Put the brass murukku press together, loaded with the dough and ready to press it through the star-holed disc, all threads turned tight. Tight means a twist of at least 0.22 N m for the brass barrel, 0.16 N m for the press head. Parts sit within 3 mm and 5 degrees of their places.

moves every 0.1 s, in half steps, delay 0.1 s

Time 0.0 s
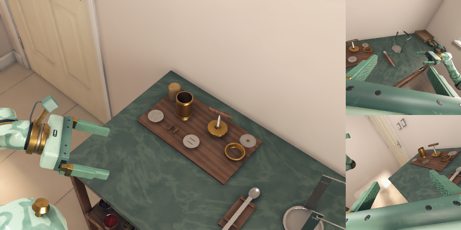C552 R535728329463513592590529532110e532752218 L470681364591541504510488401110e383708399

hold
B501503499
B504510498
L498500502 B509520496
B513529494
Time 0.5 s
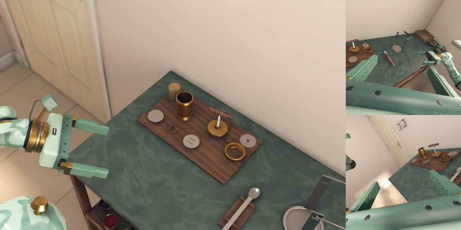C552 R534729331463513592590529532110e530752220 L469681365591542504509488401110e382708401

B516538493
R498498502 B520546491
B523551489
L498500504 B525556489
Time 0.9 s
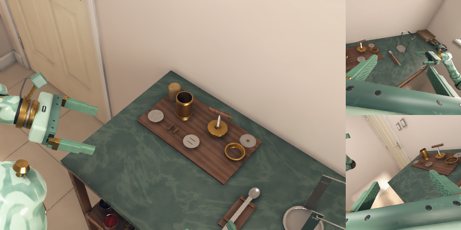C552 R524728345466513593591529530110e519752232 L460681381591541501507488401110e375708416

B526560488
B527561488
B526560488
B525558488
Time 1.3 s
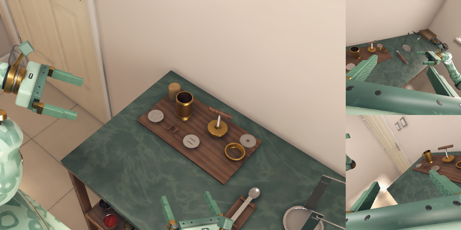C552 R511728366469514594592529526110e503752253 L448681405591541498503488401110e365708442

B524554489
B522549491
B518542492
B514533493
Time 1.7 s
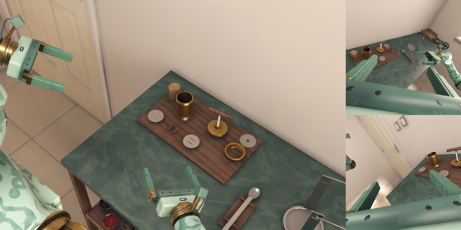C552 R500728385472514595593529523110e487752272 L438681425591541495500488401110e356708466

B511524495
B507515497
hold
hold
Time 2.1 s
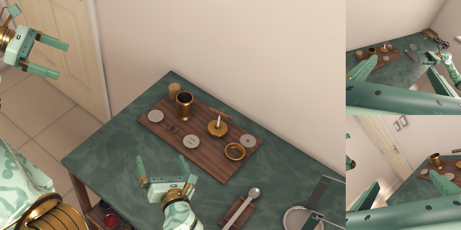C552 R496728392473514595593529522110e481752281 L435681434591541494499488401110e353708477

B500501500
B501502500
B501503499
B501504499
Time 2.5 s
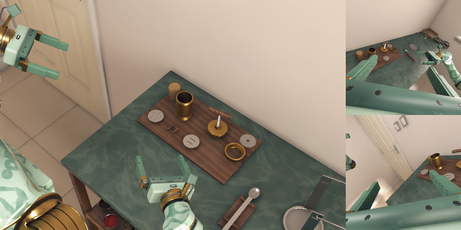C552 R496728392473514595593529522110e480752282 L435681434591541494499488401110e352708478

B502504499
B502505499
R500500500 B503506499
B503507499
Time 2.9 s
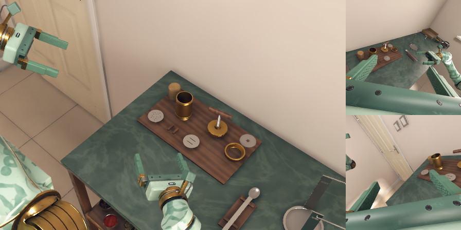C552 R495729394474513596593529522110e479752284 L434681435591541494498488401110e352708480

B503507498
B503508498
B504509499
B504509498
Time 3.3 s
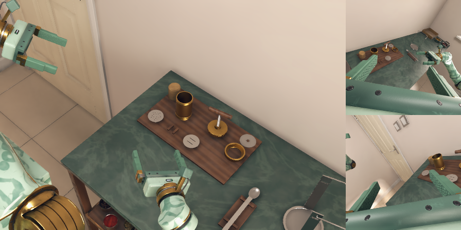C552 R493729396474513596593529521110e477752286 L433681438591541493498488401110e351708483

B504509498
B504509498
B504509498
B504510498
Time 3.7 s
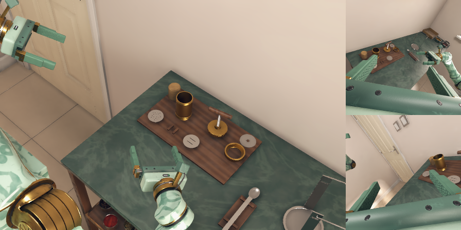C552 R492728400475513596593529521110e475752290 L431681442591541493497488401110e350708487

B504510498
B504510498
B504510498
B504510498
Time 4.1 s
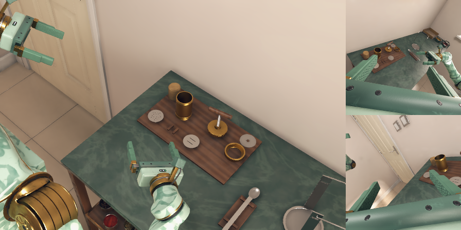C552 R489728403475513596594529520110e472752293 L429681446591541492497488401110e348708492

B504509498
B504509499
B504509499
B504508498
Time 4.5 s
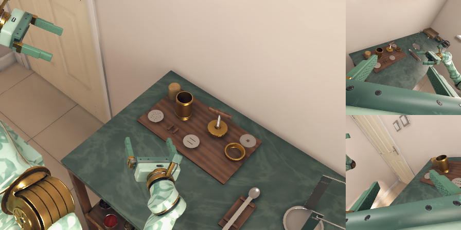C552 R488729407476513596594529520110e470752297 L428681450591541492496488401110e347708496

B503507498
B503507499
B503507499
B502506499
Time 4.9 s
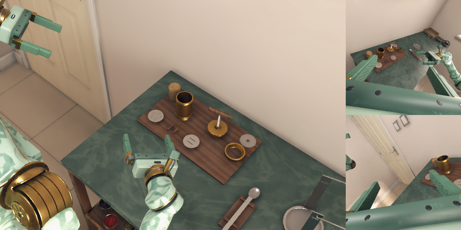C552 R486728410476513596594529519110e468752300 L427681453591541491496488401110e346708499

B502505499
B502504499
B502503499
B501502499
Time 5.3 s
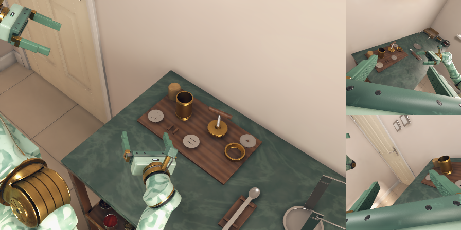C552 R485728411476514596594529519110e466752302 L426681455591541491496488401110e345708502

B501502500
hold
hold
hold
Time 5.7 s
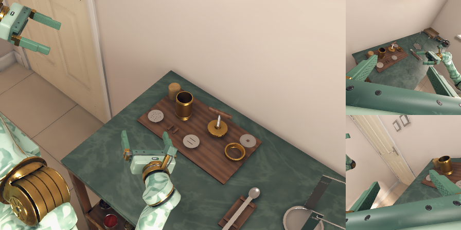C552 R485728412476514596594529519110e466752302 L426681455591541491496488401110e345708502

hold
hold
hold
hold
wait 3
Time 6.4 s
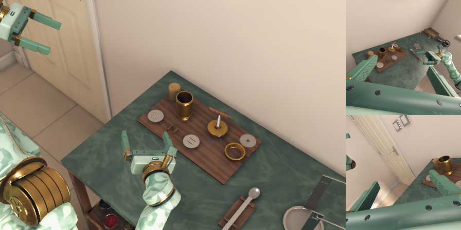C552 R485728412476514596594529519110e466752302 L426681455591541491496488401110e345708502

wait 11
R500504500 L500504500
R500516500e505506493 L500516500e489506505
R500532500e509516489 L502532502e485514510
R502544500e507528489 L503544504498500502500e476518511
R502554502e501532492 L507558509e477532509
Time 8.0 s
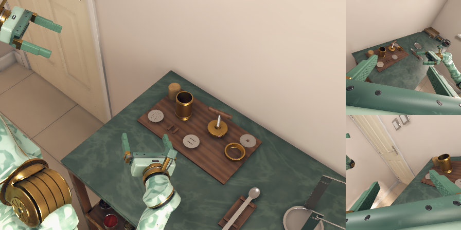C552 R485733412476514596594529519110e467754301 L426685455591541491496488401110e343710503

R500550500500500500500e499534494 L509560511498500502500e491546507
R498542500e500534496 L509554511496500503500e503550508
R500538500e502534498 L509548511e509548509
R500540500e500536498 L509550511498500502500e509548509
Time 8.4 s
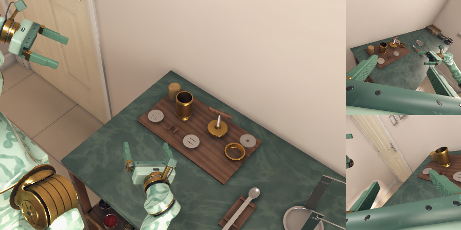C552 R485743412476514596594529519110e467761300 L428698458590543490496485401110e340718505

R498542500e498536498 L509556511496500503500e507552509
R498540500e498536498 L509554511496500503500e509552509
R500536498e498536498 L509550511498500504500e511548509
R500528498e502534498 L509542509498500502500e513540512
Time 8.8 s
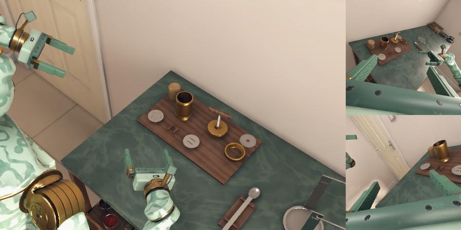C552 R485753412476514596594529519110e467769299 L430710460589545489496483402110e342730507

R498514498e504522498 L505524505e511526509
Re502508498
hold
hold
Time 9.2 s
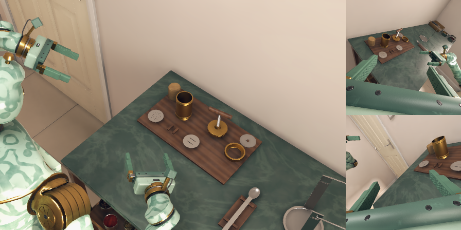C552 R486756412476514596594529519110e467774299 L431715462588545488496482402110e344736509

hold
hold
R511506505496502500500 L507504505500502500500
R527508513492506499500 L517512508502506500500
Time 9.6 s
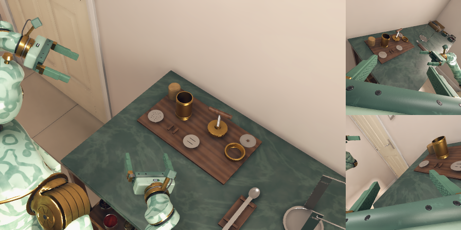C552 R485756412476514596594529519110e467774299 L431716462588545488496482402110e344736509

R548506532486510498500 L527538507504510498500
R567502548482512496500 L532566504506512497500
R578502556478514495500 L532586500506514497500
R586502555476516497500 L527594495506516497478
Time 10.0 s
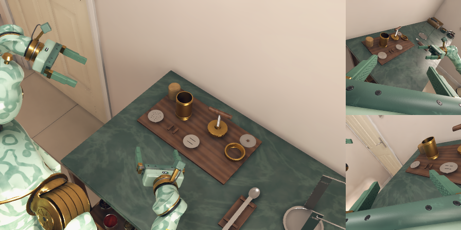C552 R495758419482523596595529510110e480769302 L437724463588545484489485402110e344743507

R590502553476516497500 L523596493507516495500
R592500552476516495500 L523596493507514495500
R595498548474518495500e562464568 L527596497506514497500
R597498544474520495460 L528594499506516497500
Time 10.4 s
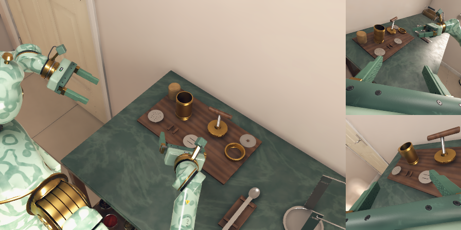C552 R514759431493540591596527495110e500755313 L443745461587543475477490403088e339757502

R595498544474518495460 L530594502506516497500
R595496544472518495476 L530594502506514497500
R596494542472518497500 L528588501506514497500
R594492538472518497500 L524578503506512497500
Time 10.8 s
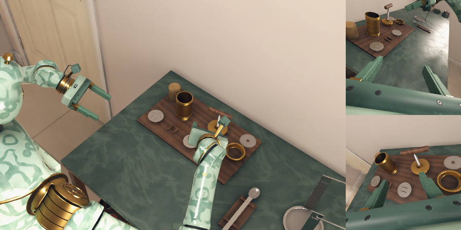C552 R535758441506557582595522478068e510751332 L449765461584543467466496406088e338767496

R594490536472518495500 L518558502504510498500
R597486534472518495500 L510538501502506498500
R597486534472520495500 L504518500
R595488532472520495500 L500506500
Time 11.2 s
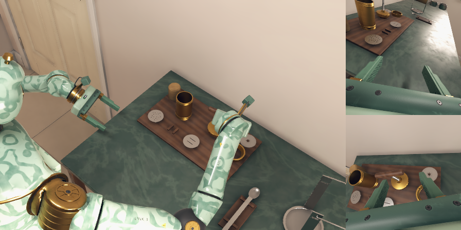C552 R557757449517572567592513462068e515743353 L453779462582542462458499409088e339771494

R584504524475518493500
R569522516477514493500
R539532507484510496500
R512530501
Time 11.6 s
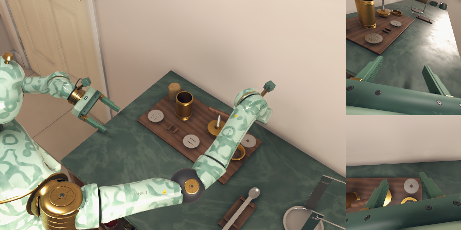C552 R575758454527583550586502450068e514731375 L454780462582542462458500409088e339772493

R502520498
hold
R498500500
hold
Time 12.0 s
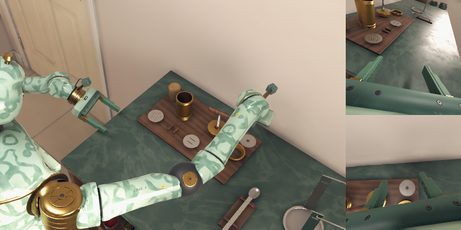C552 R577763454528584547585500448068e513732377 L454780462582542462458500409088e339772493

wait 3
R498498500
hold
hold
R495502495496494502500
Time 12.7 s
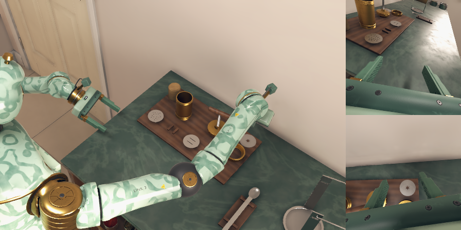C552 R577763455528584547585500448068e513732377 L454780462582542462458500409088e339772493

R491508491494488503500
R488520486491480505500
R484536484489476505500
R489566489492484503500
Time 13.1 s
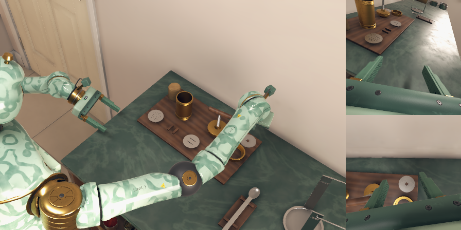C552 R575766452521587545591500458068e513731377 L454780462582542462458500409088e339772493

R497590496
R498590500
R498574500
R498550500
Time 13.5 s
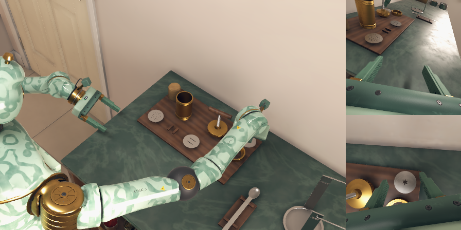C552 R574784452518588544593500462068e512738377 L454780462582542462458500409088e339772493

R498530498
R500514498
R500506498
hold
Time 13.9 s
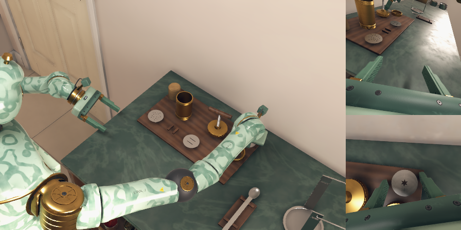C552 R574789452518588544592500462068e511742378 L453780462582542462458500409088e339771493

R500506498498500500480
hold
hold
R500506498
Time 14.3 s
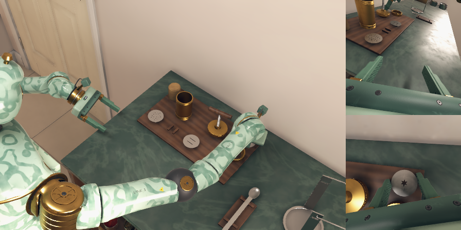C552 R574789452518588544592500462056e511742378 L453780462582542462458500409088e339772493

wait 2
R500490498
R502474498498504500500
R503452494500512500500
R500444484500522500500
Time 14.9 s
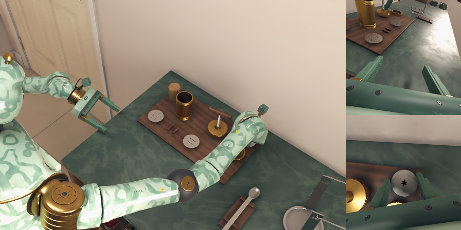C552 R574787452519588543592500461056e512741378 L454780462582542462458500409088e339772493

R487454476500530500500e512506453
R471474470500532500500
R460494465500532500500
R456504462502532500500
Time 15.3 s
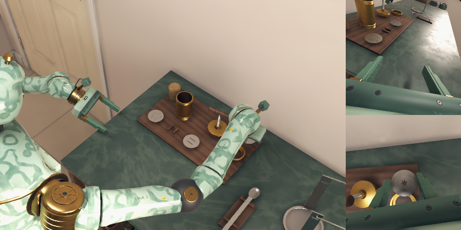C552 R571778447527588538582499443056e514741368 L454780462582542462458499409088e339772493

R458512465502530502500e505504446
R464516467500528502500e503498458
R475518475498520502500e501500474
R484518484500512502500e500502484
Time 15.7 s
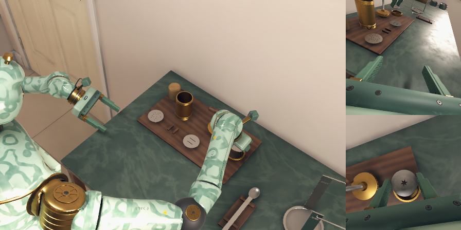C552 R563780439536588532567500425056e515743356 L454780462582542462458500409088e339772493

R493512493500506500500
hold
hold
hold
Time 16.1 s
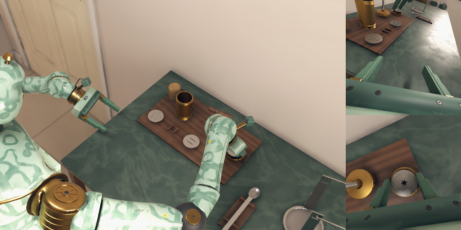C552 R561783437537588529562500422056e515743354 L454780462582542462458500409088e339771493

R500506500
R502512500
R502510500
R500502500500500500526
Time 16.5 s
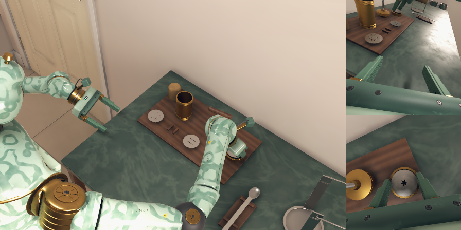C552 R561785437537588529562500422056e515744354 L454780462582542462458500409088e339772493

hold
hold
hold
hold
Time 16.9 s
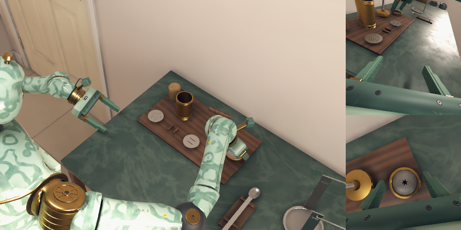C552 R561785438537588529562500422082e515744354 L454780462582542462458500409088e339772493

hold
R498508500
R500516500
R500518500
R500514500
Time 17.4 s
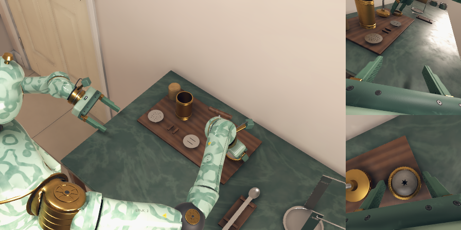C552 R561787438537588529562500422082e515745354 L454780462582542462458500409088e339772493

R500508498
hold
hold
R498498500500500500460
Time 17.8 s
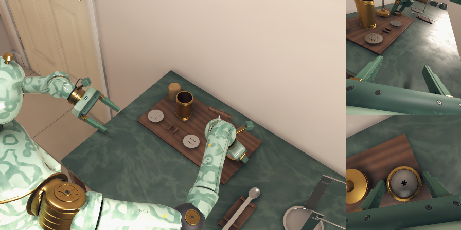C552 R561789438537588529562500422082e514746354 L454780462582542462458500409088e339772493

R498500500500500500460
R500500500500500500460
R500500500500500500490
R500500500500500500490
R500500500500500500490
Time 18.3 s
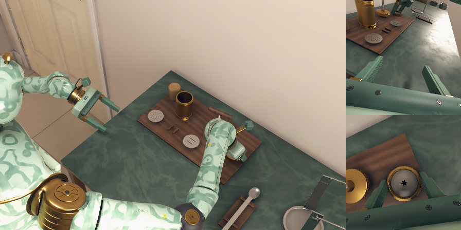C552 R561789438537588529562500422070e514746354 L454780462582542462458500409088e339772493

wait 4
R498482500
R494462501500498500500
R471444507500492500500
R442440513500486500500
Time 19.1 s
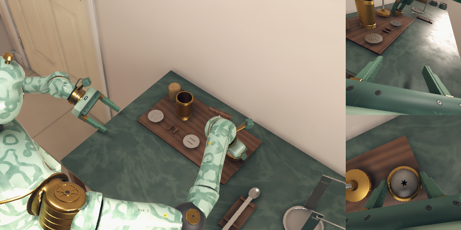C552 R561785438537588529563500422070e515744354 L454780462582542462458500409088e339772493

R415456516500484500500
R399478518500482500500
R393494519500480500500
R391504519500480502500
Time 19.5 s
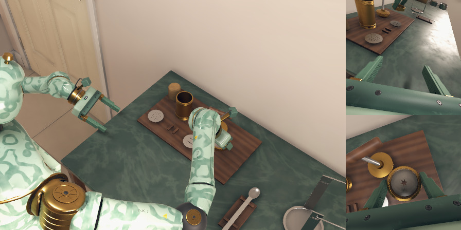C552 R544776441534588534571499430070e516741352 L454780462582542462458500409088e339772493

R389508519500482502500
R389508519500482502500
R389508517500482500500
R389510517500482500500e499502526
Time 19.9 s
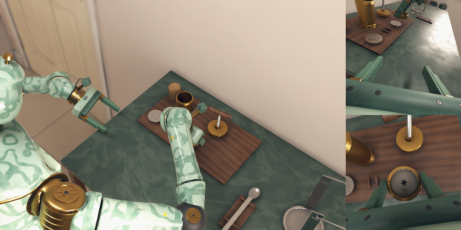C552 R521778445528588538580500441070e515743354 L454780462582542462458500409088e339772493

R389508517500480502500e498498534
R389508515500480502500e497492542
R389508515500482500500e498486546
R389508515502482500500e495480554
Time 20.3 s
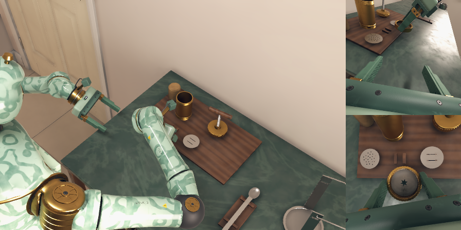C552 R497780449523588541588500452070e515743361 L454780462582542462458500409088e339771493

R394512513500482502500e493480558
R402520510500482502500e487486559
R433532508500488500500e489496541
R465540504500492500500e494504519
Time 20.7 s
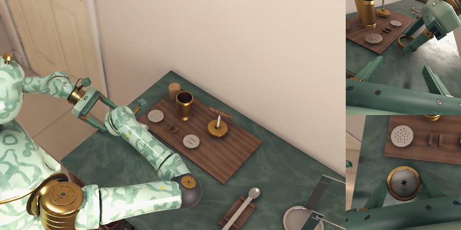C552 R474784452517588544593500464070e513739374 L454780462582542462458500409088e339772493

R488534501e497508506
R496522498e498510498
R498510498e500506498
hold
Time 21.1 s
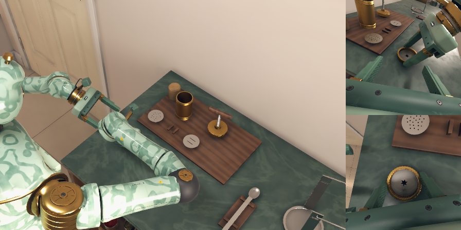C552 R470791452515588544595500468070e512741376 L454780462582542462458500409088e339771493

hold
hold
R500502500500500500514
hold
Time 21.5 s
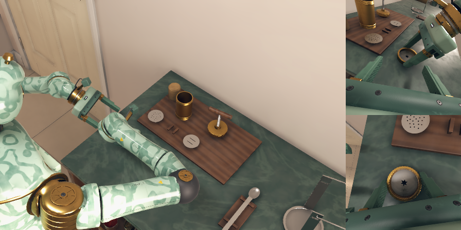C552 R469791452515588544595500468070e512741376 L454780462582542462458500409088e339772493

hold
hold
R500496498
R500482498
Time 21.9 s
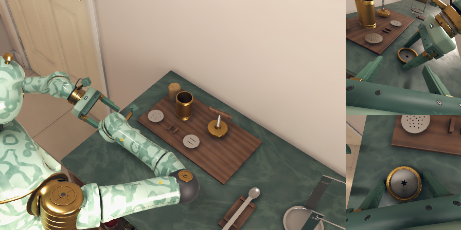C552 R470792452515588544595500468084e512741376 L454780462582542462458500409088e339772493

R500464502500502500500
R505442509500508500500
R510426519500514500500
R515428546500520500500e488444545
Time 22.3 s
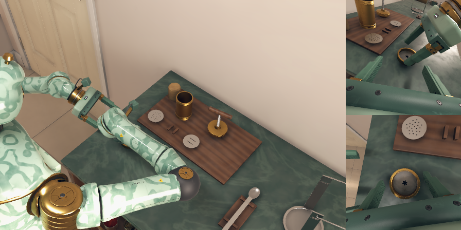C552 R470784453516588544594500465084e512737378 L454780462582542462458500409088e339772493

R517442573500524500500e478442562
R522460587500526500500e470454567
R527474590500526500470e464460566
R537484589502526498500e462472560
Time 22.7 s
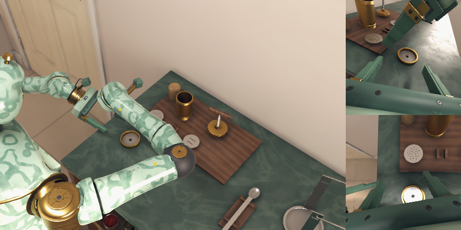C552 R474772467523589540586500450084e508726390 L454780462582542462458500409088e339772493

R548488586502526498500
R561492580502524498500
R570496571502524498500
R579498562502524498500
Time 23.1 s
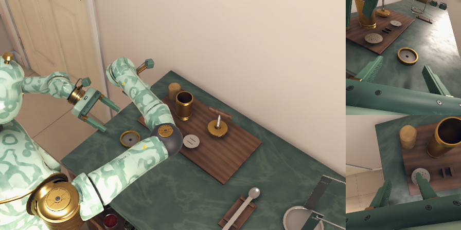C552 R484769486531589535575500434054e500722402 L454780462582542462458500409088e339771493

R584498555502524498500
R583498546502522498500
R576496537502520498500
R557498525502516498500
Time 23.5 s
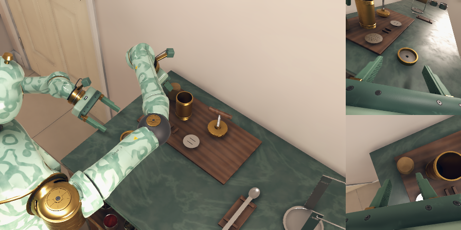C552 R502769498536589529562500422054e491722411 L454780462582542462458500409088e339771493

R538498515500510498500
R521500509
hold
hold
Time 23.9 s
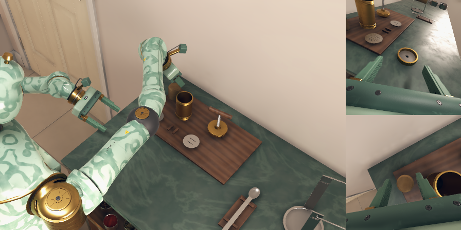C552 R511769503539589526555500417054e484722416 L454780462582542462458500409088e339771493

hold
R500502498502506500500
R500508498502510500500
R498532500500510500500
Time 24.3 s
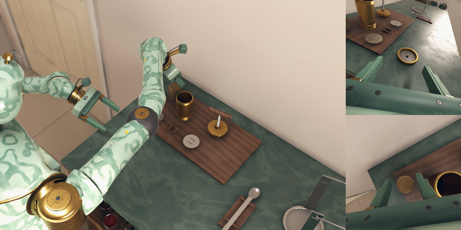C552 R511769503539588526554500416054e484723416 L454780462582542462458500409088e339771493

R498554500500508498500
R500560500
R500550498500500500500
R498536498
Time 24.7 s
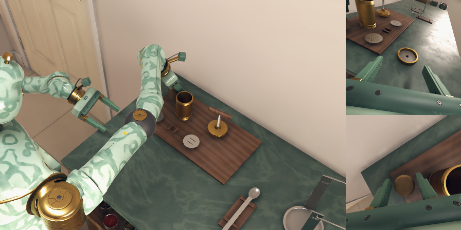C552 R511779503541588523549500413054e482728418 L454780462582542462458500409088e339771493

R498524498
R500510500
hold
hold
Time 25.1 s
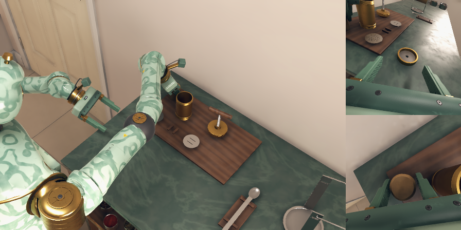C552 R511785503541588523549500413054e481731418 L454780462582542462458500409088e339771493

R498500498500500500497
hold
R500498498500500500497
hold
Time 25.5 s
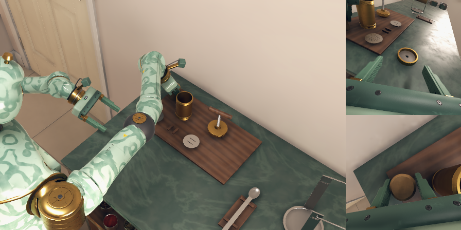C552 R511785503541588523549500413051e482731418 L454780462582542462458500409088e339771493

R500498500500500500497
hold
hold
hold
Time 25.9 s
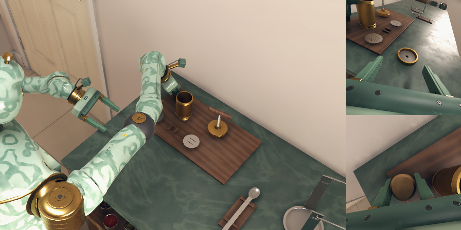C552 R511785503541588523549500413046e481731418 L454780462582542462458500409088e339771493

L507508491
L517522480
R500498498500500500497 L528536469
R500496498500500500496 L535544464
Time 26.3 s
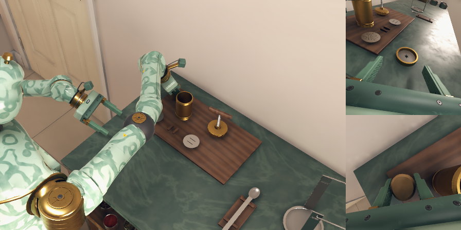C552 R511785503541588523549500413045e481731418 L456783459582542462458500409088e340773492

R498480500500498500509 L537538464
R492464497500494500497 L534526470
R479454477500486500500e553464464 L533516476
R461456455500478500500 L535508480
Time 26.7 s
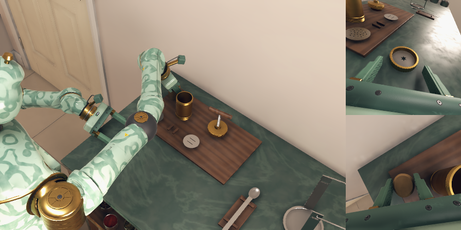C552 R509780502540588525552500415043e483729417 L464791452582542462458499409088e348779487

R449466435500472500500 L532504484
R439478422500468502500 L528502485
R432488415498466502500 L517500492
R432494415498468502500 L506500497500500502460
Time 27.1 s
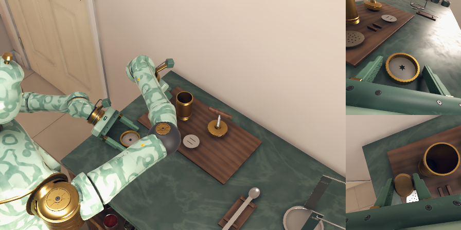C552 R498773488534588534570500428042e500722402 L471792449582542462458500409088e356781485

R432494415498468502500 L502500498500502500460
R432494415498468502500 L500500498500502500460
R432496413498468502500 L500500498500500500490
R432500415500470502500 L500500498500500500490
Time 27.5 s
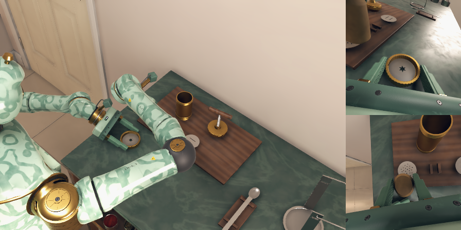C552 R483772469525588540585500447042e509720388 L471792449582542462458499409071e357781485

R437516424500470502500 L498500498500500500490
R443536435498472502500
R463550459498482500500 L500502498
R484552484498492500500 L500504500
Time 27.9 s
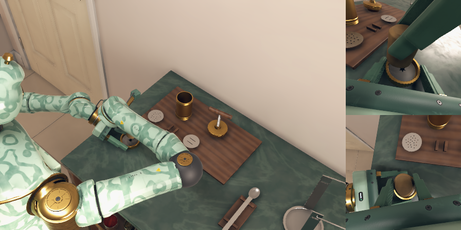C552 R471777454516588545594500466042e513722379 L471792449582542462458499409071e356781485

R496542498
R500528500
R500524498498500502496
R500516498498500502509
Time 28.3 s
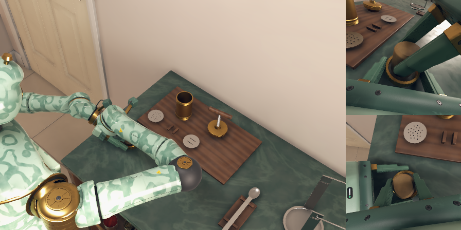C552 R470784453516588545595500468043e513727379 L471792449582542462458500409071e356781484

R500512498498500502497
hold
R500504500500500500509
R500504500500500500497
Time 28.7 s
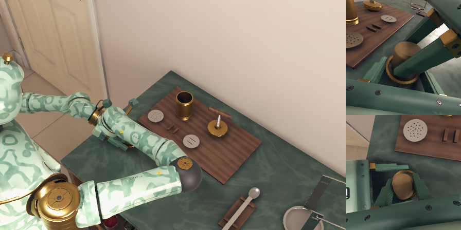C552 R470785453515588545595500468041e513728378 L471792449583542462458500409071e356782484

R502504500
hold
hold
R502502500500500500520
hold
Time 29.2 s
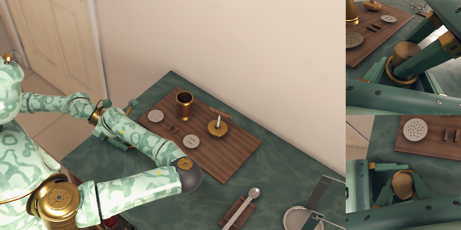C552 R470785453515588545595500468040e513728378 L471792449583542462458500409071e356782484

hold
R500498500
R498496500
R500484500
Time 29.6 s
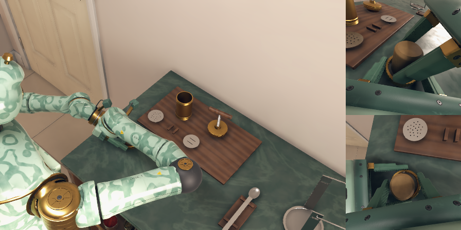C552 R470786453515588545595500468060e513729378 L471792449582542462458500409071e356782484

R500466500
R502440500498502500500
R508420503498504500500
R532424518496506502500
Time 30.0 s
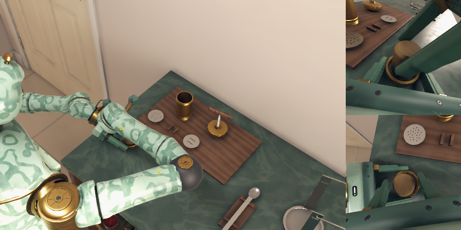C552 R470778453515588545595500468060e513724378 L471792449582542462458500409071e356782484

R562440536494508503500
R581460548494510503500
R588474553496512503516
R590480555496512502500
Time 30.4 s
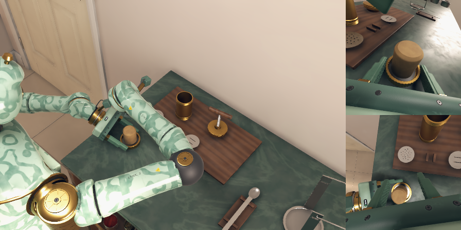C552 R482765460516590540593500462060e513717377 L471792449582542462458500409071e356782484

R590482553494512501500
R588484553494510501500
R590484553494510501500
R586486551496512502500
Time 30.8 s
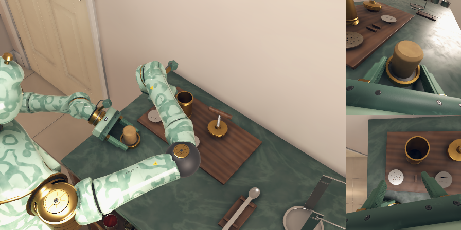C552 R501761472517592534589501455076e511715383 L471792449583542462458500409071e356782484

R581490548496512502500
R556504533
R526520517498504498500
R509520505
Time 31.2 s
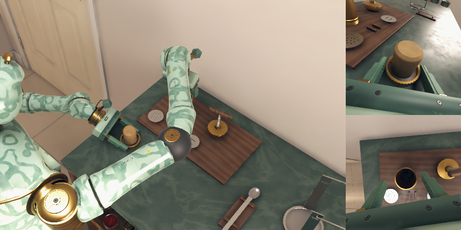C552 R517760481517594530586501449076e506714393 L471792449582542462458500409071e356782484

R502510500
hold
hold
R500518500
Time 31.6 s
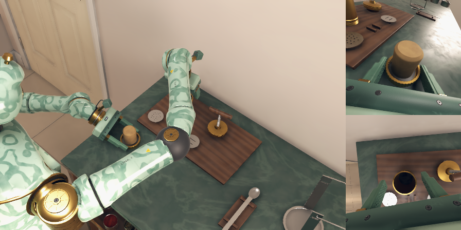C552 R518762482518594529585500448076e505716394 L471792449582542462458500409071e356782484

R498538502
R498554502
R500560500
R500548498
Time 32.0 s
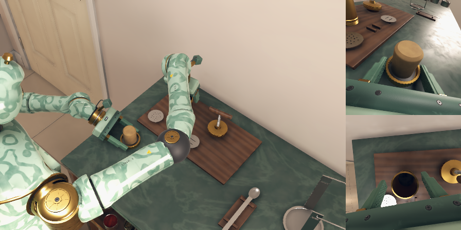C552 R518770482518594529585500448076e505720394 L471792449582542462458500409071e356782485

R500530500
R500514500
hold
hold
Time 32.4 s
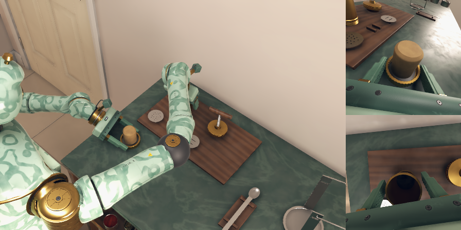C552 R518777482518594529585500448076e506724394 L471792449582542462458500409071e356782485

R498500500500500500460
R498500500500500500460
R500500500500500500460
R500500500500500500490
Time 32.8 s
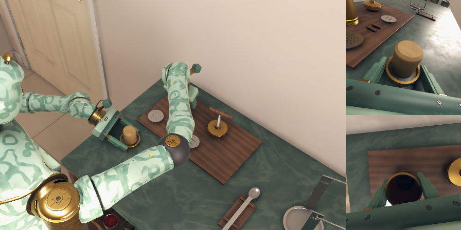C552 R518777482518594529585500447060e506724394 L471792449582542462458500409071e356782485

R500498500500500500490
R500498500500500500490
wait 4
R500482500
R496464498500498500500
R481444490500496500500
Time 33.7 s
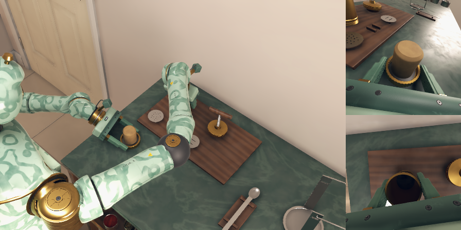C552 R518776483518594529585500448060e506723394 L471792449582542462458500409071e356782485

R462434479500492500500
R442440465500490500500
R425456455500490500500
R415468449500490500500
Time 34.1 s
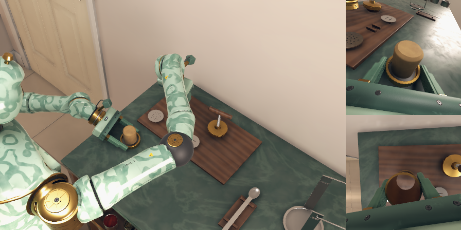C552 R510764478517594530588500452060e508716389 L471792449582542462458500409071e356782485

R412478447500490502500
R412482447498490502500
R412484447498490502500
R412486447500490502500
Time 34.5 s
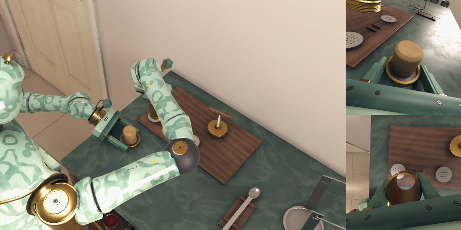C552 R492759467515594532591500459060e511712382 L471792449582542462458500409071e356782485

R414494445500490502500
R425510453498490502500
R440528464498492500500
R466544482
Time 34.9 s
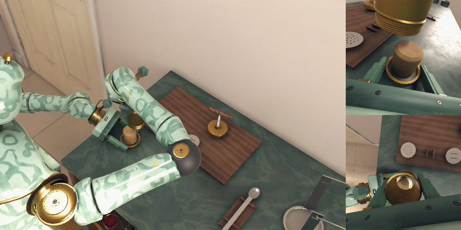C552 R474758456512594533594500465060e511711380 L471792449582542462458500409071e356781485

R489552495500498502500
R498550498
R500544498
R498532500
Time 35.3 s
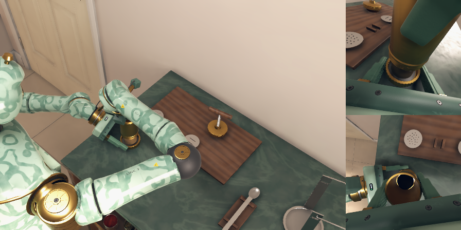C552 R470769453511594532595500467060e512717381 L471792449582542462458500409071e356782485

R498522498
hold
R500500500
R500498500
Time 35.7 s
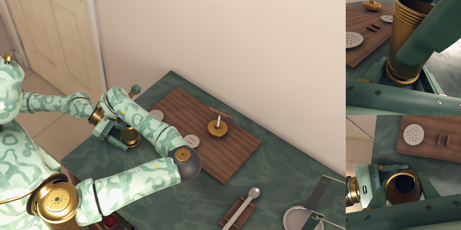C552 R470774453511594532595500467060e512720381 L471792449582542462458500409071e356782485

hold
hold
R500502498
R500504498
R500508498
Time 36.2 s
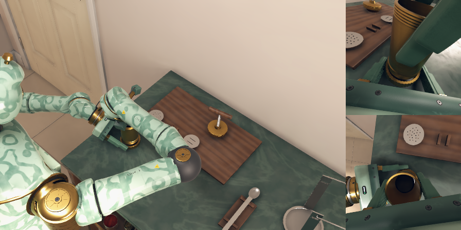C552 R470775453511594532595500467060e512720381 L471792449582542462458500409071e356782485

R500510500
R500510500
R500510500
hold
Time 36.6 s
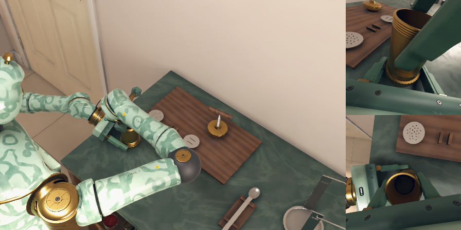C552 R470777453511594532595500467060e512721381 L471792449582542462458500409071e356782485

hold
R500502500500500500514
hold
hold
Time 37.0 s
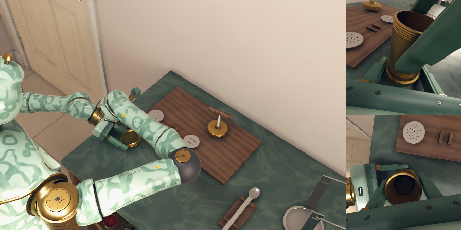C552 R470777453511594533595500467074e512722381 L471792449583542462458500409071e356782484

hold
hold
R500498498494500501500
R500496496487500505500
R499490494479500508500
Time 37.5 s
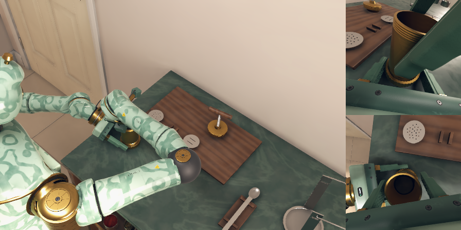C552 R470778453511595531595500467074e512722382 L471792449583542462458500409071e356782484

R497486492473500509500
R497486492471500511500
R497486492471500511500
R497488494477500507500
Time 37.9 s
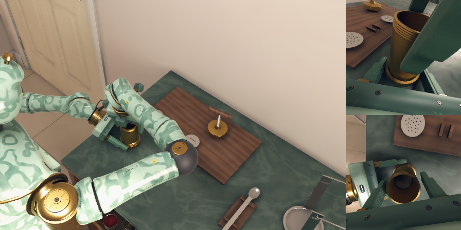C552 R469775451504599513595500468074e510718386 L471792449583542462458500409071e356782484

R497492496485500504500
R498496498492500503500
R500498498
hold
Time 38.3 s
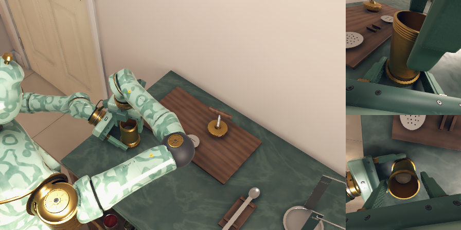C552 R469773450500600500595500468074e508716389 L471792449583542462458500409071e356782484

hold
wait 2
R502500500
R502502500
hold
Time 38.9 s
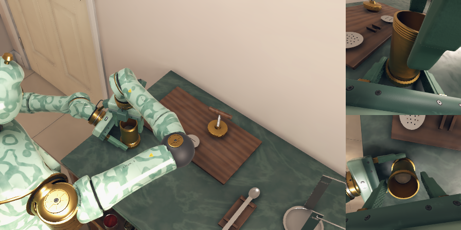C552 R469773450500600500595500468074e508716389 L471792449583542462458500409071e356782484

hold
hold
R498498498500484500500
R498496498500472500500
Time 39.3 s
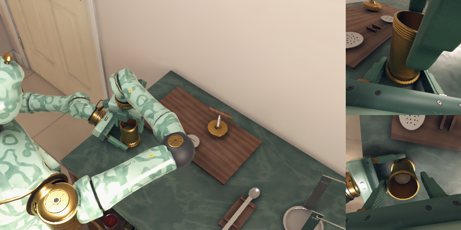C552 R469774450500600500595500469074e508716389 L471792449583542462458500409071e356782484

R498496500500478500500
hold
hold
hold
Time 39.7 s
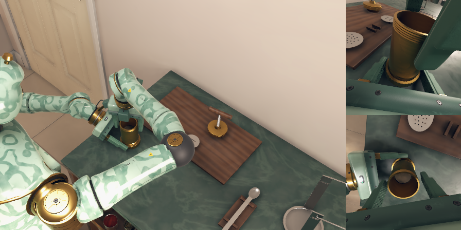C552 R469773450500600500598500482074e508715389 L471792449583542462458500409071e356782484

R500500500500500500460
R500500498500500500460
R500500498500500500460
R500500498500500500490
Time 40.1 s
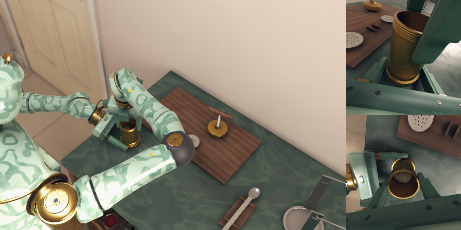C552 R469773450500600500598500482059e508715389 L471792449583542462458500409071e356782484

R500500498500524500490
R500500500500568500490
R500500498502598500500
R500500498502606500500
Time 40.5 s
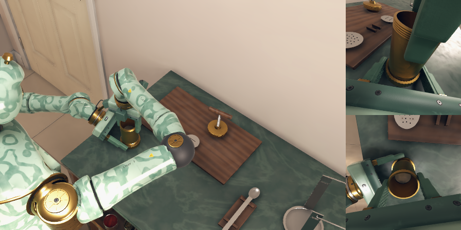C552 R469773450500600500587500450059e508716389 L471792449583542462458500409071e356782484

R500500500500608500500
R500500500500608500500
R500500500502608500500
R498500500502608500500
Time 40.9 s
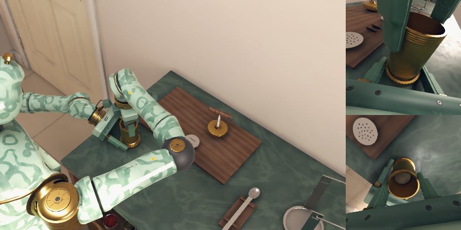C552 R469773450500600500523500403059e508721389 L471792449583542462458500409071e356782485

R498500500502608500500
R498500500502608500500
R498500500502608500500
R498500500502606500500
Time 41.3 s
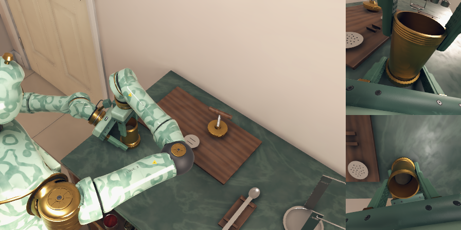C552 R469773450500600500444500417059e508726390 L471792449583542462458500409071e356782484

R498500500502582498500
R500500500502540498500
hold
hold
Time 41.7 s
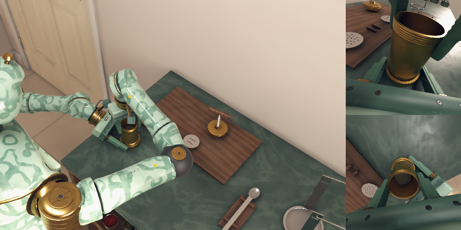C552 R469773450500600500412500453059e508730390 L471792449583542462458500409071e356782484

R500500500502498498513
hold
hold
R500500500500500500500
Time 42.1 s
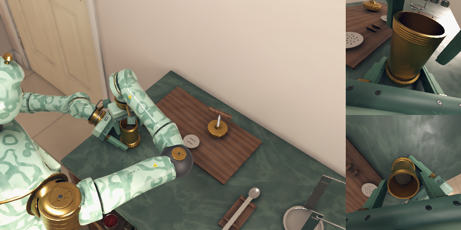C552 R469773450500600500412500452072e508730390 L471792449583542462458500409071e356782485

R500498500500494500500
R498498500500454500500
R500500500500412500500
R500500500500394500500
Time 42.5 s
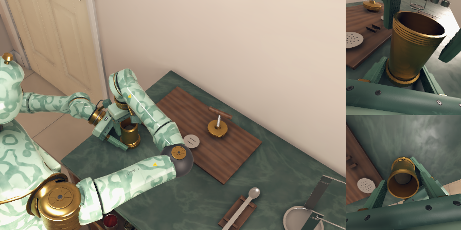C552 R469773450500600500426500432072e508729390 L471792449583542462458500409071e356782485

R500498500500390500500
R500498500500390500500
R502498498500390500500
R502500498500390500500
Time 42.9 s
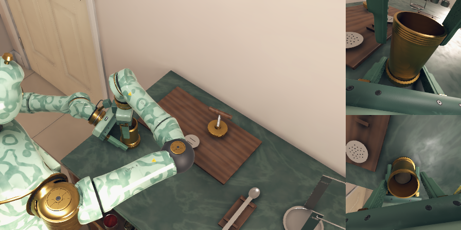C552 R469773450500600500500500400072e508723389 L471792449583542462458500409071e356782484

R500500500500390500500
R500498500500390498500
R500498500500390498500
R500498500498390500500
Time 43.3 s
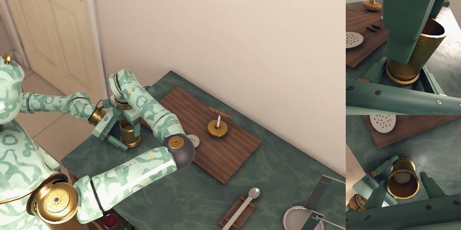C552 R469773450500600500575500433072e508717389 L471792449583542462458500409071e356782484

R500498500498390500500
R500500500500392500500
R500500500500390502500
R500498500500390500500
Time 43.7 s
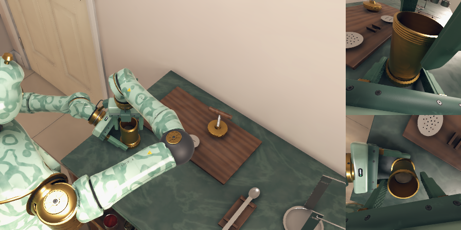C552 R469773450500600500599500511072e507713389 L471792449583542462458500409071e356782484

R500498500500390500500
R500498500500390500500
R500500500498390500500
R500500500498390500500
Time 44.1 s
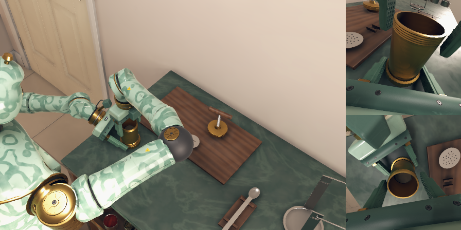C552 R469773450500600500558500581072e507709389 L471792449583542462458500409071e356782484

R500500500500392500500
R500498500500390500500
R500498498500390500500
R500498498498390500500
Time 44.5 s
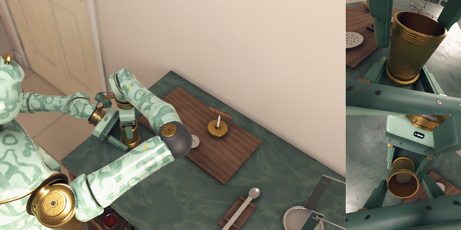C552 R469773450500600500479500598072e506705389 L471792449583542462458500409071e356782484

R500500500498390500500
R500500500500390500500
R500498500500398500500
R500498500500438500500
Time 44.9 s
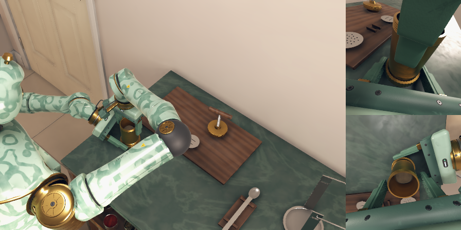C552 R469773450500600501414500550072e505702389 L471792449583542462458500409071e356782484

R500500500500478500500
hold
hold
R500500500500500500460
R500500500500500500460
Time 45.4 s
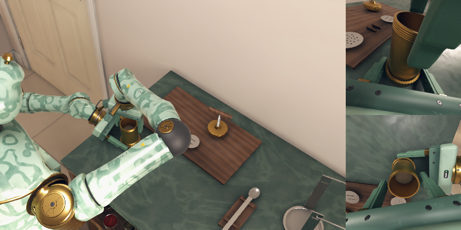C552 R469773450500600500406500533072e505702389 L471792449583542462458500409071e356782485

R500500500500500500460
R500500500500500500490
R500500500500508500490
R500500500500548500490
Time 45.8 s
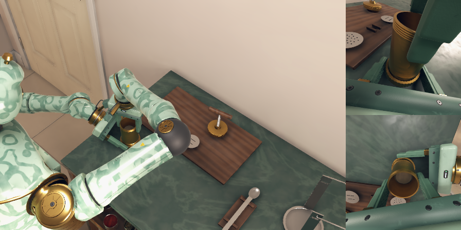C552 R469773450500600500406500533059e505702389 L471792449583542462458500409071e356782484

R500500500500588500500
R500500500500606500500
R500500500500610500500
R500500500502610500500e508522497
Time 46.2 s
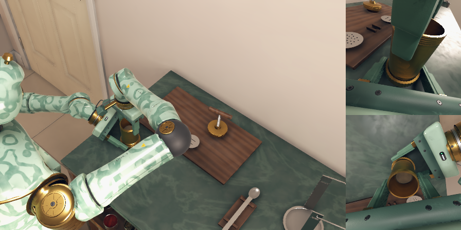C552 R469773450500600500438500578059e505703389 L471792449583542462458500409071e356782484

R500500500502610500500
R500500500502610500500
R500500500502610500500
R500500500502610500500
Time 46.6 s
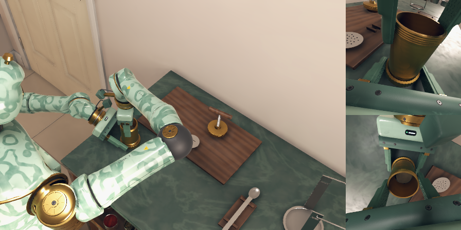C552 R469773450500600500516500599059e506707389 L471792449583542462458500409071e356782484

R500500500502608500500
R500500500502610500500
R500500500502610498500
R500500500502610498500
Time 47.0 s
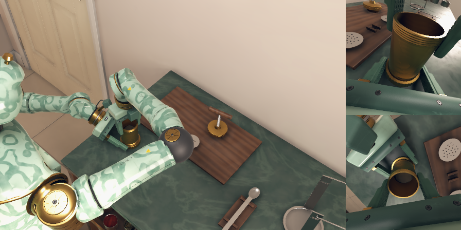C552 R469773450500600499584501554059e507711389 L471792449583542462458500409071e356782485

R500500500502610498500
R500500500502610498500
R500500500502610498500
R500500500502610498500
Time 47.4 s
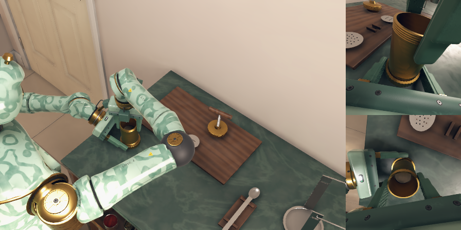C552 R469773450499600500597501474059e508715389 L471792449583542462458500409071e356782485

R500500500500610498500
R500500500500610498500
R500500500500610498500
R500500500500610498500
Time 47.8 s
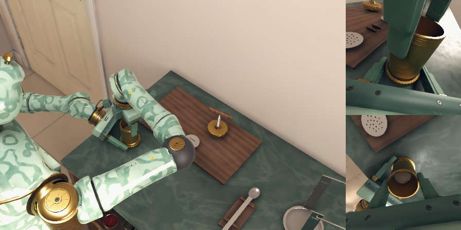C552 R469774450499600500545500411059e508720389 L471792449583542462458500409071e356782485

R500500500500610498500
R500500500500610500500
R500500500500610500500
R500500498500610500500
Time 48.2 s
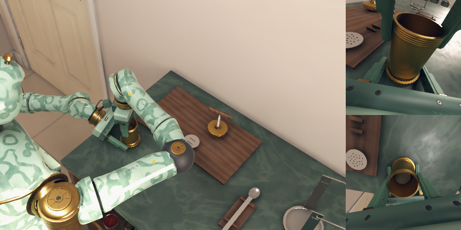C552 R469774450500600500464500407059e508725390 L471792449583542462458500409071e356782485

R500500498500602500500
R500500498500564500500
hold
hold
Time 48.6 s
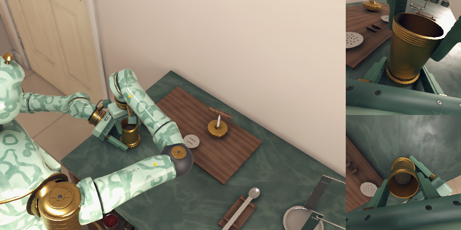C552 R469774450500600500413500451059e508729390 L471792449583542462458500409071e356782485

hold
R500500498500500500513
hold
hold
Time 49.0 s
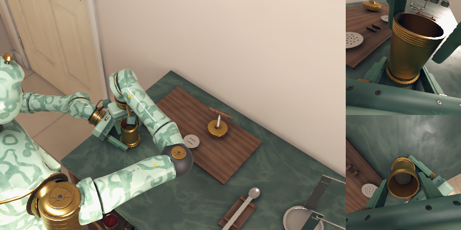C552 R469774450500600500412500453072e508730390 L471792449583542462458500409071e357782485

hold
R498500500500474500500
R498498500500430500500
R500498500500400500500
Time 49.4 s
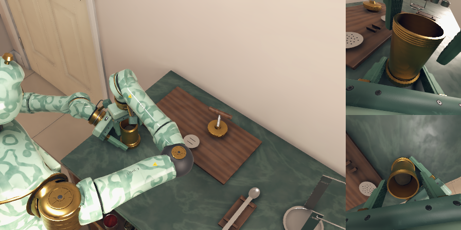C552 R469774450500600500420500440072e508729390 L471792449583542462458500409071e356782485

R500500500500390500500
R500500500500390500500
R502498500500390500500
R502498500500390500500
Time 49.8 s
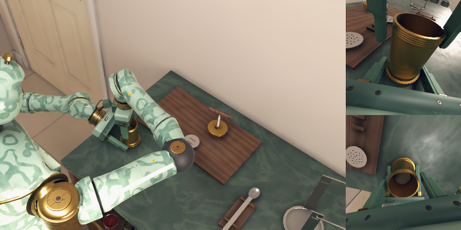C552 R469774450500600500490500401072e508723390 L471792449583542462458500409071e356782485

R500498500500390500500e500484498
R500498500500390500500
R500500498500390500500
R500498500500390500500
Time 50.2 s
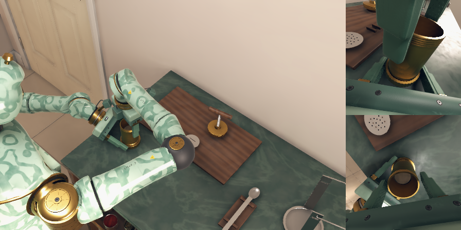C552 R469774450500600500567500426072e508719389 L471792449583542462458500409071e356782485

R500500500500390500500
R500500500500390500500
R500498500500390500500
R500498500500390500500
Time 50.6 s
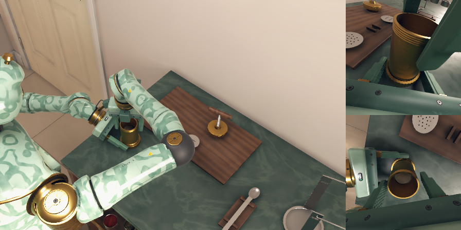C552 R469774450500600500600500501072e508714389 L471792449583542462458500409071e356782485

R500498500500390500500
R500500500498390500500
R500498500500390500500
R500500500500390500500
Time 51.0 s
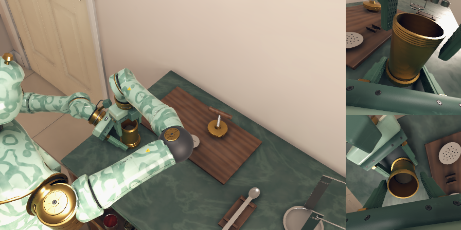C552 R469774450500600500567500575072e507709389 L471792449583542462458500409071e356782485

R500498498500390500500
R500500500500390500500
R500498500500390500500
R500500500498390498500
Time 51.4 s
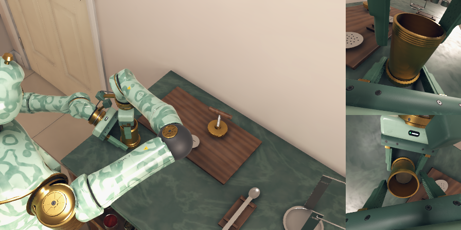C552 R469774450500600501489499599072e506706389 L471792449583542462458500409071e356782485

R500500500498390498500
R500498500500392500500
R500498498500390500500
R500500500498414500500
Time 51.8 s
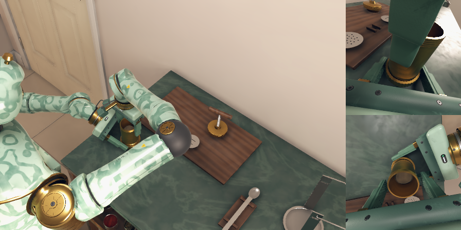C552 R469774450500600501419500559072e505703389 L471792449583542462458500409071e356782485

R498500500498460500500
hold
hold
R500498500500500500460
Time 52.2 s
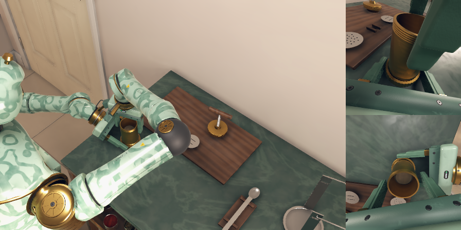C552 R469774450500600500406500533072e505702389 L471792449583542462458500409071e356782485

R500498500500500500460
R500500500500500500460
R500500500500500500490
R500500500500508500490
R500500500500546500490
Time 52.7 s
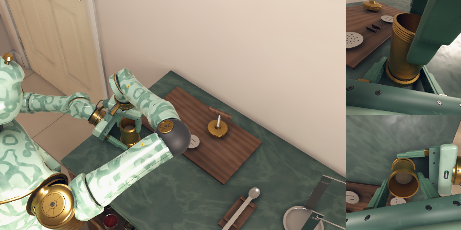C552 R469774450500600500406500533059e505702389 L471792449583542462458500409071e356782485

R500500500500588500500
R500500500502606500500
R500500500502608500500
R500500500502608500500
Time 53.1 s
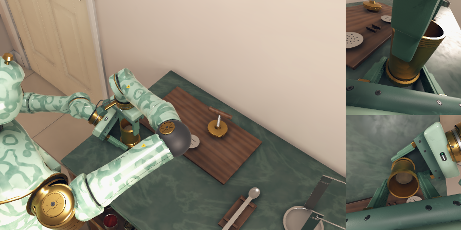C552 R469774450500600500437500578059e505703389 L471792449583542462458500409071e356782485

R500500500502608500500
R500500500502608500500
R500500500502608500500
R500500500502608500500
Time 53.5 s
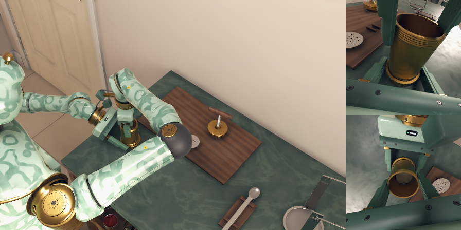C552 R469774450500600499514501599059e506706389 L471792449583542462458500409071e356782485

R500500500502608500500 L498504500500500502500
R500500500502608498500
R500500500502608498500
R500500500502608498500
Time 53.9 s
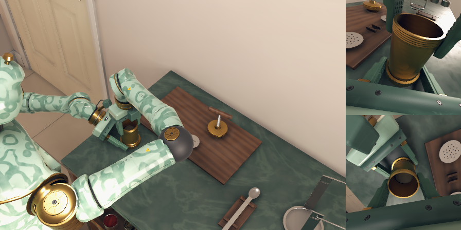C552 R469774450500600499582501557059e507709389 L471792449582542462458500409071e357782485

R500500500502608498500e504526500
R500500500502608498500
R500500500502608498500
R500500500502608498500
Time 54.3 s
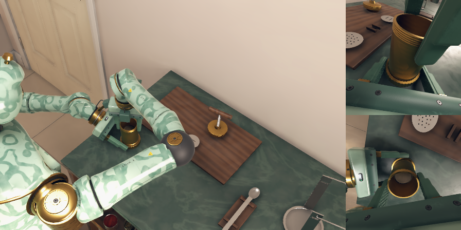C552 R469774450499600500598501478059e508715389 L471792449582542462458500409071e356781485

R500500500500608498500
R500500500500608498500
R500500500500610498500
R500500500500608498500
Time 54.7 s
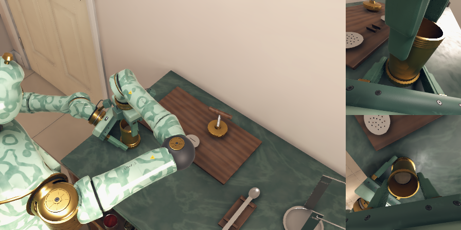C552 R469774450499600500550500414059e508719389 L471792449582542462458500409071e356781485

R500500500500604498500
R500500500500586500500
R500500500500566500500
R500500500500556500500
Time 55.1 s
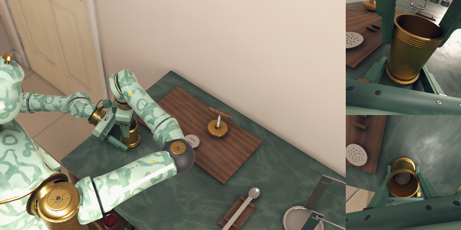C552 R469774450500600500477500403059e508724389 L471792449582542462458500409071e356781484

R500500500500552500500
R500500500500532500500
hold
hold
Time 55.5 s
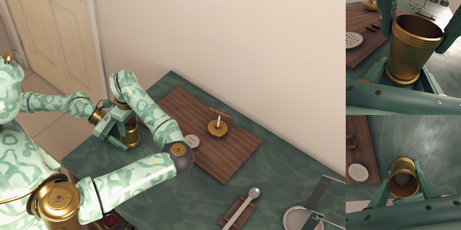C552 R469774450500600500447500415059e508726390 L471792449582542461457500410070e357781485

R500500498500504500514
hold
hold
hold
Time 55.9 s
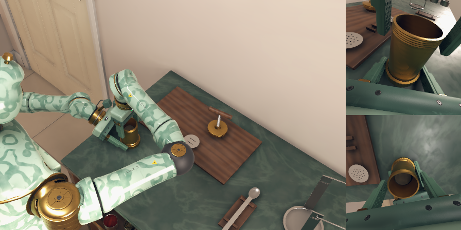C552 R469774450500600500445500416073e508726390 L471792449582542462458500409070e356781485

R500498500500498500500
R500490500500486500500
R500482500500470500500
R498472500500446500500
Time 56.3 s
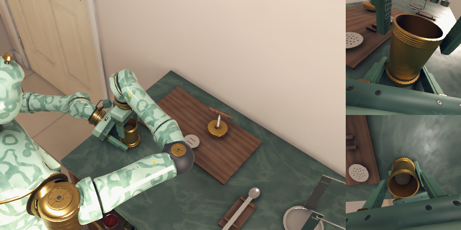C552 R469773450500600500449500414073e508725390 L471792449582542462458500409070e356781485

R500462500500428500500
R500454500500418500500
R500452500500414498527
R500452500505412493500
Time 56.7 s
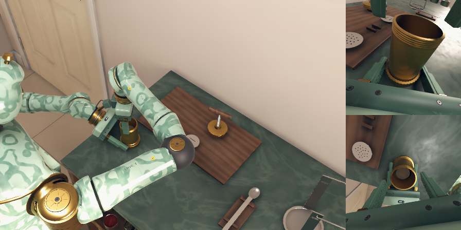C552 R469766450500600500496500400073e508717389 L471792449582542462458500409070e356781485

R502454500512414485500
R502454500517416480500
R502454502521418478500
R500456504521420478500
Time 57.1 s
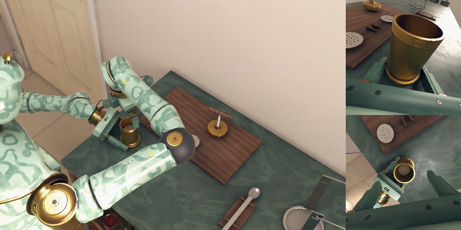C552 R469755450507599510559504419100e508707386 L471792449582542462458500409070e356781485

R500458502521428478500
R500468502516446484500
R498480500509464491500
R498490500504482497500
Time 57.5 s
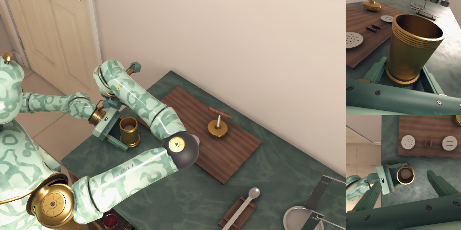C552 R469747451512595530592501460100e509702379 L471792449582542462458500409070e356781485

hold
R500498500
hold
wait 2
R518502502
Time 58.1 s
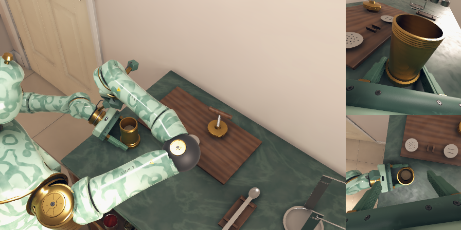C552 R469746451511594533595500468100e510701378 L471792449582542462458500409070e356781485

R542506505500502500500
R568510508500504500500
R587514511500506498500
R601516512500506498500
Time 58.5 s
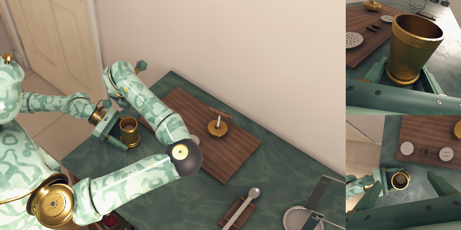C552 R478747452511594533594500466100e512703374 L471792449582542462458500409070e356781485

R605514511500504500500
R607514511500506500500
R607516513500506498500
R607516513500506498500
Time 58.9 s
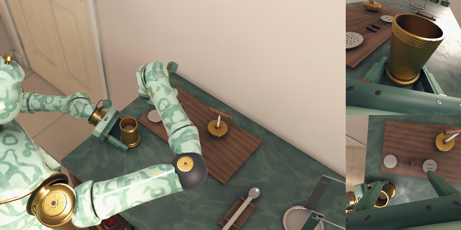C552 R501750455512594532593501463100e514707369 L471792449583542462458500409070e356781485

R607514513500506498500
R607514513500506498500
R605514513500506498500
R603514513
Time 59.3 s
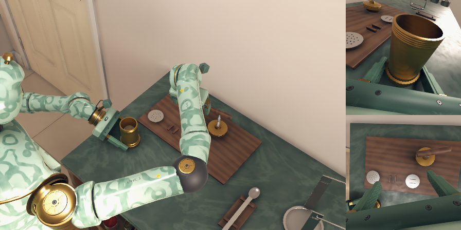C552 R524754458514594531591500459100e515710369 L471792449583542462458500409070e356781484

R593514511502504498500
R569510508502504498500
R546506506500504498500
R522500505
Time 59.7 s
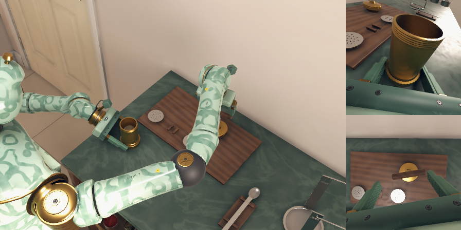C552 R544757460515594531590500456100e514713375 L471792449583542462458500409070e356781484

R506498503
R500498502
hold
R498500500
R496510502500504500500
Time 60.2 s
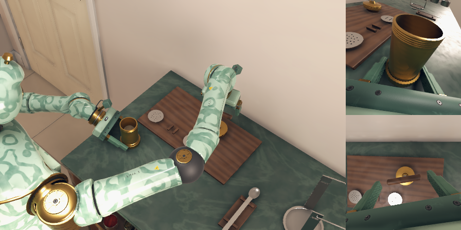C552 R547757461516594531589500455100e513713377 L471792449583542462458500409070e356781484

R496522503500506500500
R498532502
R500536500
R500530500
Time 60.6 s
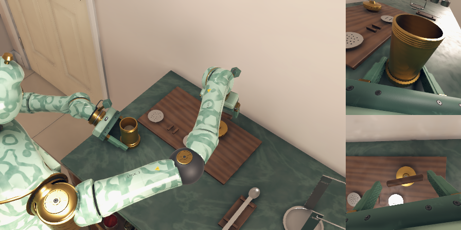C552 R546762461516594530588500453100e513715377 L471792449583542462458500409070e356781484

R498520500
R498510500
hold
hold
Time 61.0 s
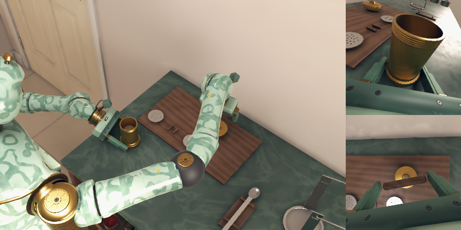C552 R546767461516594530588500453100e514718376 L471792449583542462458500409070e356781484

R500498498500502500460
R500498498500502500460
R500498500500500500460
R500500500500498500490
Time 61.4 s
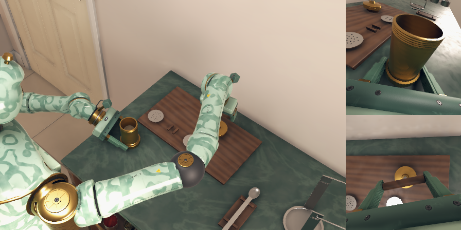C552 R547767461517594530588500452084e514718376 L471792449583542462458500409070e356781484

R500500500500500500490
R498500500500500500490
R498500500500500500500
hold
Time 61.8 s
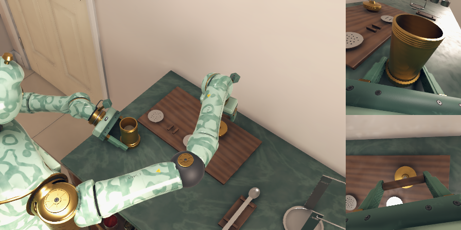C552 R546767461516594530588500453084e514718376 L471792449583542462458500409070e356781484

R500500500
hold
hold
hold
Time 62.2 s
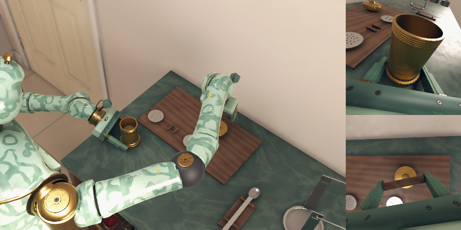C552 R547767461516594530588500453084e514718376 L471792449583542462458500409070e356781484

hold
R498480500
R490460499
R464442496500496500500
R436436492500494500500
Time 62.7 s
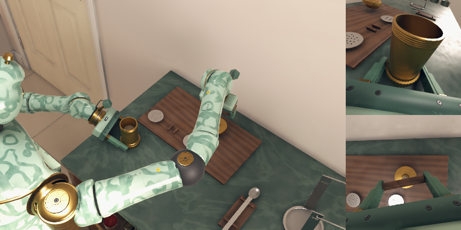C552 R545761461516594530588500453084e513716376 L471792449583542462458500409070e356781484

R417440490502494500500
R403450488502494500500
R397458487500494500500
R393460487500494502500
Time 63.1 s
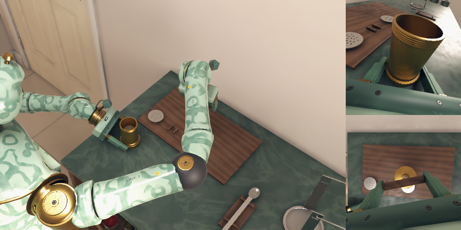C552 R526750459516594532590500457084e514709370 L471792449582542462458500409070e356781485

R393462487500494502500
R393462485500494502500
R393462487500494502500
R393462487500494500500
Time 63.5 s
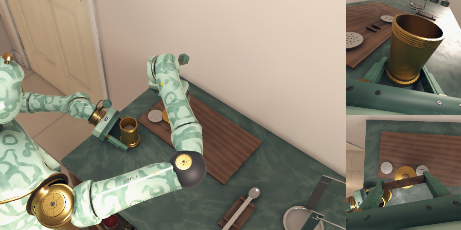C552 R503742456514594532592500461084e513704369 L471792449582542462458500409070e356781485

R393462487500494500500
R393468487500494502500
R393486487500492502500
R403506486
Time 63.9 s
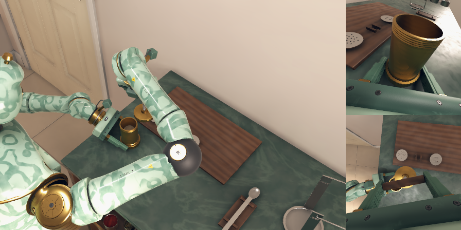C552 R480735453512594532594500465084e510698373 L471792449582542462458500409070e356781485

R439532491500496500500
R476548497
R494542499
R498526500
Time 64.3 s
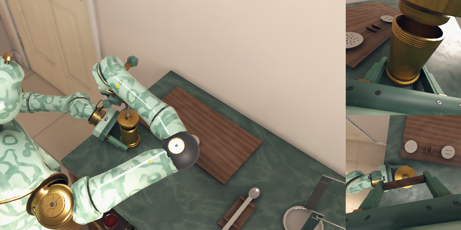C552 R469743451512594533594500467084e509699378 L471792449582542462458500409070e356781485

R498510500
hold
hold
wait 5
R498502498
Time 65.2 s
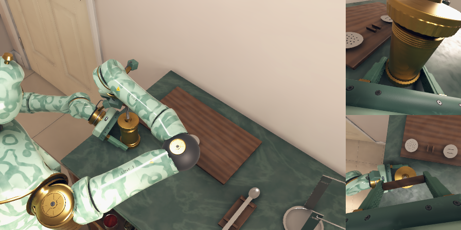C552 R469745451511594533594500467084e510702378 L471792449582542462458500409070e356781484

R498506498
R498508500
R498508500
R498508500
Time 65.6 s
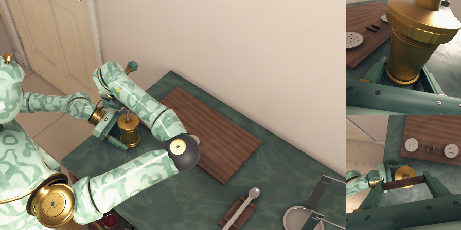C552 R469747451511594533594500467084e510702379 L471792449582542462458500409070e356781485

R500508498
hold
hold
R498502500
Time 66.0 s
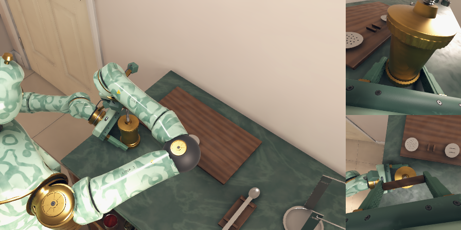C552 R469748451511594533594500467084e510703379 L471792449582542462458501409070e356781485

hold
R498502500500500500520
hold
hold
R500500500
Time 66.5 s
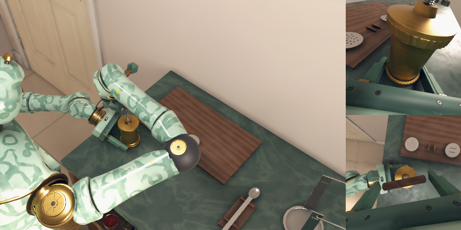C552 R469749451511594533594500467104e510703379 L471792449582542462458500409070e356781485

hold
R500500498494500501500
R498500498487500505500
R498502500479500508500
R500504498473500509500
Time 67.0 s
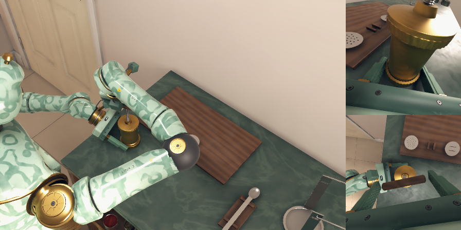C552 R469749451510595528594500467104e509703380 L471792449582542462458500409070e356781485

R498502496471500511500
R498502496471500511500
R498500498477500507500
R500500500485500504500
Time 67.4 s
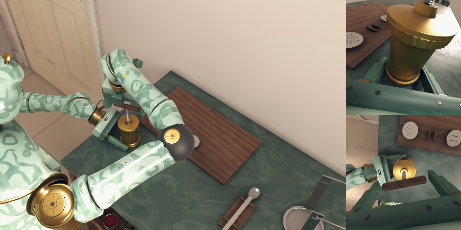C552 R469750450502600507595500467104e506701386 L471792449582542462458500409070e357781485

R500500498494500503500
hold
hold
hold
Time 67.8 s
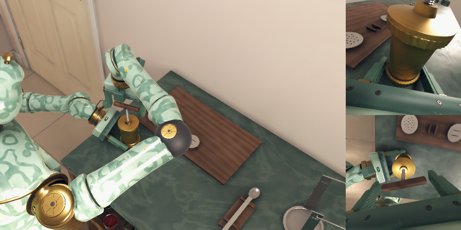C552 R469750450500600500595500468104e505700388 L471792449582542462458500409070e356781485

R500498500500484500500
R500498500500466500496
R500500498500438498500
R500500498500414498500
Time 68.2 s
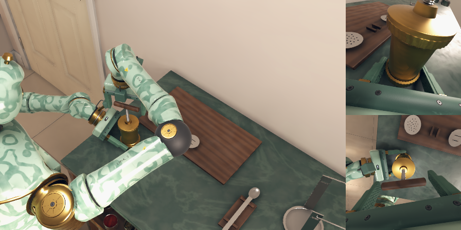C552 R469749450500600500598500480100e505700387 L471792449582542462458500409070e356781485

R500498500500404500500
R500498500500402500500
R500500500500400500500
R500500500498402500500
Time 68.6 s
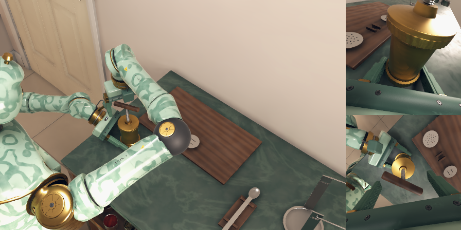C552 R469750450500600501588500547100e504697387 L471792449582542462458500409070e357781485

R500498500498402500500
R500498500500402500500
R500500500500402500500
R498500500500402500500
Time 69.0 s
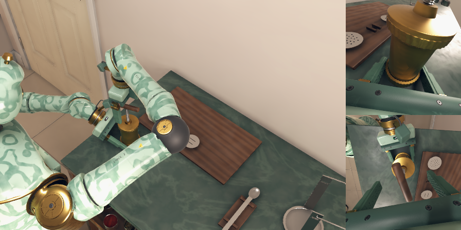C552 R469750450500600500532500595100e503695386 L471792449582542462458500409070e357781485

R498498500500402500500
R500498500500402500500
R500500500500402500500
R500500500498402498500
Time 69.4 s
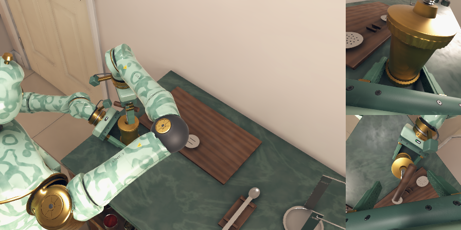C552 R469750450500600500459499591100e503693386 L471792449582542462458500409070e357781485

R500498498498402498500
R500498500500408500500
R500500500500442500500
hold
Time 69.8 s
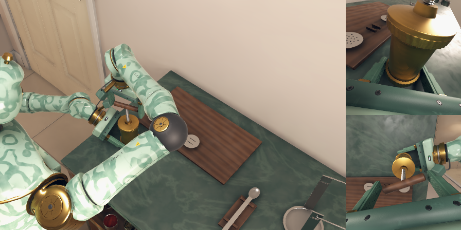C552 R469750450500600500409500541100e502692386 L471792449582542462458500409070e357781485

hold
hold
R500498500500500500460
R500498500500500500460
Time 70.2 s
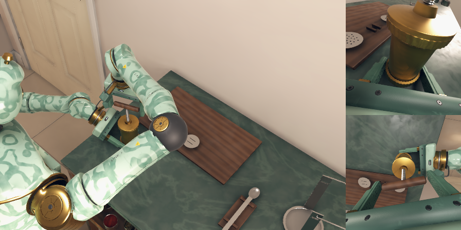C552 R469750450500600500405500532100e502691386 L471792449582542462458500409070e356781485

R500500500500500500460
R500500498500500500490
R500500498500526500490
R500500498500570502490
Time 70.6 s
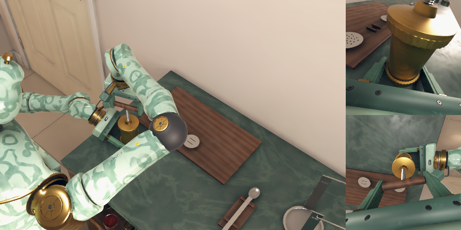C552 R469750450500600500406500535084e502691386 L471792449582542462458501409070e356781485

R500500500500598502500
R498500500502606500500
R498500500502608500500
R500500500502608502500
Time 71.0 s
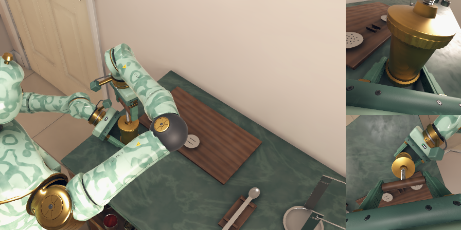C552 R469750450501600500453501588084e502692386 L471792449582542462458501409070e356781485

R500500500502608502500
R498500500502608500500
R498500500502608500500
R500500500504608500500
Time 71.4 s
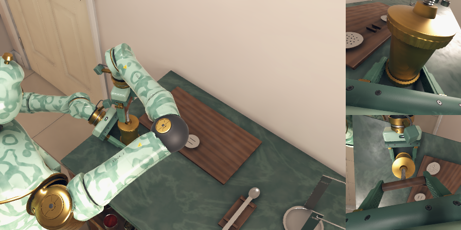C552 R469750450500600499533501594084e503694387 L471792449583542462458501409070e356781484

R500500500504608500500
R500500500502608498500
R500500500502608498500
R500500500502608498500e508520503
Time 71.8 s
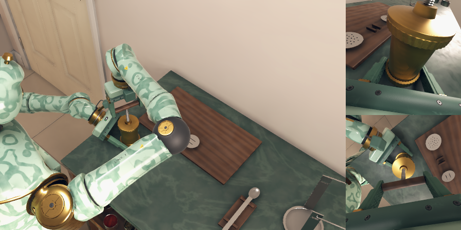C552 R469750450499600499592501540084e504696387 L471792449582542462458501409070e356781484

R500500500502608498500
R500500500502608498500
R500500500500608498500
R500500500500610498500
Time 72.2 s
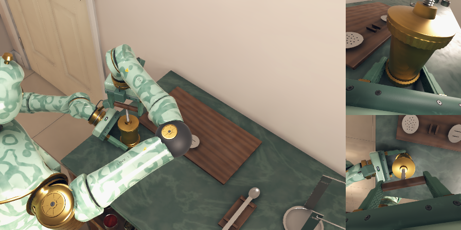C552 R469750450499600500592501460084e505700387 L471792449583542462458501409070e356781484

R500500500500610498500
R500500500498608498500
R500500500498608500500
R500500498500608500500
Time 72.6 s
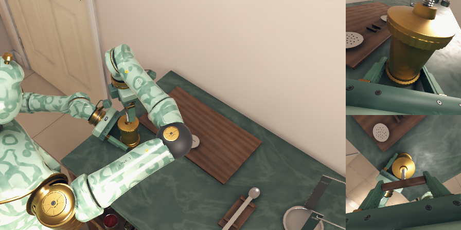C552 R469750450500600501532501405084e506703388 L471792449583542462458500409070e356781484

R500500498500608500500
R500500500500608500500
R500500498500608500500
R500500498500608502500
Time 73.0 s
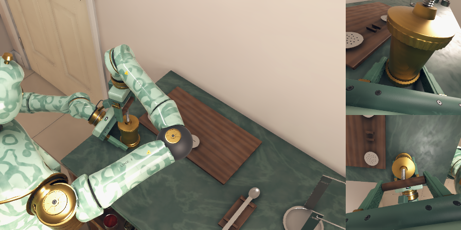C552 R469750450501600500452501412084e506707389 L471792449582542462458501409070e356781484

R500500498500584502500
R498500500500540500500
hold
hold
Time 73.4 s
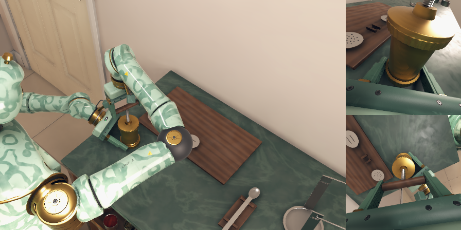C552 R469750450501600500416501445084e506710390 L471792449583542462458500409070e356781484

R500500498500500502516
hold
hold
hold
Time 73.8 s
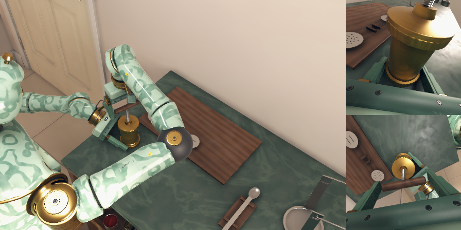C552 R469750450500600500416500445100e506710390 L471792449582542462458500409070e356781484

R498500500500492500500
R500500500500456500500
R500498500500416500500
R500498500500400500500
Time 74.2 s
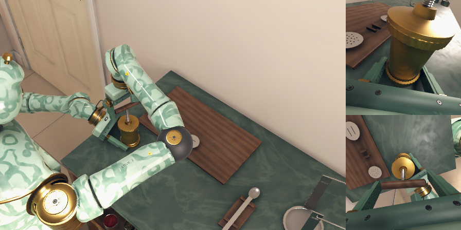C552 R469750450500600500431500427100e506709390 L471792449582542462458500409070e356781484

R500498500500398500500
R500500500500396500500
R500500500500398500500
R498500498500398500500
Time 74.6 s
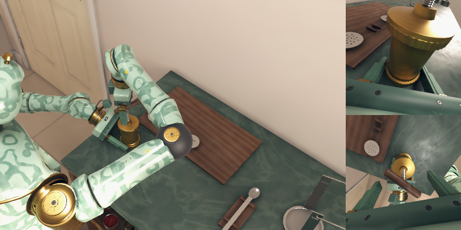C552 R469750450500600500503500400100e506705389 L471792449582542462458500409070e356781484

R500498500500396500500
R500498500500396500500
R500498500500398500500
R500498500500398500500
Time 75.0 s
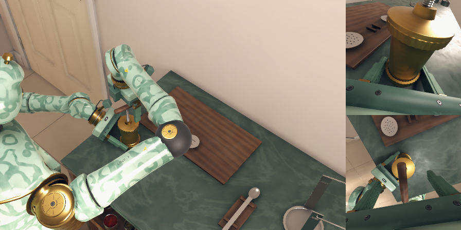C552 R469750450500600500573500431100e505701388 L471792449582542462458500409070e356781484

R500498500500398500500
R500500500500396500500
R500500498500396500500
R498498500500398500500
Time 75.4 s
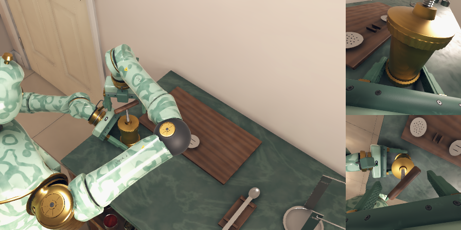C552 R469750450500600500600500503100e504698387 L471792449582542462458500409070e356781484

R500498500500404500500
R500500500500440500500
R500500498500480500500
hold
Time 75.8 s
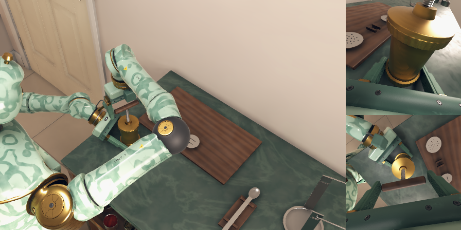C552 R469750450500600500583500555100e504696387 L471792449582542462458500409070e356781484

R500498500
R500498500500502500460
R500500500500500500460
R500500500500500500460
R500500500500500500490
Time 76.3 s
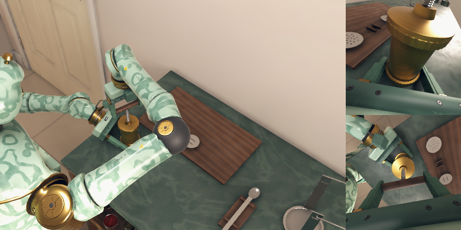C552 R469750450500600500583500555084e504696387 L471792449582542462458500409070e356781484

R500500500500508500490
R500500500500544500490
R500500500500582500500e506516503
R500500500500600500500
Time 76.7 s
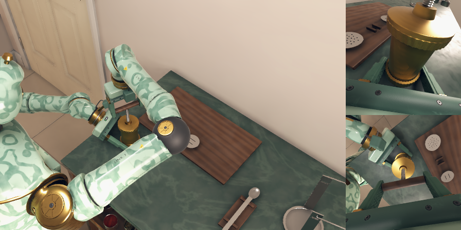C552 R469750450500600500590500543084e504696387 L471792449583542462458500409070e356781484

R500500500502602500500
R500500500502602500500
R500500500502604500500
R500500500500604500500
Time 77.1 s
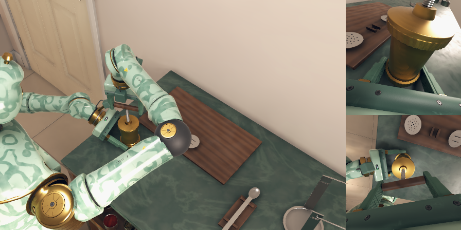C552 R469750450500600500595500468084e505700387 L471792449582542462458500409070e356781484

R500500500500602500500
R500500500502602500500
R500500500502604500500
R500500500502604500500
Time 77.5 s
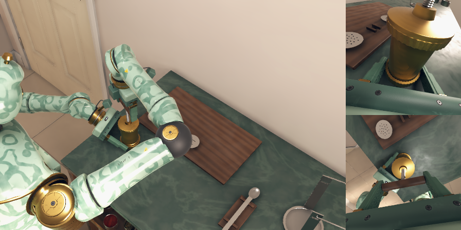C552 R469750450500600500544500410084e506703388 L471792449582542462458501409070e356781484

R500500500502602500500
R500500500502602500500
R500500500502602500500
R500500500502604500500
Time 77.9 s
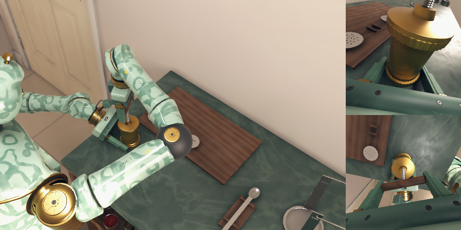C552 R469750450500600499468500405084e506706389 L471792449582542462458501409070e356781484

R500500500502596500500
R500500498502558498500
R500500498502520498500
hold
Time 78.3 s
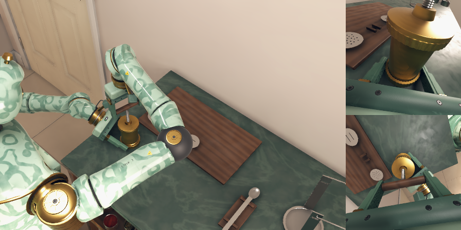C552 R469750450500600499417499444084e506710390 L471792449583542462458501409070e356781484

hold
R500500500502500498516
hold
hold
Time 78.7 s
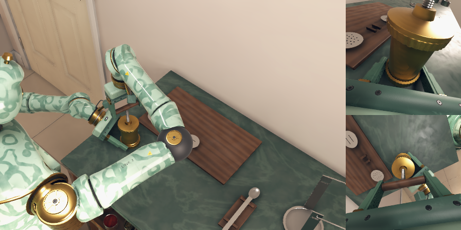C552 R469750450500600500416499445084e506710390 L471792449583542462458501409070e356781484

hold
R500500500500492500500
R500500500500456500500
R500500500500418500500
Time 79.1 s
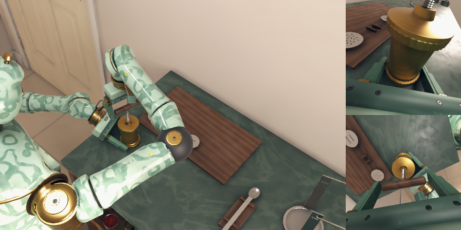C552 R469750450500600500418500443100e506710390 L471792449582542462458500409070e356781484

R500498498500400500500
R500498500500398500500
R500498500500396500500
R498498500500396500500
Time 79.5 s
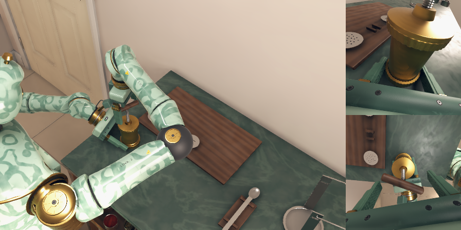C552 R469750450500600500473500404100e506706389 L471792449583542462458500409070e356781484

R498500500500396500500
R500500500500398500500
R500498500500398498500
R500498498500398498500
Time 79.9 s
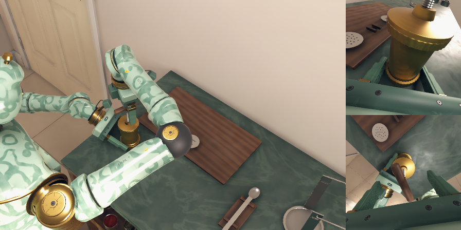C552 R469750450500600500549500413100e505702388 L471792449583542462458500409070e356781484

R500500500500398500500
R500500500500398500500
R500498500500396500500
R500498500500396500500
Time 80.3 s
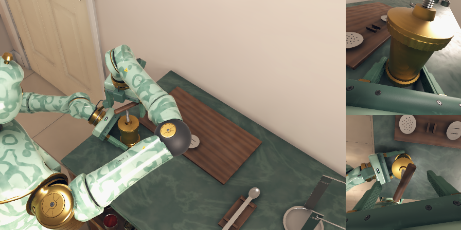C552 R469750450500600500596500473100e505699387 L471792449582542462458500409070e356781484

R500498500500396500500
R500500498498398500500
R500498500498398500500
R500498500500398500500
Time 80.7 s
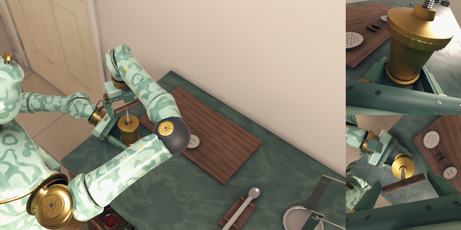C552 R469750450500600500587500549100e504696387 L471792449583542462458500409070e356781484

R500500500500396500500
R500500500500396500500
R500500500500398500500
R500498498500398500500
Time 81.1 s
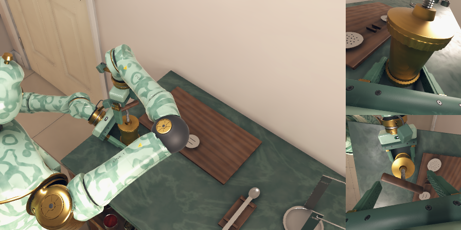C552 R469750450500600500527500596100e503694386 L471792449583542462458500409070e356781484

R500498498500398500500
R500500500500404500500
R498500500500440500500
hold
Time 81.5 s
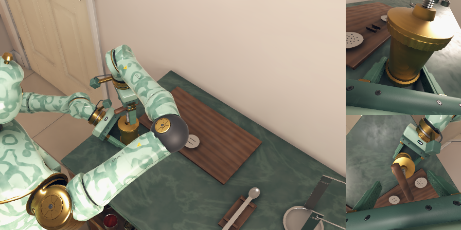C552 R469750450500600500453499588100e503693386 L471792449583542462458500409070e356781484

R500498500500498500500
hold
R500500500500500500460
R500500500500500500460
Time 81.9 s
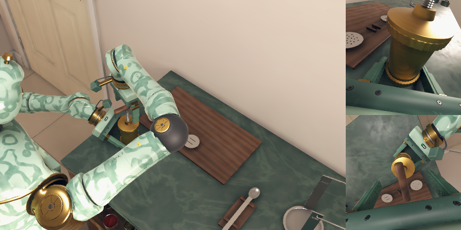C552 R469750450500600501445499583100e503692386 L471792449583542462458500409070e356781484

R500500498500500500460
R500500498500500500460
R500498500500500500461
hold
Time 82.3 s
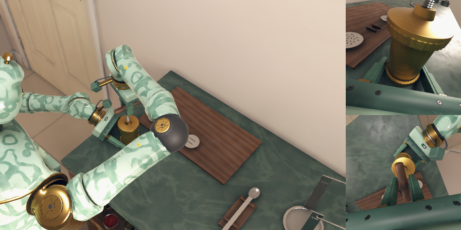C552 R469750450500600501445499583020e503692386 L471792449583542462458500409070e356781484

hold
hold
R498498500500526500500
R498498500500570500500
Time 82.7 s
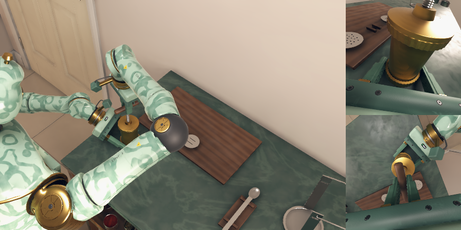C552 R469750450500600500447500585015e503692386 L471792449583542462458500409070e356781484

R500500498500598500500
R500498498500608500500e506514501
R500498500500610500500
R500500500500610500500
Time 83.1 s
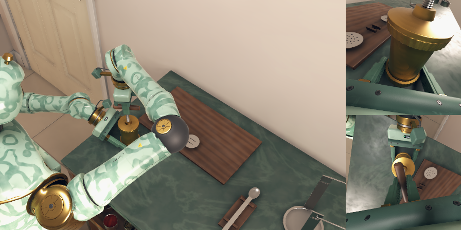C552 R469750450500600500518500598015e503694386 L471792449583541462458500409070e356782484

R498500500502610500500
R498500500502610500500
R500500500502610500500
R500500500502610500500
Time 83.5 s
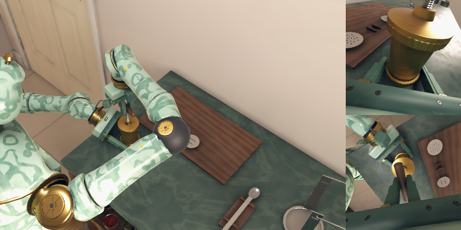C552 R469750450500600500585500553015e504696387 L471792449583541462458500409070e356782485

R500500500502608500500
R500500500502610500500
R500500500502610500500
R500500500502610500500
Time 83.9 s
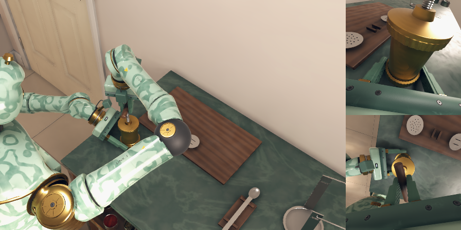C552 R469750450500600500596500473015e505699387 L471792449583542462458500409070e356782485

R500500500502610500500
R500500500502610500500
R500500500502610500500
R500500500500610500500
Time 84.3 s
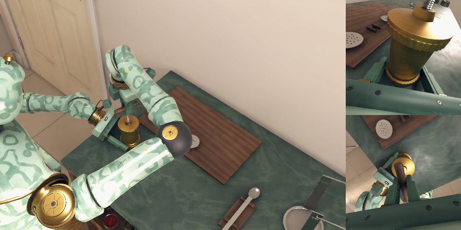C552 R469750450500600500544500410015e505702388 L471792449583542462458500409070e356782485

R500500500500598500500
R500500500500574500500
R500500500500560500500
R500500500500556500500e502516504
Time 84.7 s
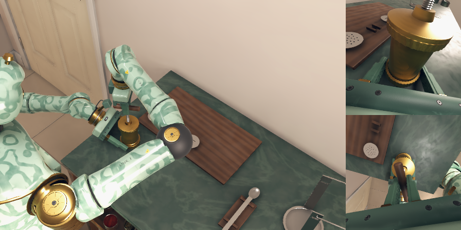C552 R469750450500600500480500402015e506705389 L471792449583542462458500409070e356782485

R500498498500544500500
R500498498500522500500
L500504500
hold
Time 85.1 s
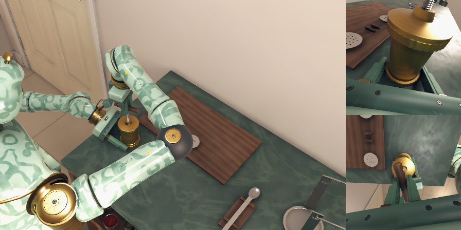C552 R469750450500600500459500409016e506707389 L471792449582542460456500410070e356781485

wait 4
R500498498
hold
hold
R500498498500506500529
hold
hold
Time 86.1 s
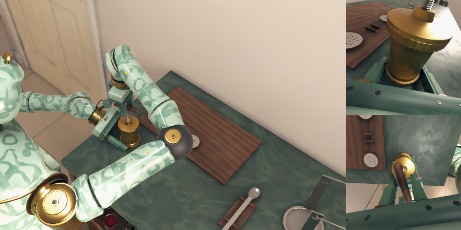C552 R469750450500600500457500410044e506707389 L471792449582542461457500410070e356781485

hold
R500492500
R498476500
R497458494504500498500 L500504500500500504522
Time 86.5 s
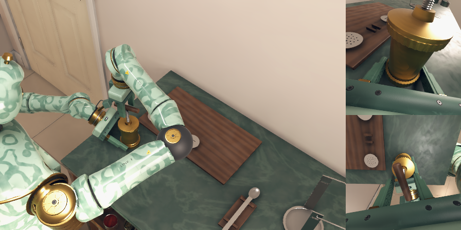C552 R469749450500600500456500410045e506707389 L471792449583542462458500409070e356781484

R496442485508500497500
R492446469515500496500 L493502505
R486468450523500495500 L485498510
R481484439527500491500 L466492518
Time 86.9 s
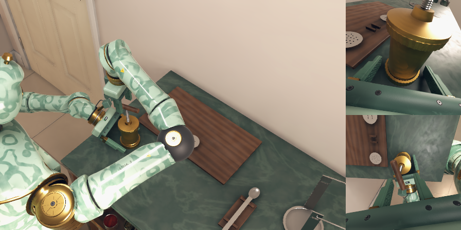C552 R468738445503600509456509411045e507701385 L470792449582542461457500410092e356781485

R479490439527500491500 L446482526
R482492451523500493500 L438478529
R488494466515500496500 L438480527
R494498481506500499500 L449482524
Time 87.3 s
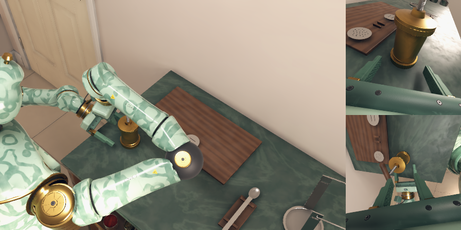C552 R464736433509596528457529414045e512703373 L459788454582543462458500409092e346778488

R497500492 L462486517
R498500498500498500500 L479492509
L492496503
R500500498500500500500
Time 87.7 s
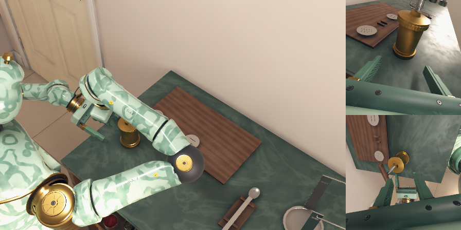C552 R463736432509595530458531415045e512703371 L452786458582543462458500409092e337774491

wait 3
R498498500
R498498502
hold
hold
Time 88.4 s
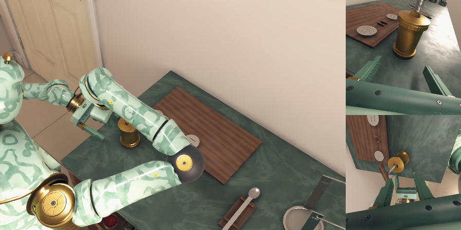C552 R463736432509595530458531415045e512703372 L452786458582543462458500409092e337774491

hold
hold
hold
hold
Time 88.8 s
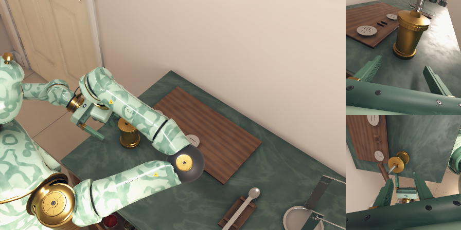C552 R463736432509595530458531415045e512703372 L452786458582543462458500409092e337774491

hold
hold
hold
hold
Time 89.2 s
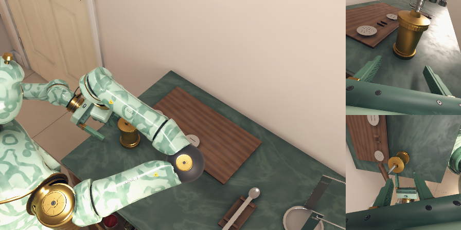C552 R463736432509595530458531415045e512703372 L452786458582543462458500409092e337774491

done
